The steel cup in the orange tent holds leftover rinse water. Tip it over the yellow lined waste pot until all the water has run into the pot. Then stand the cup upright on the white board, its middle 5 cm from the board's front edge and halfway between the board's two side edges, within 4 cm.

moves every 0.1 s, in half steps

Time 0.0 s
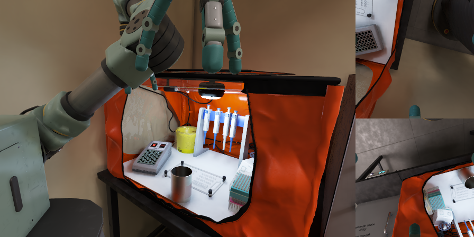C514 R503502313500600500490500599142t500418647i571541647m429541647e478473255 L461518401500600500510500401142t500582647i571459647m429459647e485491344

R497498497 L497498497
L487512496498502493500
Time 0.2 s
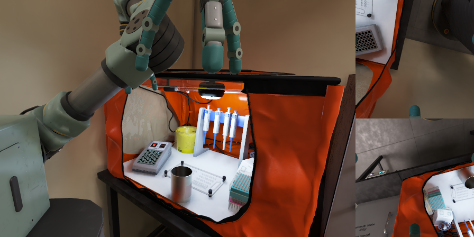C514 R503502313500600500490500599142t500418647i571541647m429541647e478473255 L461518401500600500510500401142t500582647i571459647m429459647e485491344

L471536496494506483500
L474574495491512468500
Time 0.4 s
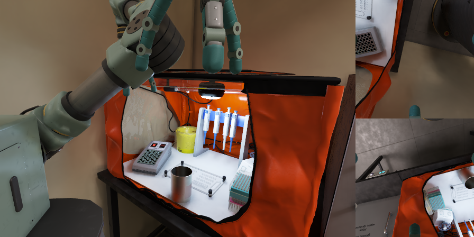C514 R503502313500600500490500599142t500418647i571541647m429541647e478473255 L460520401504600499509498400142t500582647i571459647m429459647e485491345

L493610499492518455500
L533632503498526449500
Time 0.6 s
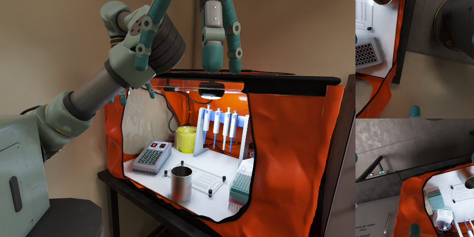C514 R503502313500600500490500599142t500418647i571541647m429541647e478473255 L459529401516599495503495400142t500582647i571459647m429459647e486491347

L572636507509532451500
L600630510521540457500
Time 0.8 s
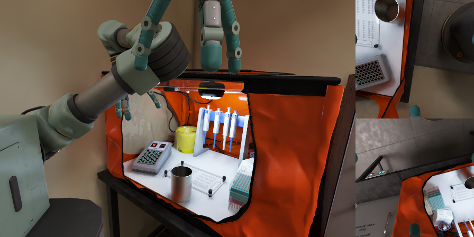C514 R503502313500600500490500599142t500418647i571541647m429541647e478473255 L465540401529596495494497400142t500582647i571459647m429459647e489495350

L615624510531548463500
L615616513540556469500
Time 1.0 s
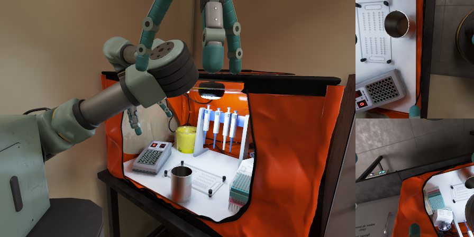C514 R503502313500600500490500599142t500418647i571541647m429541647e478473255 L475549402537593499482506402142t500582647i571459647m429459647e493503349

L610610516547562472500
L597600521554566476500
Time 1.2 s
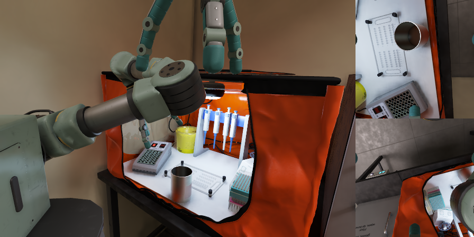C514 R503502313500600500490500599142t500418647i571541647m429541647e478473255 L484558404544590503467519408142t500582647i571459647m429459647e498512348

L586590524556568481500
L573578526556570483500
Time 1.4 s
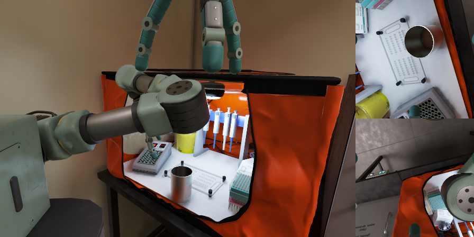C514 R503502313500600500490500599142t500418647i571541647m429541647e478473255 L491565406549587508452534419142t500582647i571459647m429459647e500522346

L564568528556570486500
L551554525556572489500
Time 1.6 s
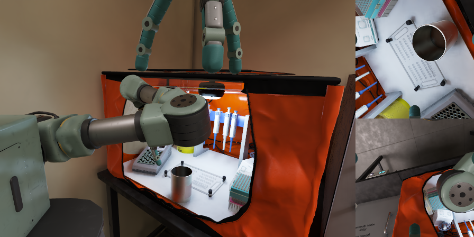C514 R503502313500600500490500599142t500418647i571541647m429541647e478473255 L496570408554583510440547435142t500582647i571459647m429459647e502529345

L538542521556572495500
L528528514555572499500
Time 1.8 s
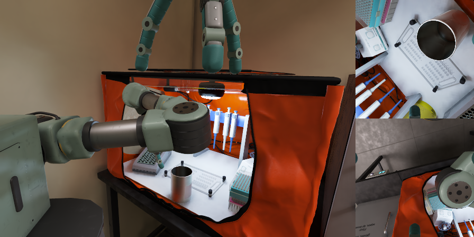C514 R503502313500600500490500599142t500418647i571541647m429541647e478473255 L499574410558581512430556455142t500582647i571459647m429459647e503533345

L517518511555570502500e499504499
L510510504553570505500e497486494
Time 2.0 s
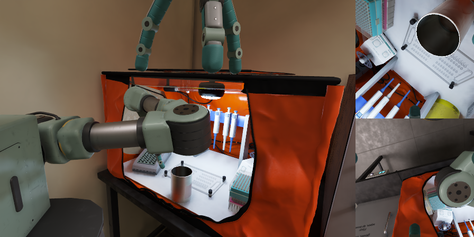C514 R503502313500600500490500599142t500418647i571541647m429541647e478473255 L501575411559580512424560477142t500582647i571459647m429459647e503534345

L503504500551570506500e496480499
L496506496549570509500
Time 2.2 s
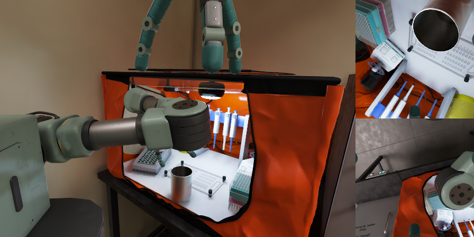C514 R503502313500600500490500599142t500418647i571541647m429541647e478473255 L501576411560579512420561500142t500582647i571459647m429459647e503531345

L493506493547570511500t500499500i499500500m501500500
L488512492546570515500t500497501i496502502m504502502
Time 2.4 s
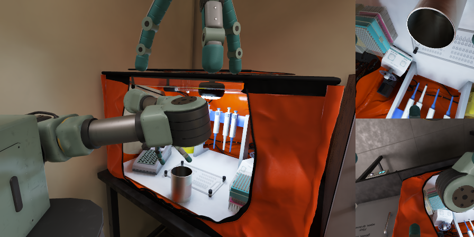C514 R503502313500600500490500599142t500418647i571541647m429541647e478473255 L501577411560579510421557522142t500581647i571459647m429459647e502529346

L487514491545570516500t500490503i487508504m514508504
L484516491543568518500t500497501i496503502m504503502
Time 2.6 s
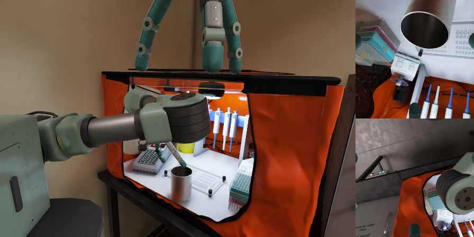C514 R503502313500600500490500599142t500418647i571541647m429541647e478473255 L500578410558581509424550543133t500576648i564463649m436463649e502527346

L484518491540568518500t500486503i482511504m518511504
L485520492538566518500t500501498i503498497m496498497
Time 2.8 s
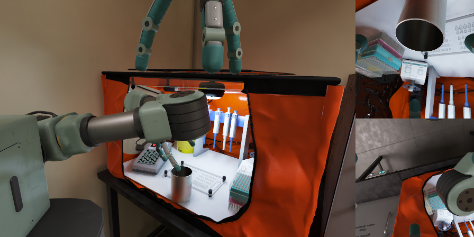C514 R503502313500600500490500599142t500418647i571541647m429541647e478473255 L499580409556583508432541561121t500571649i558467651m442467651e502526345

L484520494535566521500t500501498i503498497m496498497
L486518495531560520500t500503497i507496496m493496496
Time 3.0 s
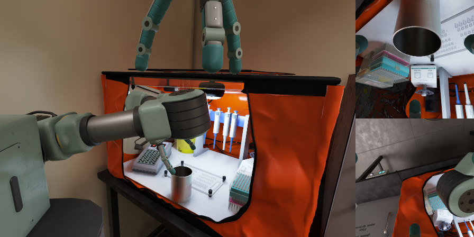C514 R503502313500600500490500599142t500418647i571541647m429541647e478473255 L498582409553585506442531575130t500574647i563464648m437464648e501525346

L487512496525550517500t500494501i495503501m505503501
L490508496517534511500t500482502i479512502m521512502
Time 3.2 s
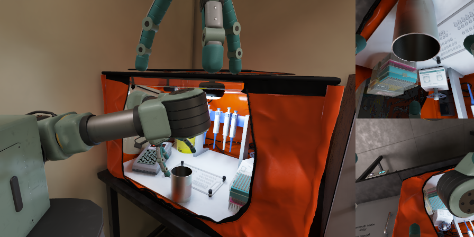C514 R503502313500600500490500599142t500418647i571541647m429541647e478473255 L497583409549587505451523584124t500570648i561465648m439465648e501525345

L493502499510520507500t500501499i501499499m499499499
Lt500506498
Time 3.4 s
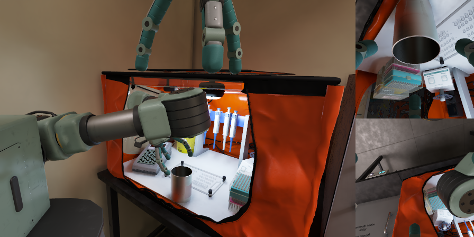C514 R503502313500600500490500599142t500418647i571541647m429541647e478473255 L496583409548588505455520587112t500566648i554469649m445469649e501525345

Li512493497m488493497
hold
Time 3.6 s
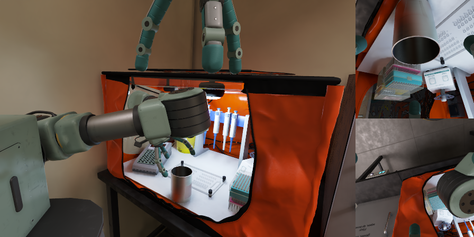C514 R503502313500600500490500599142t500418647i571541647m429541647e478473255 L496583409548588504456519588128t500573647i562464647m438464647e501525345

hold
hold
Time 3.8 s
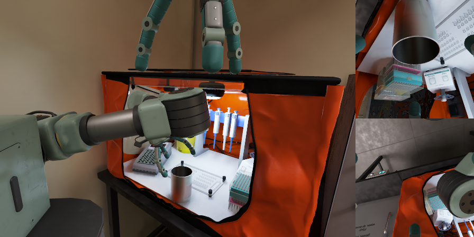C514 R503502313500600500490500599142t500418647i571541647m429541647e478473255 L496583409548588504456519588130t500573647i563464647m437463647e501525345

hold
L497496497
L496494496
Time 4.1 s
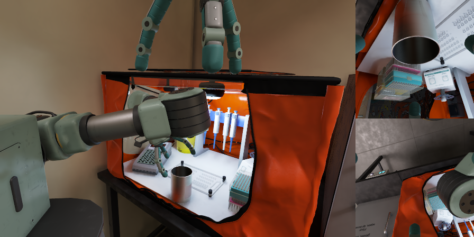C514 R503502313500600500490500599142t500418647i571541647m429541647e478473255 L496583409548588505456519588130t500573646i563463647m437463647e501525345

hold
hold
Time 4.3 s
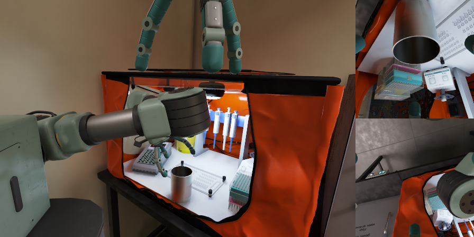C514 R503502313500600500490500599142t500418647i571541647m429541647e478473255 L496583409548588505456519588130t500573646i563463647m437463647e501524345

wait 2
L499502499503506503500
L500510500504514504500
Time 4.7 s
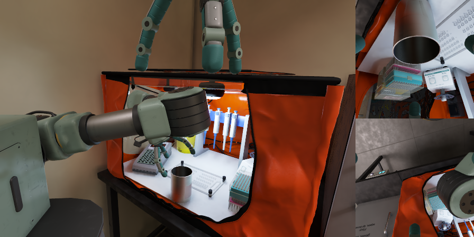C514 R503502313500600500490500599142t500418647i571541647m429541647e478473255 L496583409548588505456519588130t500573646i563463647m437463647e501524345

L506520503509526508500
L513528504512534511500
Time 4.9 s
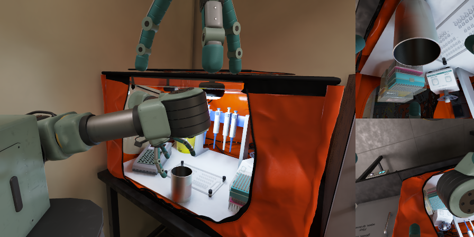C514 R503502313500600500490500599142t500418647i571541647m429541647e478473255 L496584409546589504460517590130t500573646i563463647m437463647e501525345

L519532506513540512500
L520532508515542513500t500498500i499500500m501500500
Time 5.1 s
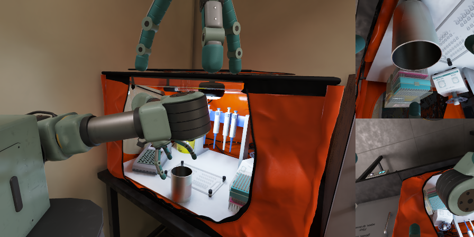C514 R503502313500600500490500599142t500418647i571541647m429541647e478473255 L497587409544590502469513594130t500573646i563463647m437463647e502527345

L520530508515544513500t500493501i493504502m507504502
L519528506515544513500t500495500i497502500m503502500
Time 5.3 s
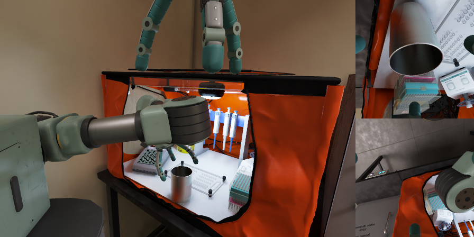C514 R503502313500600500490500599142t500418647i571541647m429541647e478473255 L499590410541591501480508598127t500571647i562464647m438464647e502529345

L516530504515544513500t500497501i496503501m504503501
L514532502515542513500t500493501i490506501m510506501e503528494
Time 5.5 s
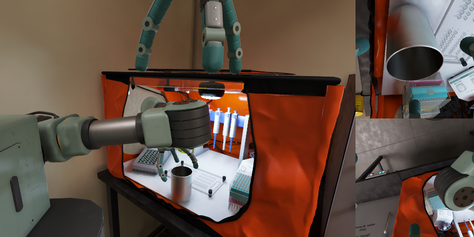C514 R503502313500600500490500599142t500418647i571541647m429541647e478473255 L501592410537593500491504600120t500568647i559466647m441466647e502531345

L510538501515542513500t500499499i498501499m503501499
L507540498513542512500t500499499i498501499m502501499
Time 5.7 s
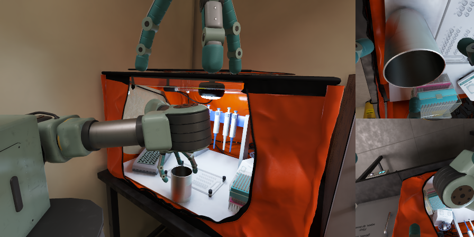C514 R503502313500600500490500599142t500418647i571541647m429541647e478473255 L502595411534594499502500600109t500564647i554469648m446469648e503533345

L504538498512538511500t500500499i501499499m499500499
L503532497509530508500t500500501
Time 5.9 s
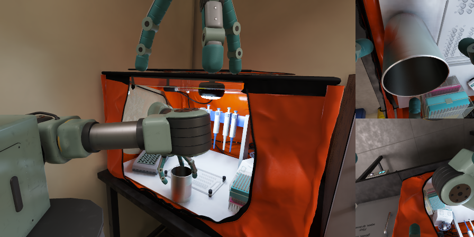C514 R503502313500600500490500599142t500418647i571541647m429541647e478473255 L502598411530595499513497599112t500566646i555468647m445468647e503535344

L500520497506520505500t500494501i492505501m508505501
Lt500499500i500501500m501500500
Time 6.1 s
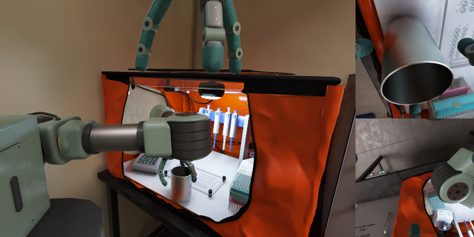C514 R503502313500600500490500599142t500418647i571541647m429541647e478473255 L502601410528596499520495598110t500564647i554469647m446469647e503537344

Lt500492500i492505500m508504500
Lt500498499i499501499m501501499
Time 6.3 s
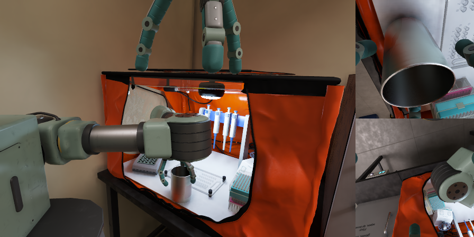C514 R503502313500600500490500599142t500418647i571541647m429541647e478473255 L502601410528596499522495597104t500562647i552471647m449471647e503537344

Lt500490499i491505499m509505499
Lt500491500i490505500m510506500
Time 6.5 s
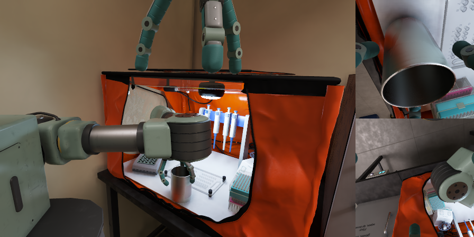C514 R503502313500600500490500599142t500418647i571541647m429541647e478473255 L502601410528596499522495597096t500558647i548473647m452473647e503537344

Lt500490500i490506500m510506500
Lt500493500i489506500m506503500
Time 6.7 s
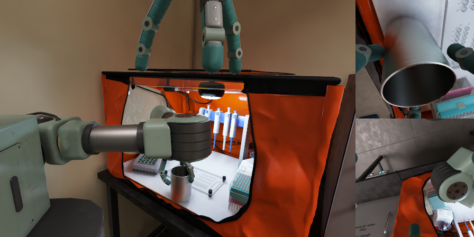C514 R503502313500600500490500599142t500418647i571541647m429541647e478473255 L502601410528596499522495597082t500551647i542476647m458476647e503537344

Lt500494500i494504500m498499500
Lt500501500i499500500m502501500
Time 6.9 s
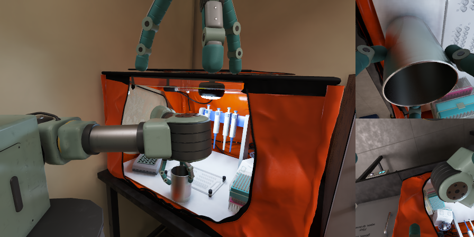C514 R503502313500600500490500599142t500418647i571541647m429541647e478473255 L502601410528596499522495597079t500549647i539478647m458476647e503537344

Lt500493499i491505498m512506498
Lt500486498i483510496m522512495
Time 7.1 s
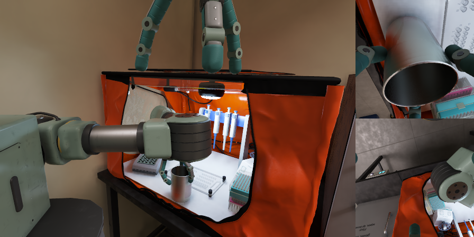C514 R503502313500600500490500599142t500418647i571541647m429541647e478473255 L502601410528596499522495597078t500549647i539477647m459477647e503537344

Lt500481497i477514493m525514493
L497496500
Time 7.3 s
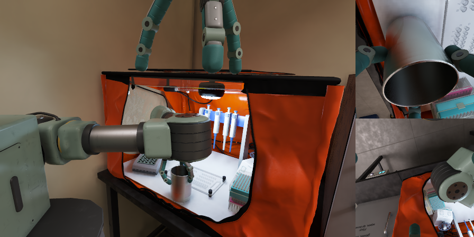C514 R503502313500600500490500599142t500418647i571541647m429541647e478473255 L502601410528596499522495597076t500548647i539478647m461477646e503537344

L490486508503494497500
L484474518508488494500m522514494
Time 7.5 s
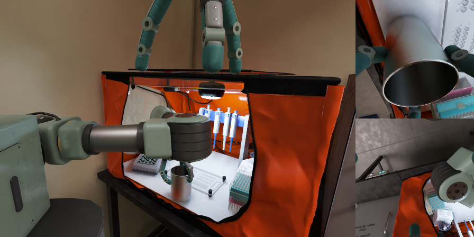C514 R503502313500600500490500599142t500418647i571541647m429541647e478473255 L502601411528596499522495597075t500548647i538478646m461477646e503537344

L477462525512484490500
L474458528512482490500
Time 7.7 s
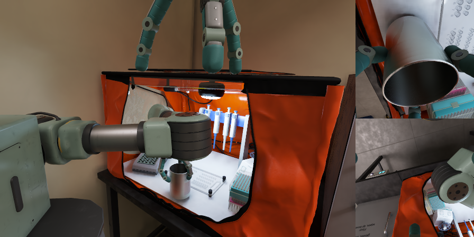C514 R503502313500600500490500599142t500418647i571541647m429541647e478473255 L501599413530595502518492598075t500548647i538478646m461477646e503537344

L480466519
L486478512505492494500
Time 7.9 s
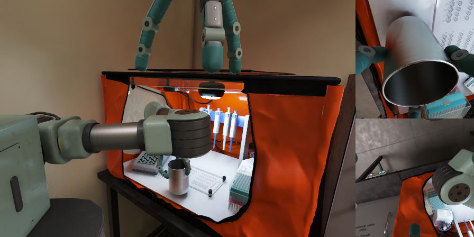C514 R503502313500600500490500599142t500418647i571541647m429541647e478473255 L499596415532594507513489598075t500548647i538478646m461477646e503535345

hold
hold
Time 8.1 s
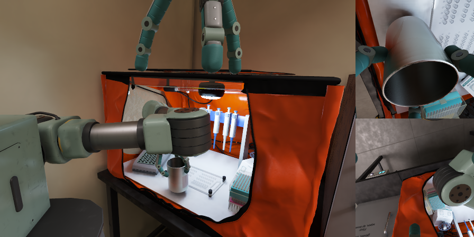C514 R503502313500600500490500599142t500418647i571541647m429541647e478473255 L498595415533594508512488599075t500548647i538478646m461477646e503535345

hold
hold
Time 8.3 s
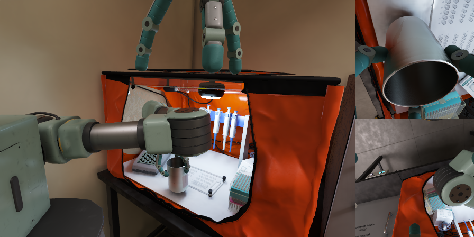C514 R503502313500600500490500599142t500418647i571541647m429541647e478473255 L498595416534594508511487599075t500548647i538478646m461477646e503535345

L493486510504496496500
L487474526510490492500
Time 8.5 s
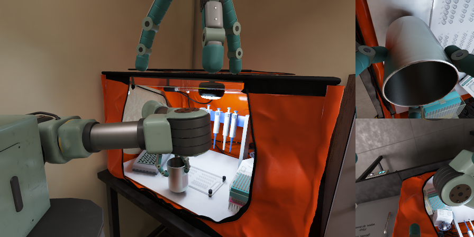C514 R503502313500600500490500599142t500418647i571541647m429541647e478473255 L498595416534594508511487599075t500548647i538478646m461477646e503535346

L482462552516482488500m521515494
L478454575523474483500
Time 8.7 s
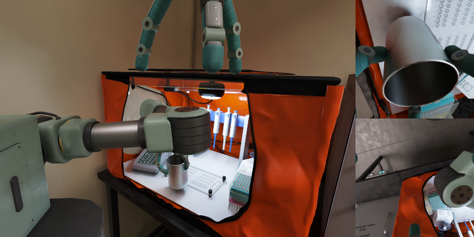C514 R503502313500600500490500599142t500418647i571541647m429541647e478473255 L498593419536592513507484598075t500548647i538478646m461477646e503534347

L477454599526468480500
L480456617529466480500
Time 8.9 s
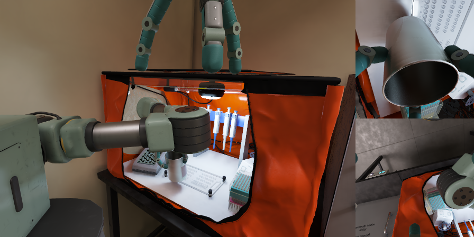C514 R503502313500600500490500599142t500418647i571541647m429541647e478473255 L496589426539590522499477597075t500548647i538478646m461478646e504535350

L486462628529468483500e506552568
L490468635529470489500e503564571
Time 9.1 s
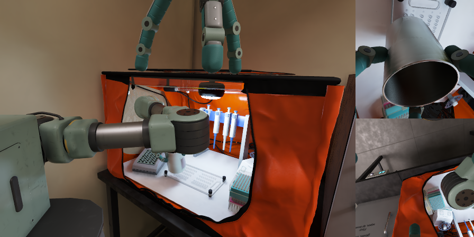C514 R503502313500600500490500599142t500418647i571541647m429541647e478473255 L495587436541586532489470595075t500548647i538478646m461478646e504538356

L495470636529472492500e499568569
L496468637529472494500e495574571
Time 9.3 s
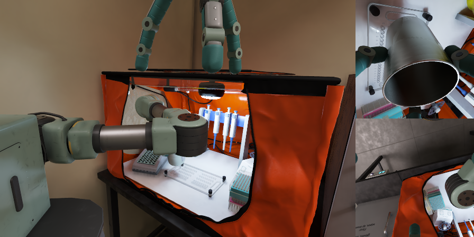C514 R503502313500600500490500599142t500418647i571541647m429541647e478473254 L495585447540582541481464591075t500548647i538478646m461478646e504543362

L499460635530474497500e492570568
L500452633531474501500e487564567
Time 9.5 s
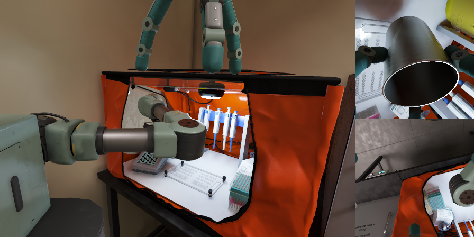C514 R503502313500600500490500599142t500418647i571541647m429541647e478473254 L494582458537578550474458587075t500548647i538478646m461478646e504548367

L501442629531476504500
L503436627533478506500
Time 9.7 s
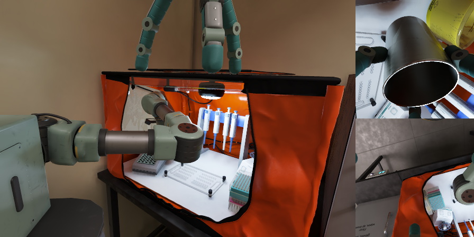C514 R503502313500600500490500599142t500418647i571541647m429541647e478473254 L495578468533575558469451581075t500548647i538478646m461478646e503552373

L503434624533480506500
L504436626534482507500
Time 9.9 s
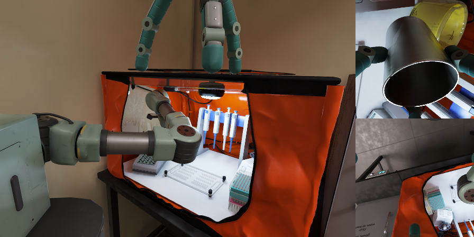C514 R503502313500600500490500599142t500418647i571541647m429541647e479472254 L495574478528570565466444575075t500548647i538478646m461478646e501555378

L507438626536484508500
L511444630536488508500e465538582
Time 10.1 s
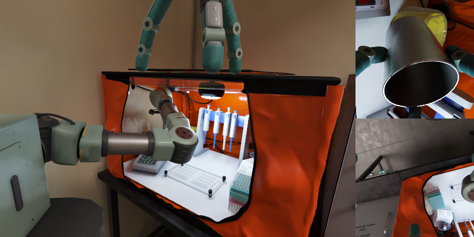C514 R503502313500600500490500599142t500418647i571541647m429541647e479472254 L495569488524565572464437569075t500548647i538478646m461478646e499558384

L519454631536492511500e461534584
L526466632535498513500e456530587
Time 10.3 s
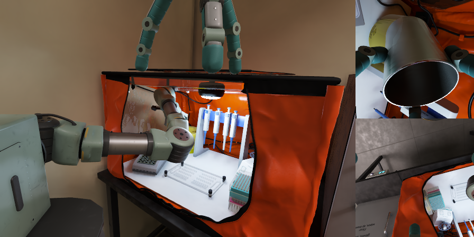C514 R503502313500600500490500599142t500418647i571541647m429541647e478473254 L496565499520559578464430562075t500548647i538478646m461478646e496560391

L536482630535502515500
L543496628535508518500i479514494m521516494
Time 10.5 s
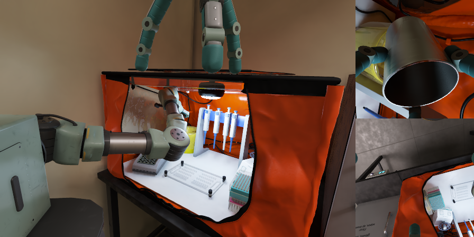C514 R503502313500600500490500599142t500418647i571541647m429541647e478473254 L499563509518553583467424555075t500548647i538478646m461478646e493562397

L550512617536512520500
L553524602536514522500
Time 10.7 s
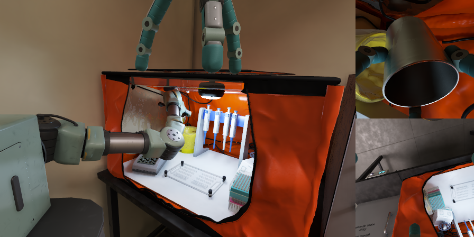C514 R503502313500600500490500599142t500418647i571541647m429541647e478473254 L503564519517546587472417549075t500548647i538478646m460478646e488565404

L546536583538514527500
L535544565539512528500
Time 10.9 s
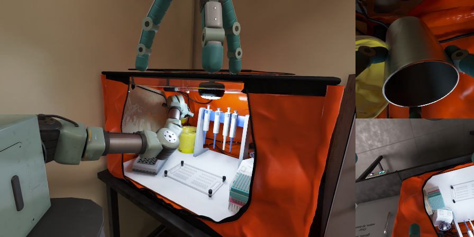C514 R503502314500600500490500599142t500418647i571541647m429541647e478473254 L507566527517539590479412542075t500548647i538478646m460478646e484568409

L523544543538510527500
L512538525535506524500
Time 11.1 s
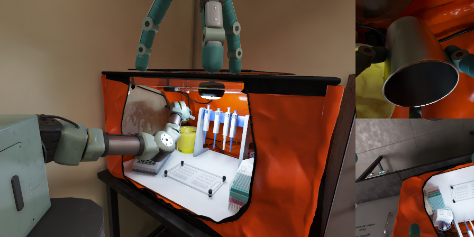C514 R503502313500600500490500599142t500418647i571541647m429541647e478473254 L509570532517531594487407533075t500548647i538478646m460478646e481572412

L505528513528502520500
L500520506525500517500
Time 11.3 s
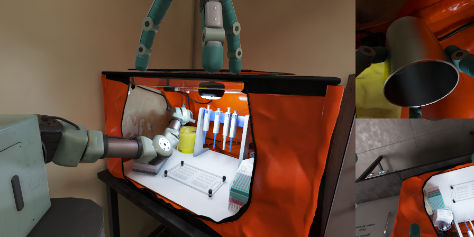C514 R503502313500600500490500599142t500418647i571541647m429541647e478473254 L510573533517524596493404526075t500548647i538478646m460478646e479576412

L496512502522500515500
L497510497520500513500
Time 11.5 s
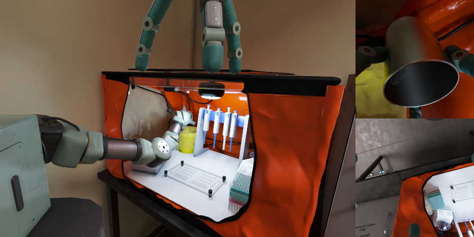C514 R503502313500600500490500599142t500418647i571541647m429541647e478473254 L510574534515519597497402520075t500548647i538478646m460478646e478578412

L496504496519500512500
L497502494519500512500t500482496i480515494m522515494
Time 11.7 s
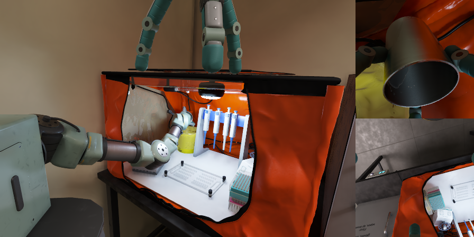C514 R503502313500600500490500599142t500418647i571541647m429541647e478473254 L510575534515515598500401515075t500548647i538478646m460478646e477580412

L495498493520502510500
L494496492520502510500
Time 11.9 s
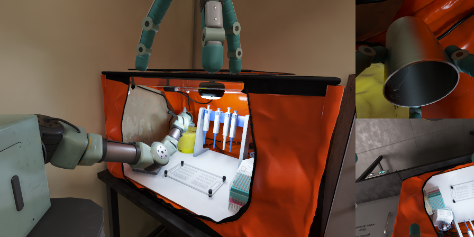C514 R503502313500600500490500599142t500418647i571541647m429541647e478473254 L510575534515511598503401510075t500548646i538479646m461478646e476582411

L492492490519500509500
L494488492519500509500
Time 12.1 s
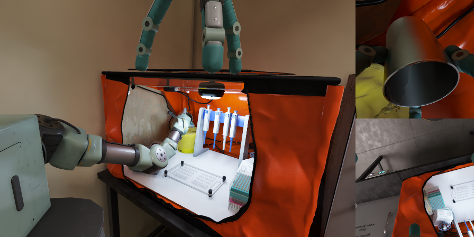C514 R503502313500600500490500599142t500418647i571541647m429541647e478473254 L510575533515506599506400505075t500548646i538479646m461478646e475584411

L494486492519500509500
L495486493520500508500
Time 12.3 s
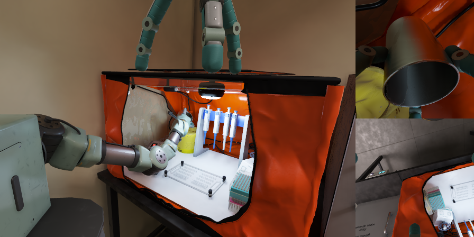C514 R503502313500600500490500599142t500418647i571541647m429541647e478473254 L510574533515502599508400500075t500548646i538479646m461478646e475585410

L495484493522502509500
L497484492522502509500
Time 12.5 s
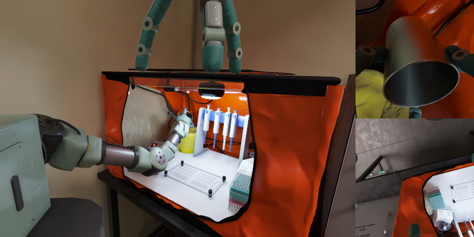C514 R503502313500600500490500599142t500418647i571541647m429541647e478473254 L510574533515497599510401495075t500548646i538479646m461478646e474586410

L494480489523504510500
L494476486523504510500
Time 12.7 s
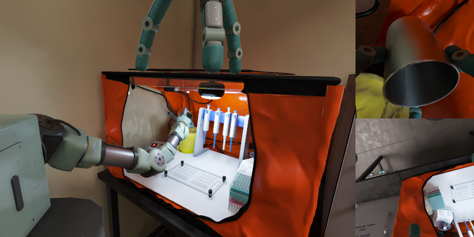C514 R503502313500600500490500599142t500418647i571541647m429541647e478473254 L510573533516492598513401489075t500548646i538479646m461478646e473588410

L494476483522504509500
L495478482519504506500
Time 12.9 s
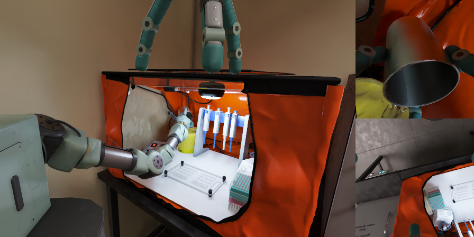C514 R503502313500600500490500599142t500418647i571541647m429541647e478473254 L510571532517486598516403483075t500548646i538479646m461478646e471590411

L495482485514504505500
hold
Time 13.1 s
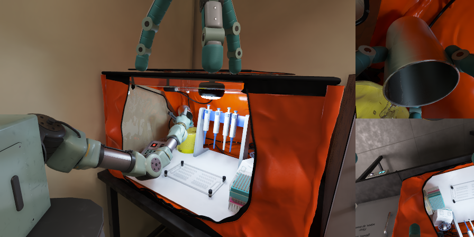C514 R503502313500600500490500599142t500418647i571541647m429541647e478473254 L510570531518482597517404479075t500548646i538479646m461478646e469592411

hold
hold
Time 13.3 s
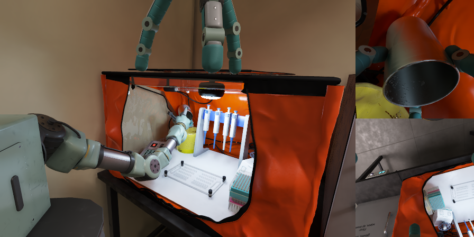C514 R503502313500600500490500599142t500418647i571541647m429541647e478473254 L510569531519481596517404477075t500548646i538479646m461478646e469593411

hold
hold
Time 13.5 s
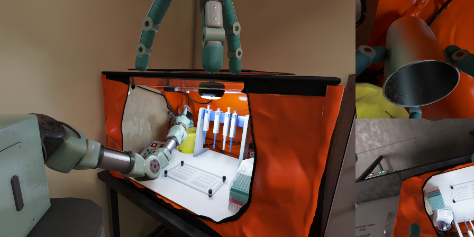C514 R503502313500600500490500599142t500418647i571541647m429541647e478473254 L510569531519481596518404477075t500548646i538479646m461478646e469593411

hold
L495494493
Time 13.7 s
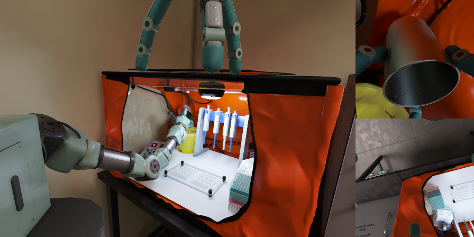C514 R503502313500600500490500599142t500418647i571541647m429541647e478473254 L510569531519481596518404477075t500548646i538479646m461478646e469593411

L494492492
hold
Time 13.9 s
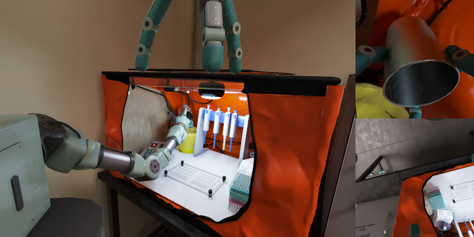C514 R503502313500600500490500599142t500418647i571541647m429541647e478473254 L510570530519481596517404477075t500548646i538479646m461478646e469593411

hold
Li480515494m521516495
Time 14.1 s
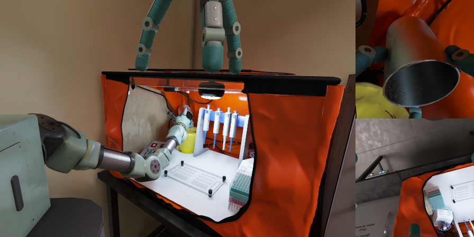C514 R503502313500600500490500599142t500418647i571541647m429541647e478473254 L510569530519481596517404477075t500548646i538479646m461478646e469593410

L494492495
hold
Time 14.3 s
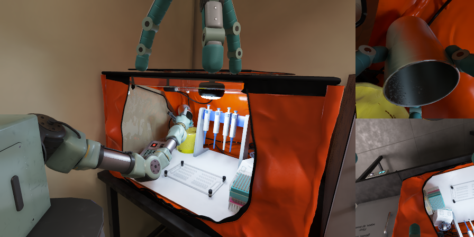C514 R503502313500600500490500599142t500418647i571541647m429541647e478473254 L510569530519481596517404477075t500549646i538479646m461479647e469593410

hold
hold
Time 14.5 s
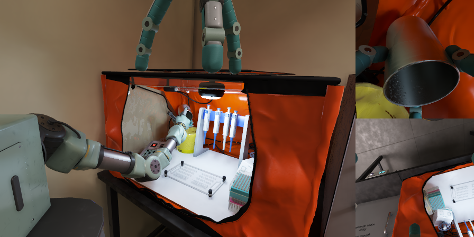C514 R503502313500600500490500599142t500418647i571541647m429541647e478473254 L509569530519481596517404477075t500549646i538479646m461479647e469593410

hold
hold
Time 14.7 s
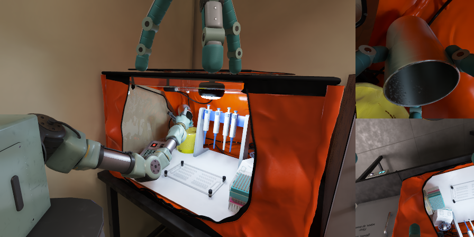C514 R503502313500600500490500599142t500418647i571541647m429541647e478473254 L509569530519481596517404477075t500549646i538479646m461479647e469593410

hold
hold
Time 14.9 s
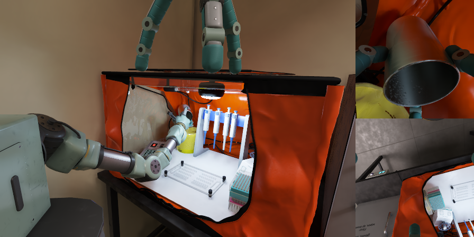C514 R503502313500600500490500599142t500418647i571541647m429541647e478473254 L509569530519481596517404477075t500549646i538479646m461479647e469593410

hold
hold
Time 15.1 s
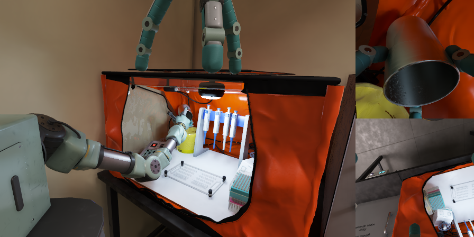C514 R503502313500600500490500599142t500418647i571541647m429541647e478473254 L509569530519481596517404477075t500549646i538479646m461479647e469593410

hold
hold
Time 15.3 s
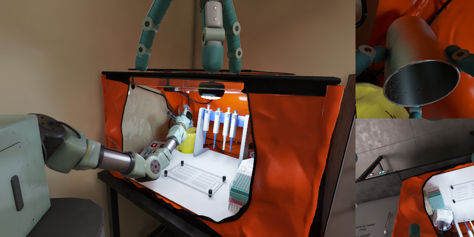C514 R503502313500600500490500599142t500418647i571541647m429541647e478473254 L509569530519481596517404477075t500549646i538479646m461479647e469593410

hold
hold
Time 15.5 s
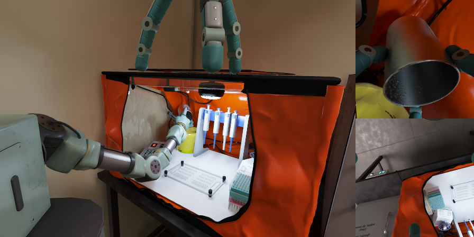C514 R503502313500600500490500599142t500418647i571541647m429541647e478473254 L509569530519481596517404477075t500549646i538479646m461479647e469593410

hold
hold
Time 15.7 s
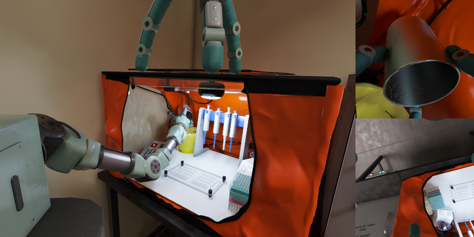C514 R503502313500600500490500599142t500418647i571541647m429541647e478473254 L509569530519481596517404477075t500549646i538479646m461479647e469593410

hold
hold
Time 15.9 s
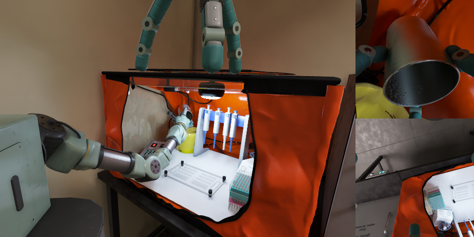C514 R503502313500600500490500599142t500418647i571541647m429541647e478473254 L509569530519481596517404477075t500549646i538479646m461479647e469593410

hold
hold
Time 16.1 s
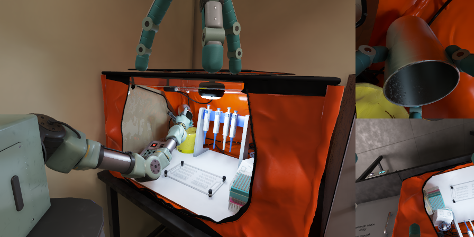C514 R503502313500600500490500599142t500418647i571541647m429541647e478473254 L509569530519481596517404477075t500549646i538479646m461479647e469593410

hold
hold
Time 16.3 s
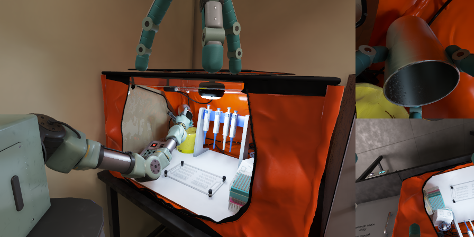C514 R503502313500600500490500599142t500418647i571541647m429541647e478473254 L509569530519481596517404477075t500549646i538479646m461479647e469593410

hold
hold
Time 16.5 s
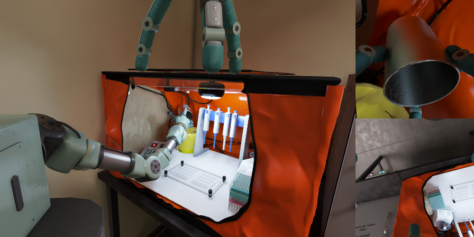C514 R503502313500600500490500599142t500418647i571541647m429541647e478473254 L509569530519481596517404477075t500549646i538479646m461479647e469593410

L485488489498500490500e514498488
L477486484496500478500e523500475
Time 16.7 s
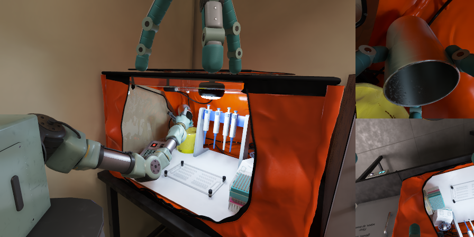C514 R503502313500600500490500599142t500418647i571541647m429541647e478473254 L509569530519481596517404477075t500549646i538479646m461479647e470593410

L469484474490498466500e535498462
L467484465483494460500e533502457
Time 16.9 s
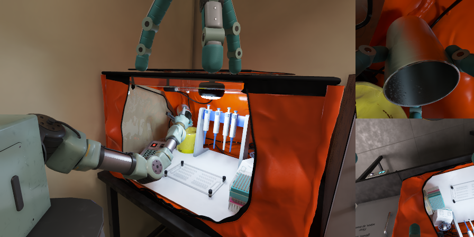C514 R503502313500600500490500599142t500418647i571541647m429541647e478473254 L508569529517481597509403479075t500549646i538479646m461479647e472593407

L465482455474488460500
L465482446464486462500
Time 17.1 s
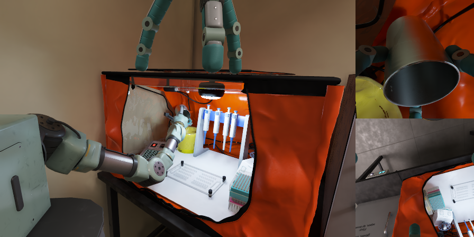C514 R503502313500600500490500599142t500418647i571541647m429541647e478473254 L505568526513485598499401485075t500549646i538479646m461479647e474594404

L466480436456484465500
L466478428449486470500
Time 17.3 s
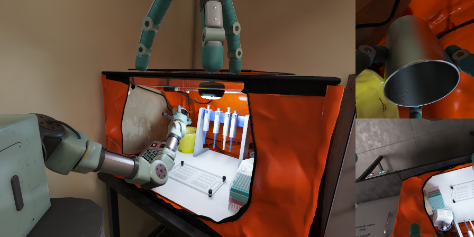C514 R503502313500600500490500599142t500418647i571541647m429541647e478473254 L502567522508494600490401495075t500549646i538479646m461479647e477594400

L468478419445490474500
L468482414444496478500t500481497i481514494m520516494
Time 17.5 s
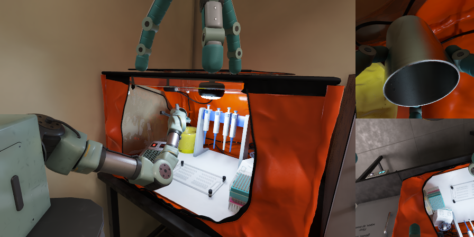C514 R503502313500600500490500599142t500418647i571541647m429541647e478473254 L500566517505508600482402509075t500549646i538479646m461479647e482591396

L470488405442500480500
L473496399442506480500
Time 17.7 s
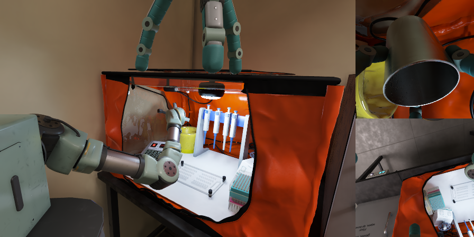C514 R503502313500600500490500599142t500418647i571541647m429541647e478473254 L497566510505522597477405523075t500549646i538479646m461479647e486587392

L477506392442510480500e564416439
L481516385442514480500
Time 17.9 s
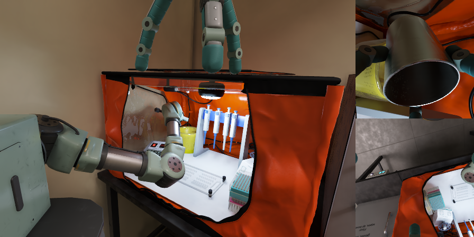C514 R503502313500600500490500599142t500418647i571541647m429541647e478473254 L496566502508537593473411537075t500549646i538480646m461479647e491581388

L483526376442518480500
L487534369444520481500
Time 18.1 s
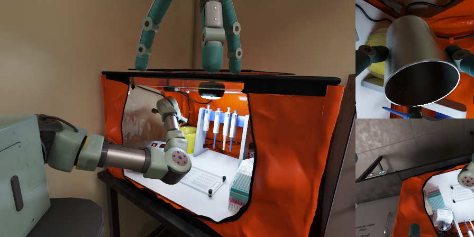C514 R503502313500600500490500599142t500418647i571541647m429541647e478473254 L495569493515549586470420551075t500549646i538480646m461479647e496574383

L490542363445522483500
L494544359450522484500e534416433
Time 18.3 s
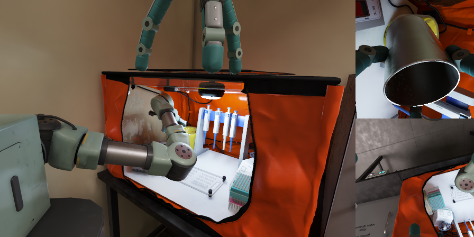C514 R503502313500600500490500599142t500418647i571541647m429541647e478473254 L494572483522560577469429564075t500549646i538480646m461479647e499568378

L495546357453522487500e529418429
L498544354454522488500e525416428
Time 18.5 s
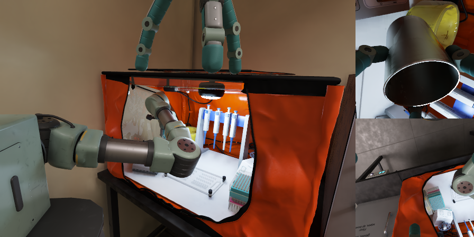C514 R503502313500600500490500599142t500418647i571541647m429541647e478473254 L494576472529568567471439574075t500549646i538480646m461479647e501562372

L499540353457522491500e518416430
L500536351459524495500
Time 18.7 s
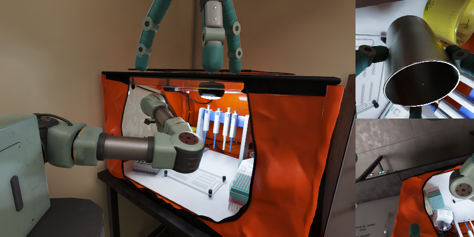C514 R503502313500600500490500599142t500418647i571541647m429541647e478473254 L494580461535574557473449582075t500549646i538480646m461479647e503555367

L502530350459524498500
L502526350460524502500
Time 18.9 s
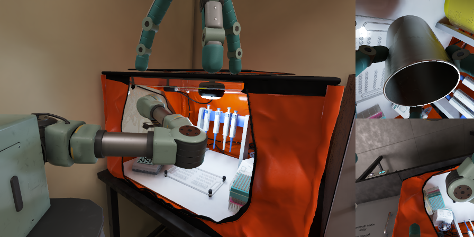C514 R503502313500600500490500599142t500418647i571541647m429541647e478473254 L495583449539579547478458588075t500549646i538480646m461479647e504549361

L506526351459524506500
L510528352457524512500
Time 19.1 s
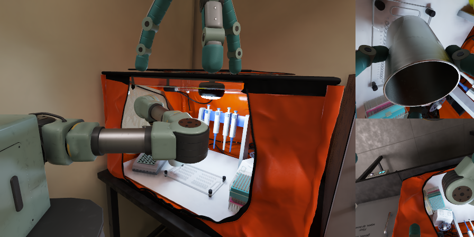C514 R503502313500600500490500599142t500418647i571541647m429541647e478473254 L495585437541583536484467593075t500549646i538480646m461479647e504543356

L517536363456526519500
L520544377456526525500
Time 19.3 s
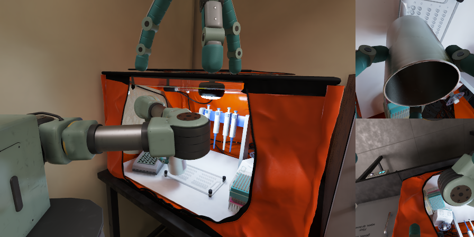C514 R503502313500600500490500599142t500418647i571541647m429541647e478473255 L496587426540588524491478597075t500549646i538480646m461479647e504538350

L520556410463526526500
L519562441471522523500
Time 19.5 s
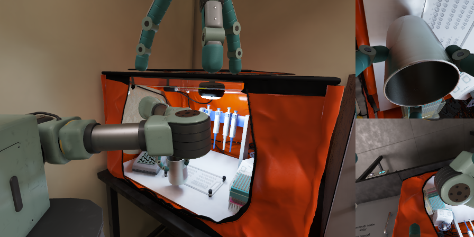C514 R503502313500600500490500599142t500418647i571541647m429541647e478473255 L498592417535593511499488599075t500549646i538480646m461479647e503537346

L513558468482516516500
L506544487489510512500
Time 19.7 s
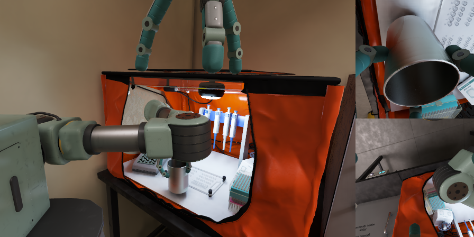C514 R503502313500600500490500599142t500418647i571541647m429541647e478473255 L499597414530595504505495600075t500549646i538480646m461479647e503539346

L501524496
hold
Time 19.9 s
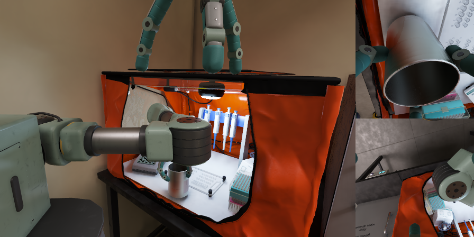C514 R503502313500600500490500599142t500418647i571541647m429541647e478473255 L500600414528596501507497600075t500549646i538480646m461479647e504541346

hold
hold
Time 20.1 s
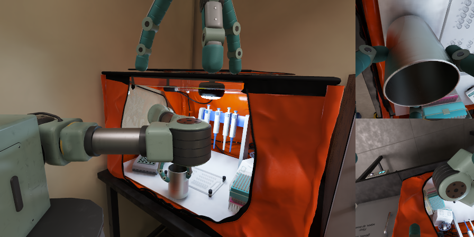C514 R503502313500600500490500599142t500418647i571541647m429541647e478473255 L500600414528596501507497600075t500549646i538480646m461479647e504541346

hold
hold
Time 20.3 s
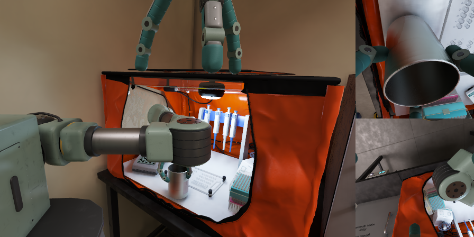C514 R503502313500600500490500599142t500418647i571541647m429541647e478473254 L500601413528596501507497600075t500549646i538480646m461479647e504541346

hold
L500498500
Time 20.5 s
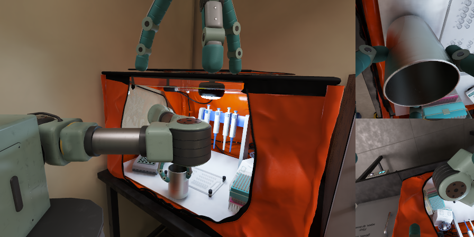C514 R503502313500600500490500599142t500418647i571541647m429541647e478473254 L500601414528596501507497600075t500549646i538480646m461479647e504541346

L501498501
Li482514495
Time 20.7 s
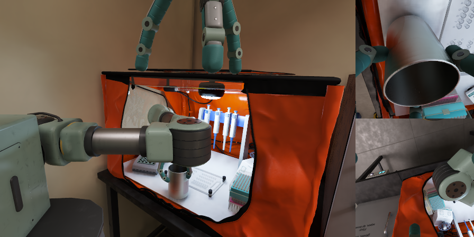C514 R503502313500600500490500599142t500418647i571541647m429541647e478473254 L500601414528596501507497600075t500549646i538480646m461479647e504541346

L500498500
hold
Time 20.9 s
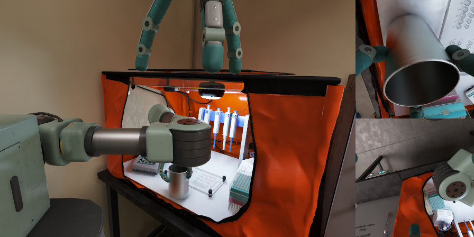C514 R503502313500600500490500599142t500418647i571541647m429541647e478473255 L500601414528596501507497600075t500549646i539480646m461479647e504541347

hold
hold
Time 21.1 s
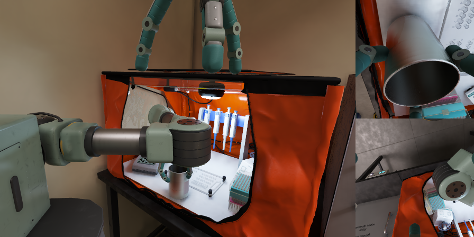C514 R503502313500600500490500599142t500418647i571541647m429541647e478473255 L500601414528596501507497600075t500549646i539480646m461479647e504541347

hold
hold
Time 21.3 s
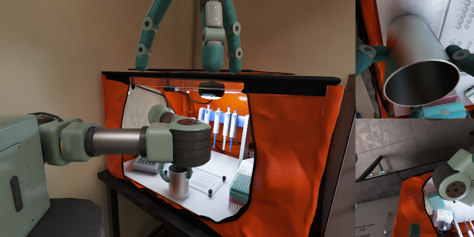C514 R503502313500600500490500599142t500418647i571541647m429541647e478473255 L500601414528596501507497600075t500549646i539480646m461479647e504541347

hold
hold
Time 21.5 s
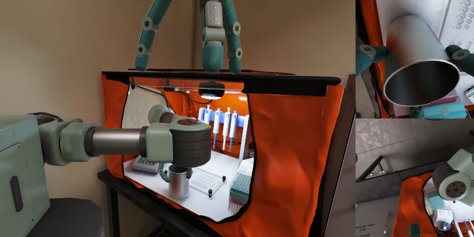C514 R503502313500600500490500599142t500418647i571541647m429541647e478473255 L500601414528596501507497600075t500549646i539480646m461479647e504541347

hold
hold
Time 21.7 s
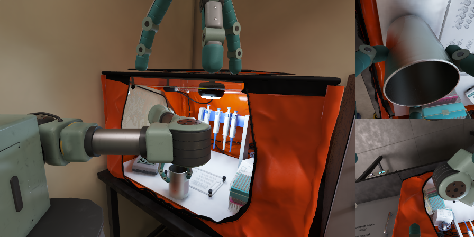C514 R503502313500600500490500599142t500418647i571541647m429541647e478473255 L500601414528596501507497600075t500549646i539480646m461479647e504541347

hold
Lt500484498i485512496m517514495
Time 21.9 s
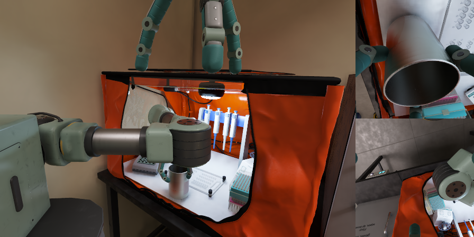C514 R503502313500600500490500599142t500418647i571541647m429541647e478473255 L500601414528596501507497600075t500549646i539480646m461479647e504541347

Lt500493500i494505499m507506499
Lt500501500i501500500m499500500
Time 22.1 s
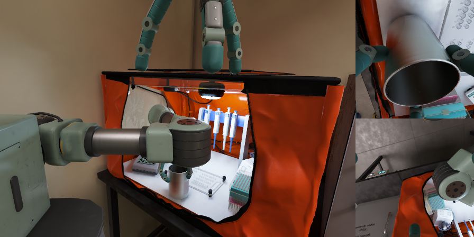C514 R503502313500600500490500599142t500418647i571541647m429541647e478473255 L500601414528596501507497600076t500550647i539480646m461479647e504541347

Lt500501500i502499500m498499500
Lt500502500i502498500m497498500
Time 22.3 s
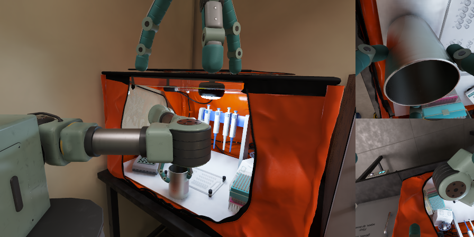C514 R503502313500600500490500599142t500418647i571541647m429541647e478473255 L500601414528596501507497600079t500551647i540479647m459478647e504541347

Lt500503500i503498500m497498500
Lt500510500i510493500m489493500
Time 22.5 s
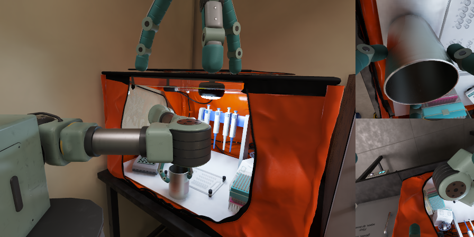C514 R503502313500600500490500599142t500418647i571541647m429541647e478473255 L500601414528596501507497600082t500552647i541478647m457477647e504541347

Lt500512500i513491500m488492500
Lt500507500
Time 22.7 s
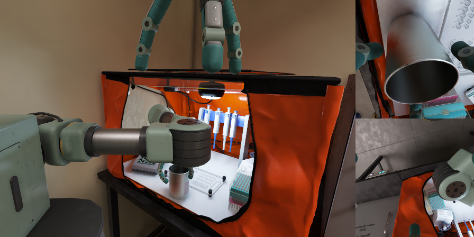C514 R503502313500600500490500599142t500418647i571541647m429541647e478473255 L500601414528596501507497600098t500560647i548474647m450473647e504541347

hold
Li502498500m499498500
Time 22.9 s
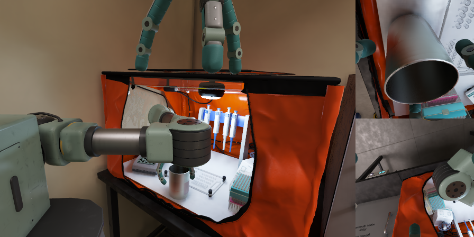C514 R503502313500600500490500599142t500418647i571541647m429541647e478473255 L500601414528596501507497600107t500562647i553470647m446470647e504541347

hold
Lt500501500i501499500m500499500
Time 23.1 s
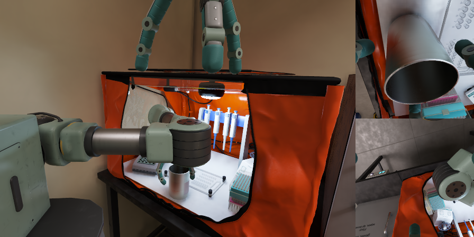C514 R503502313500600500490500599142t500418647i571541647m429541647e478473255 L500601414528596501507497600108t500562647i554469647m446469647e504541347

L493488496503500494500t500504500i503498500m497498500
L487474494502498489500t500503500i502499500m498499500
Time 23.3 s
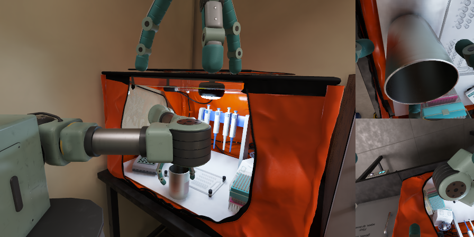C514 R503502313500600500490500599142t500418647i571541647m429541647e478473255 L500601414528596501507497600110t500563647i555469647m446468647e504541347

L478450485503494479500t500507500i506496500m494497500e494444497
L471426479504492471500t500502500i502499500m498499500
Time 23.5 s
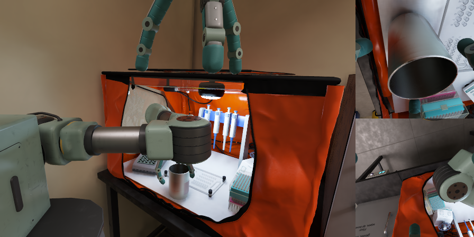C514 R503502313500600500490500599142t500418647i571541647m429541647e478473255 L499598413532595502506496600114t500566647i557468647m444467647e504538346

L466404472504490466500t500508500i508495500m492496500
L467390467503492464500t500502500i501499500m499499500
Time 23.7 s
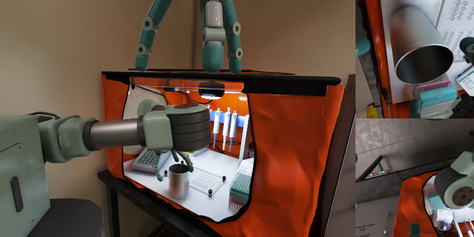C514 R503502313500600500490500599142t500418647i571541647m429541647e478473255 L497592412540592504503494600120t500568647i559466647m441466647e502530346

L473392470500494467500t500509500i508495500m492495500
L481404477498496476500t500507500i506496500m493496500
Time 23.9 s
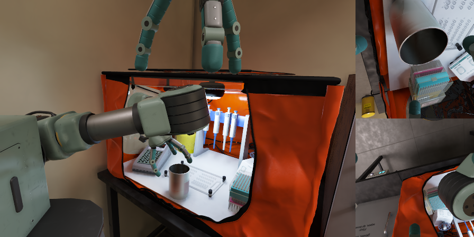C514 R503502313500600500490500599142t500418647i571541647m429541647e478473255 L495583409548587506500493600127t500572647i562464647m438464647e500521346

L488434486498498485500
L494462492
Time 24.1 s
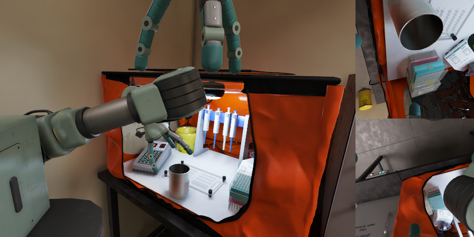C514 R503502313500600500490500599142t500418647i571541647m429541647e478473255 L494577408553585505499494600140t500578647i567461647m432461647e498514346

hold
hold
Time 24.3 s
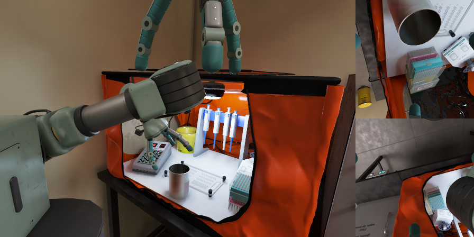C514 R503502313500600500490500599142t500418647i571541647m429541647e478473255 L494575408554584505499494600141t500578647i568461647m432461647e497512346

L499496499
hold
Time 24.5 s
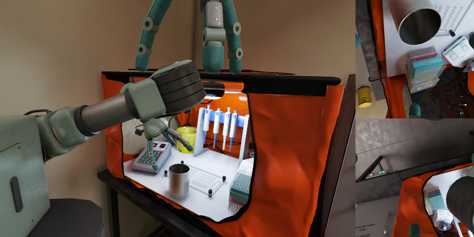C514 R503502313500600500490500599142t500418647i571541647m429541647e478473255 L494575407554584505499494600141t500578647i568461647m432461647e497512346

hold
hold
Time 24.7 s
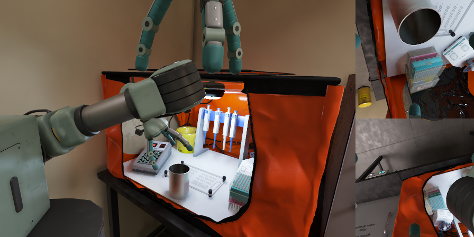C514 R503502313500600500490500599142t500418647i571541647m429541647e478473255 L494575407554584505499494600141t500578647i568461647m432461647e497512346

hold
hold
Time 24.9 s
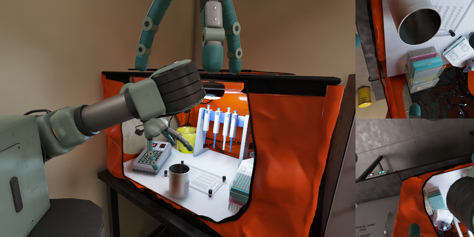C514 R503502313500600500490500599142t500418647i571541647m429541647e478473255 L494575408554584505499494600141t500578647i568461647m432461647e497512346

hold
hold
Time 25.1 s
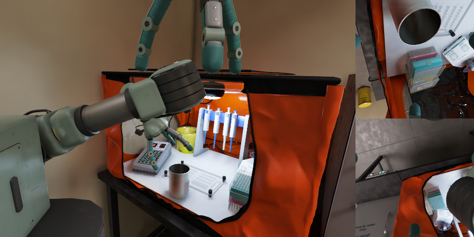C514 R503502313500600500490500599142t500418647i571541647m429541647e478473255 L494575408554584505499494600141t500578647i568461647m432461647e497512346

hold
hold
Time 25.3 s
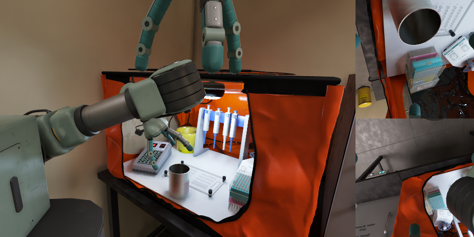C514 R503502313500600500490500599142t500418647i571541647m429541647e478473255 L494575408554584505499494600141t500578647i568461647m432461647e497512346

hold
hold
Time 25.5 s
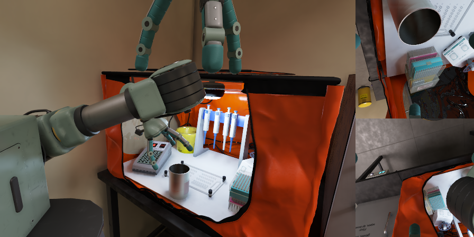C514 R503502313500600500490500599142t500418647i571541647m429541647e478473255 L494575408554584505499494600141t500578647i568461647m432461647e497512346

hold
hold
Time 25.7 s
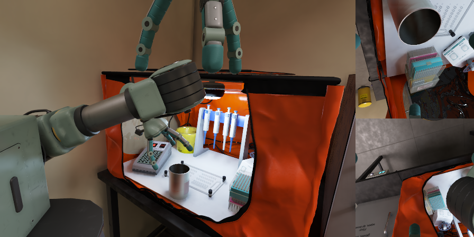C514 R503502313500600500490500599142t500418647i571541647m429541647e478473255 L494575408554584505499494600141t500578647i568461647m432461647e497512346

hold
hold
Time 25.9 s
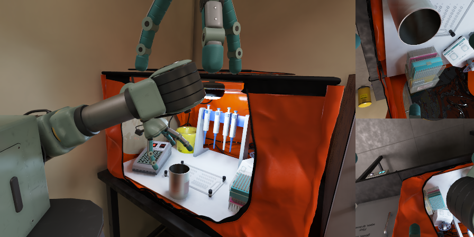C514 R503502313500600500490500599142t500418647i571541647m429541647e478473255 L494575408554584505499494600141t500578647i568461647m432461647e497512346

hold
hold
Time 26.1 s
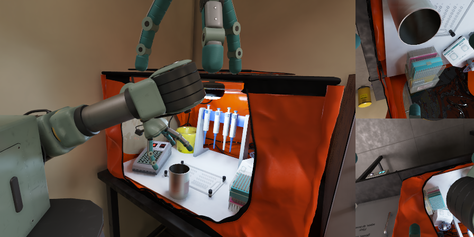C514 R503502313500600500490500599142t500418647i571541647m429541647e478473255 L494575408554584505499494600141t500578647i568461647m432461647e497512346

hold
hold
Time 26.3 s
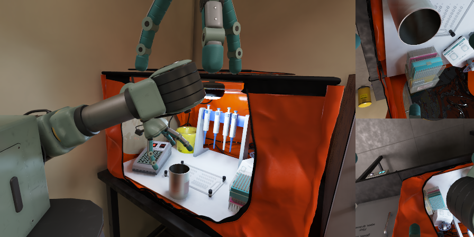C514 R503502313500600500490500599142t500418647i571541647m429541647e478473255 L494575408554584505499494600141t500578647i568461647m432461647e497512346

hold
hold
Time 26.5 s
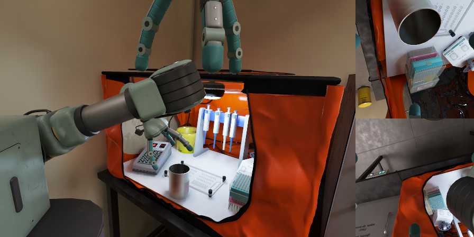C514 R503502313500600500490500599142t500418647i571541647m429541647e478473255 L494575408554584505499494600141t500578647i568461647m432461647e497512346

hold
hold
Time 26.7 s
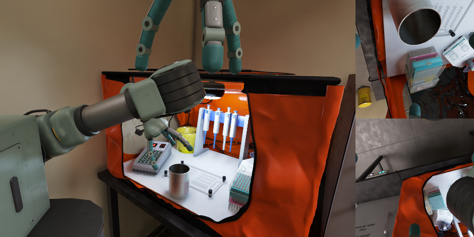C514 R503502313500600500490500599142t500418647i571541647m429541647e478473255 L494575408554584505499494600141t500578647i568461647m432461647e497512346

hold
hold
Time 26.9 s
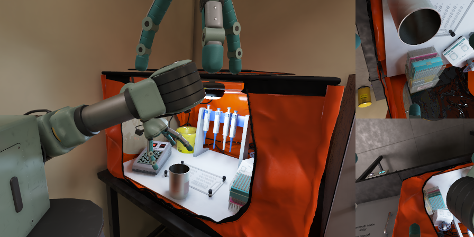C514 R503502313500600500490500599142t500418647i571541647m429541647e478473255 L494575408554584505499494600141t500578647i568461647m432461647e497512346

hold
hold
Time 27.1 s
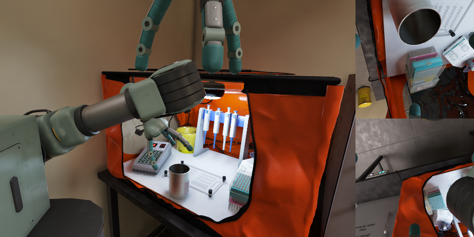C514 R503502313500600500490500599142t500418647i571541647m429541647e478473255 L494575408554584505499494600141t500578647i568461647m432461647e497512346

hold
hold
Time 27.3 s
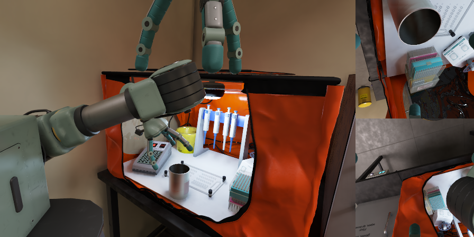C514 R503502313500600500490500599142t500418647i571541647m429541647e478473255 L494575408554584505499494600141t500578647i568461647m432461647e497512346

hold
hold
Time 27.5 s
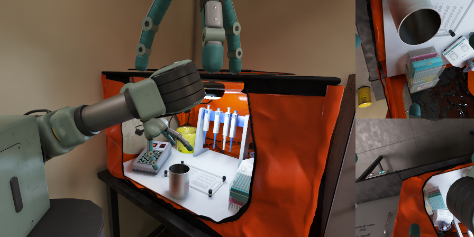C514 R503502313500600500490500599142t500418647i571541647m429541647e478473255 L494575408554584505499494600141t500578647i568461647m432461647e497512346

hold
hold
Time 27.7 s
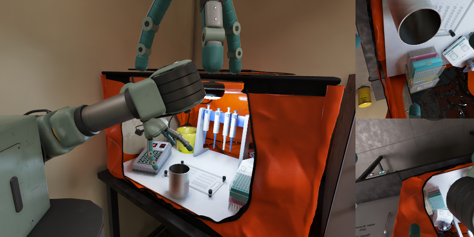C514 R503502313500600500490500599142t500418647i571541647m429541647e478473255 L494575408554584505499494600141t500578647i568461647m432461647e497512346

hold
hold
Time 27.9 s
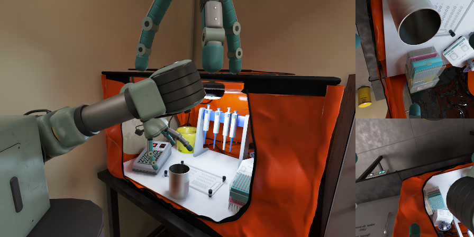C514 R503502313500600500490500599142t500418647i571541647m429541647e478473255 L494575408554584505499494600141t500578647i568461647m432461647e497512346

hold
hold
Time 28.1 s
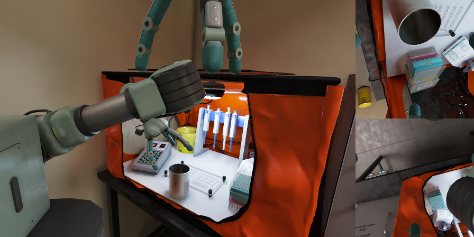C514 R503502313500600500490500599142t500418647i571541647m429541647e478473255 L494575408554584505499494600141t500578647i568461647m432461647e497512346

hold
hold
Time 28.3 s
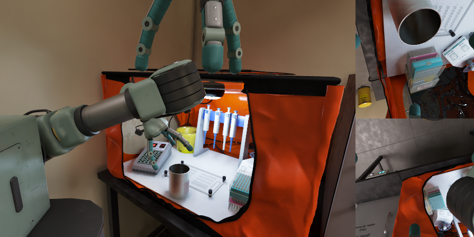C514 R503502313500600500490500599142t500418647i571541647m429541647e478473255 L494575408554584505499494600141t500578647i568461647m432461647e497512346

hold
hold
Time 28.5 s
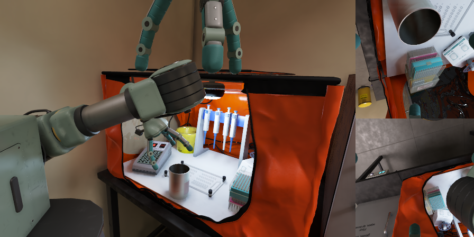C514 R503502313500600500490500599142t500418647i571541647m429541647e478473255 L494575408554584505499494600141t500578647i568461647m432461647e497512346

hold
hold
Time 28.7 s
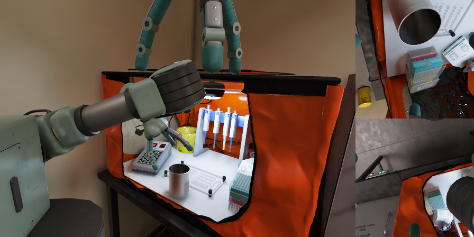C514 R503502313500600500490500599142t500418647i571541647m429541647e478473255 L494575408554584505499494600141t500578647i568461647m432461647e497512346

hold
hold
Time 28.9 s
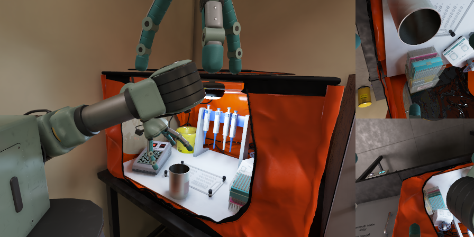C514 R503502313500600500490500599142t500418647i571541647m429541647e478473255 L494575408554584505499494600141t500578647i568461647m432461647e497512346

hold
hold
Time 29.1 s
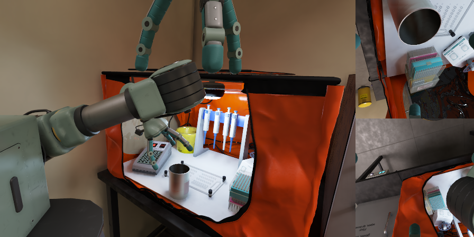C514 R503502313500600500490500599142t500418647i571541647m429541647e478473255 L494575408554584505499494600141t500578647i568461647m432461647e497512346

hold
hold
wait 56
done
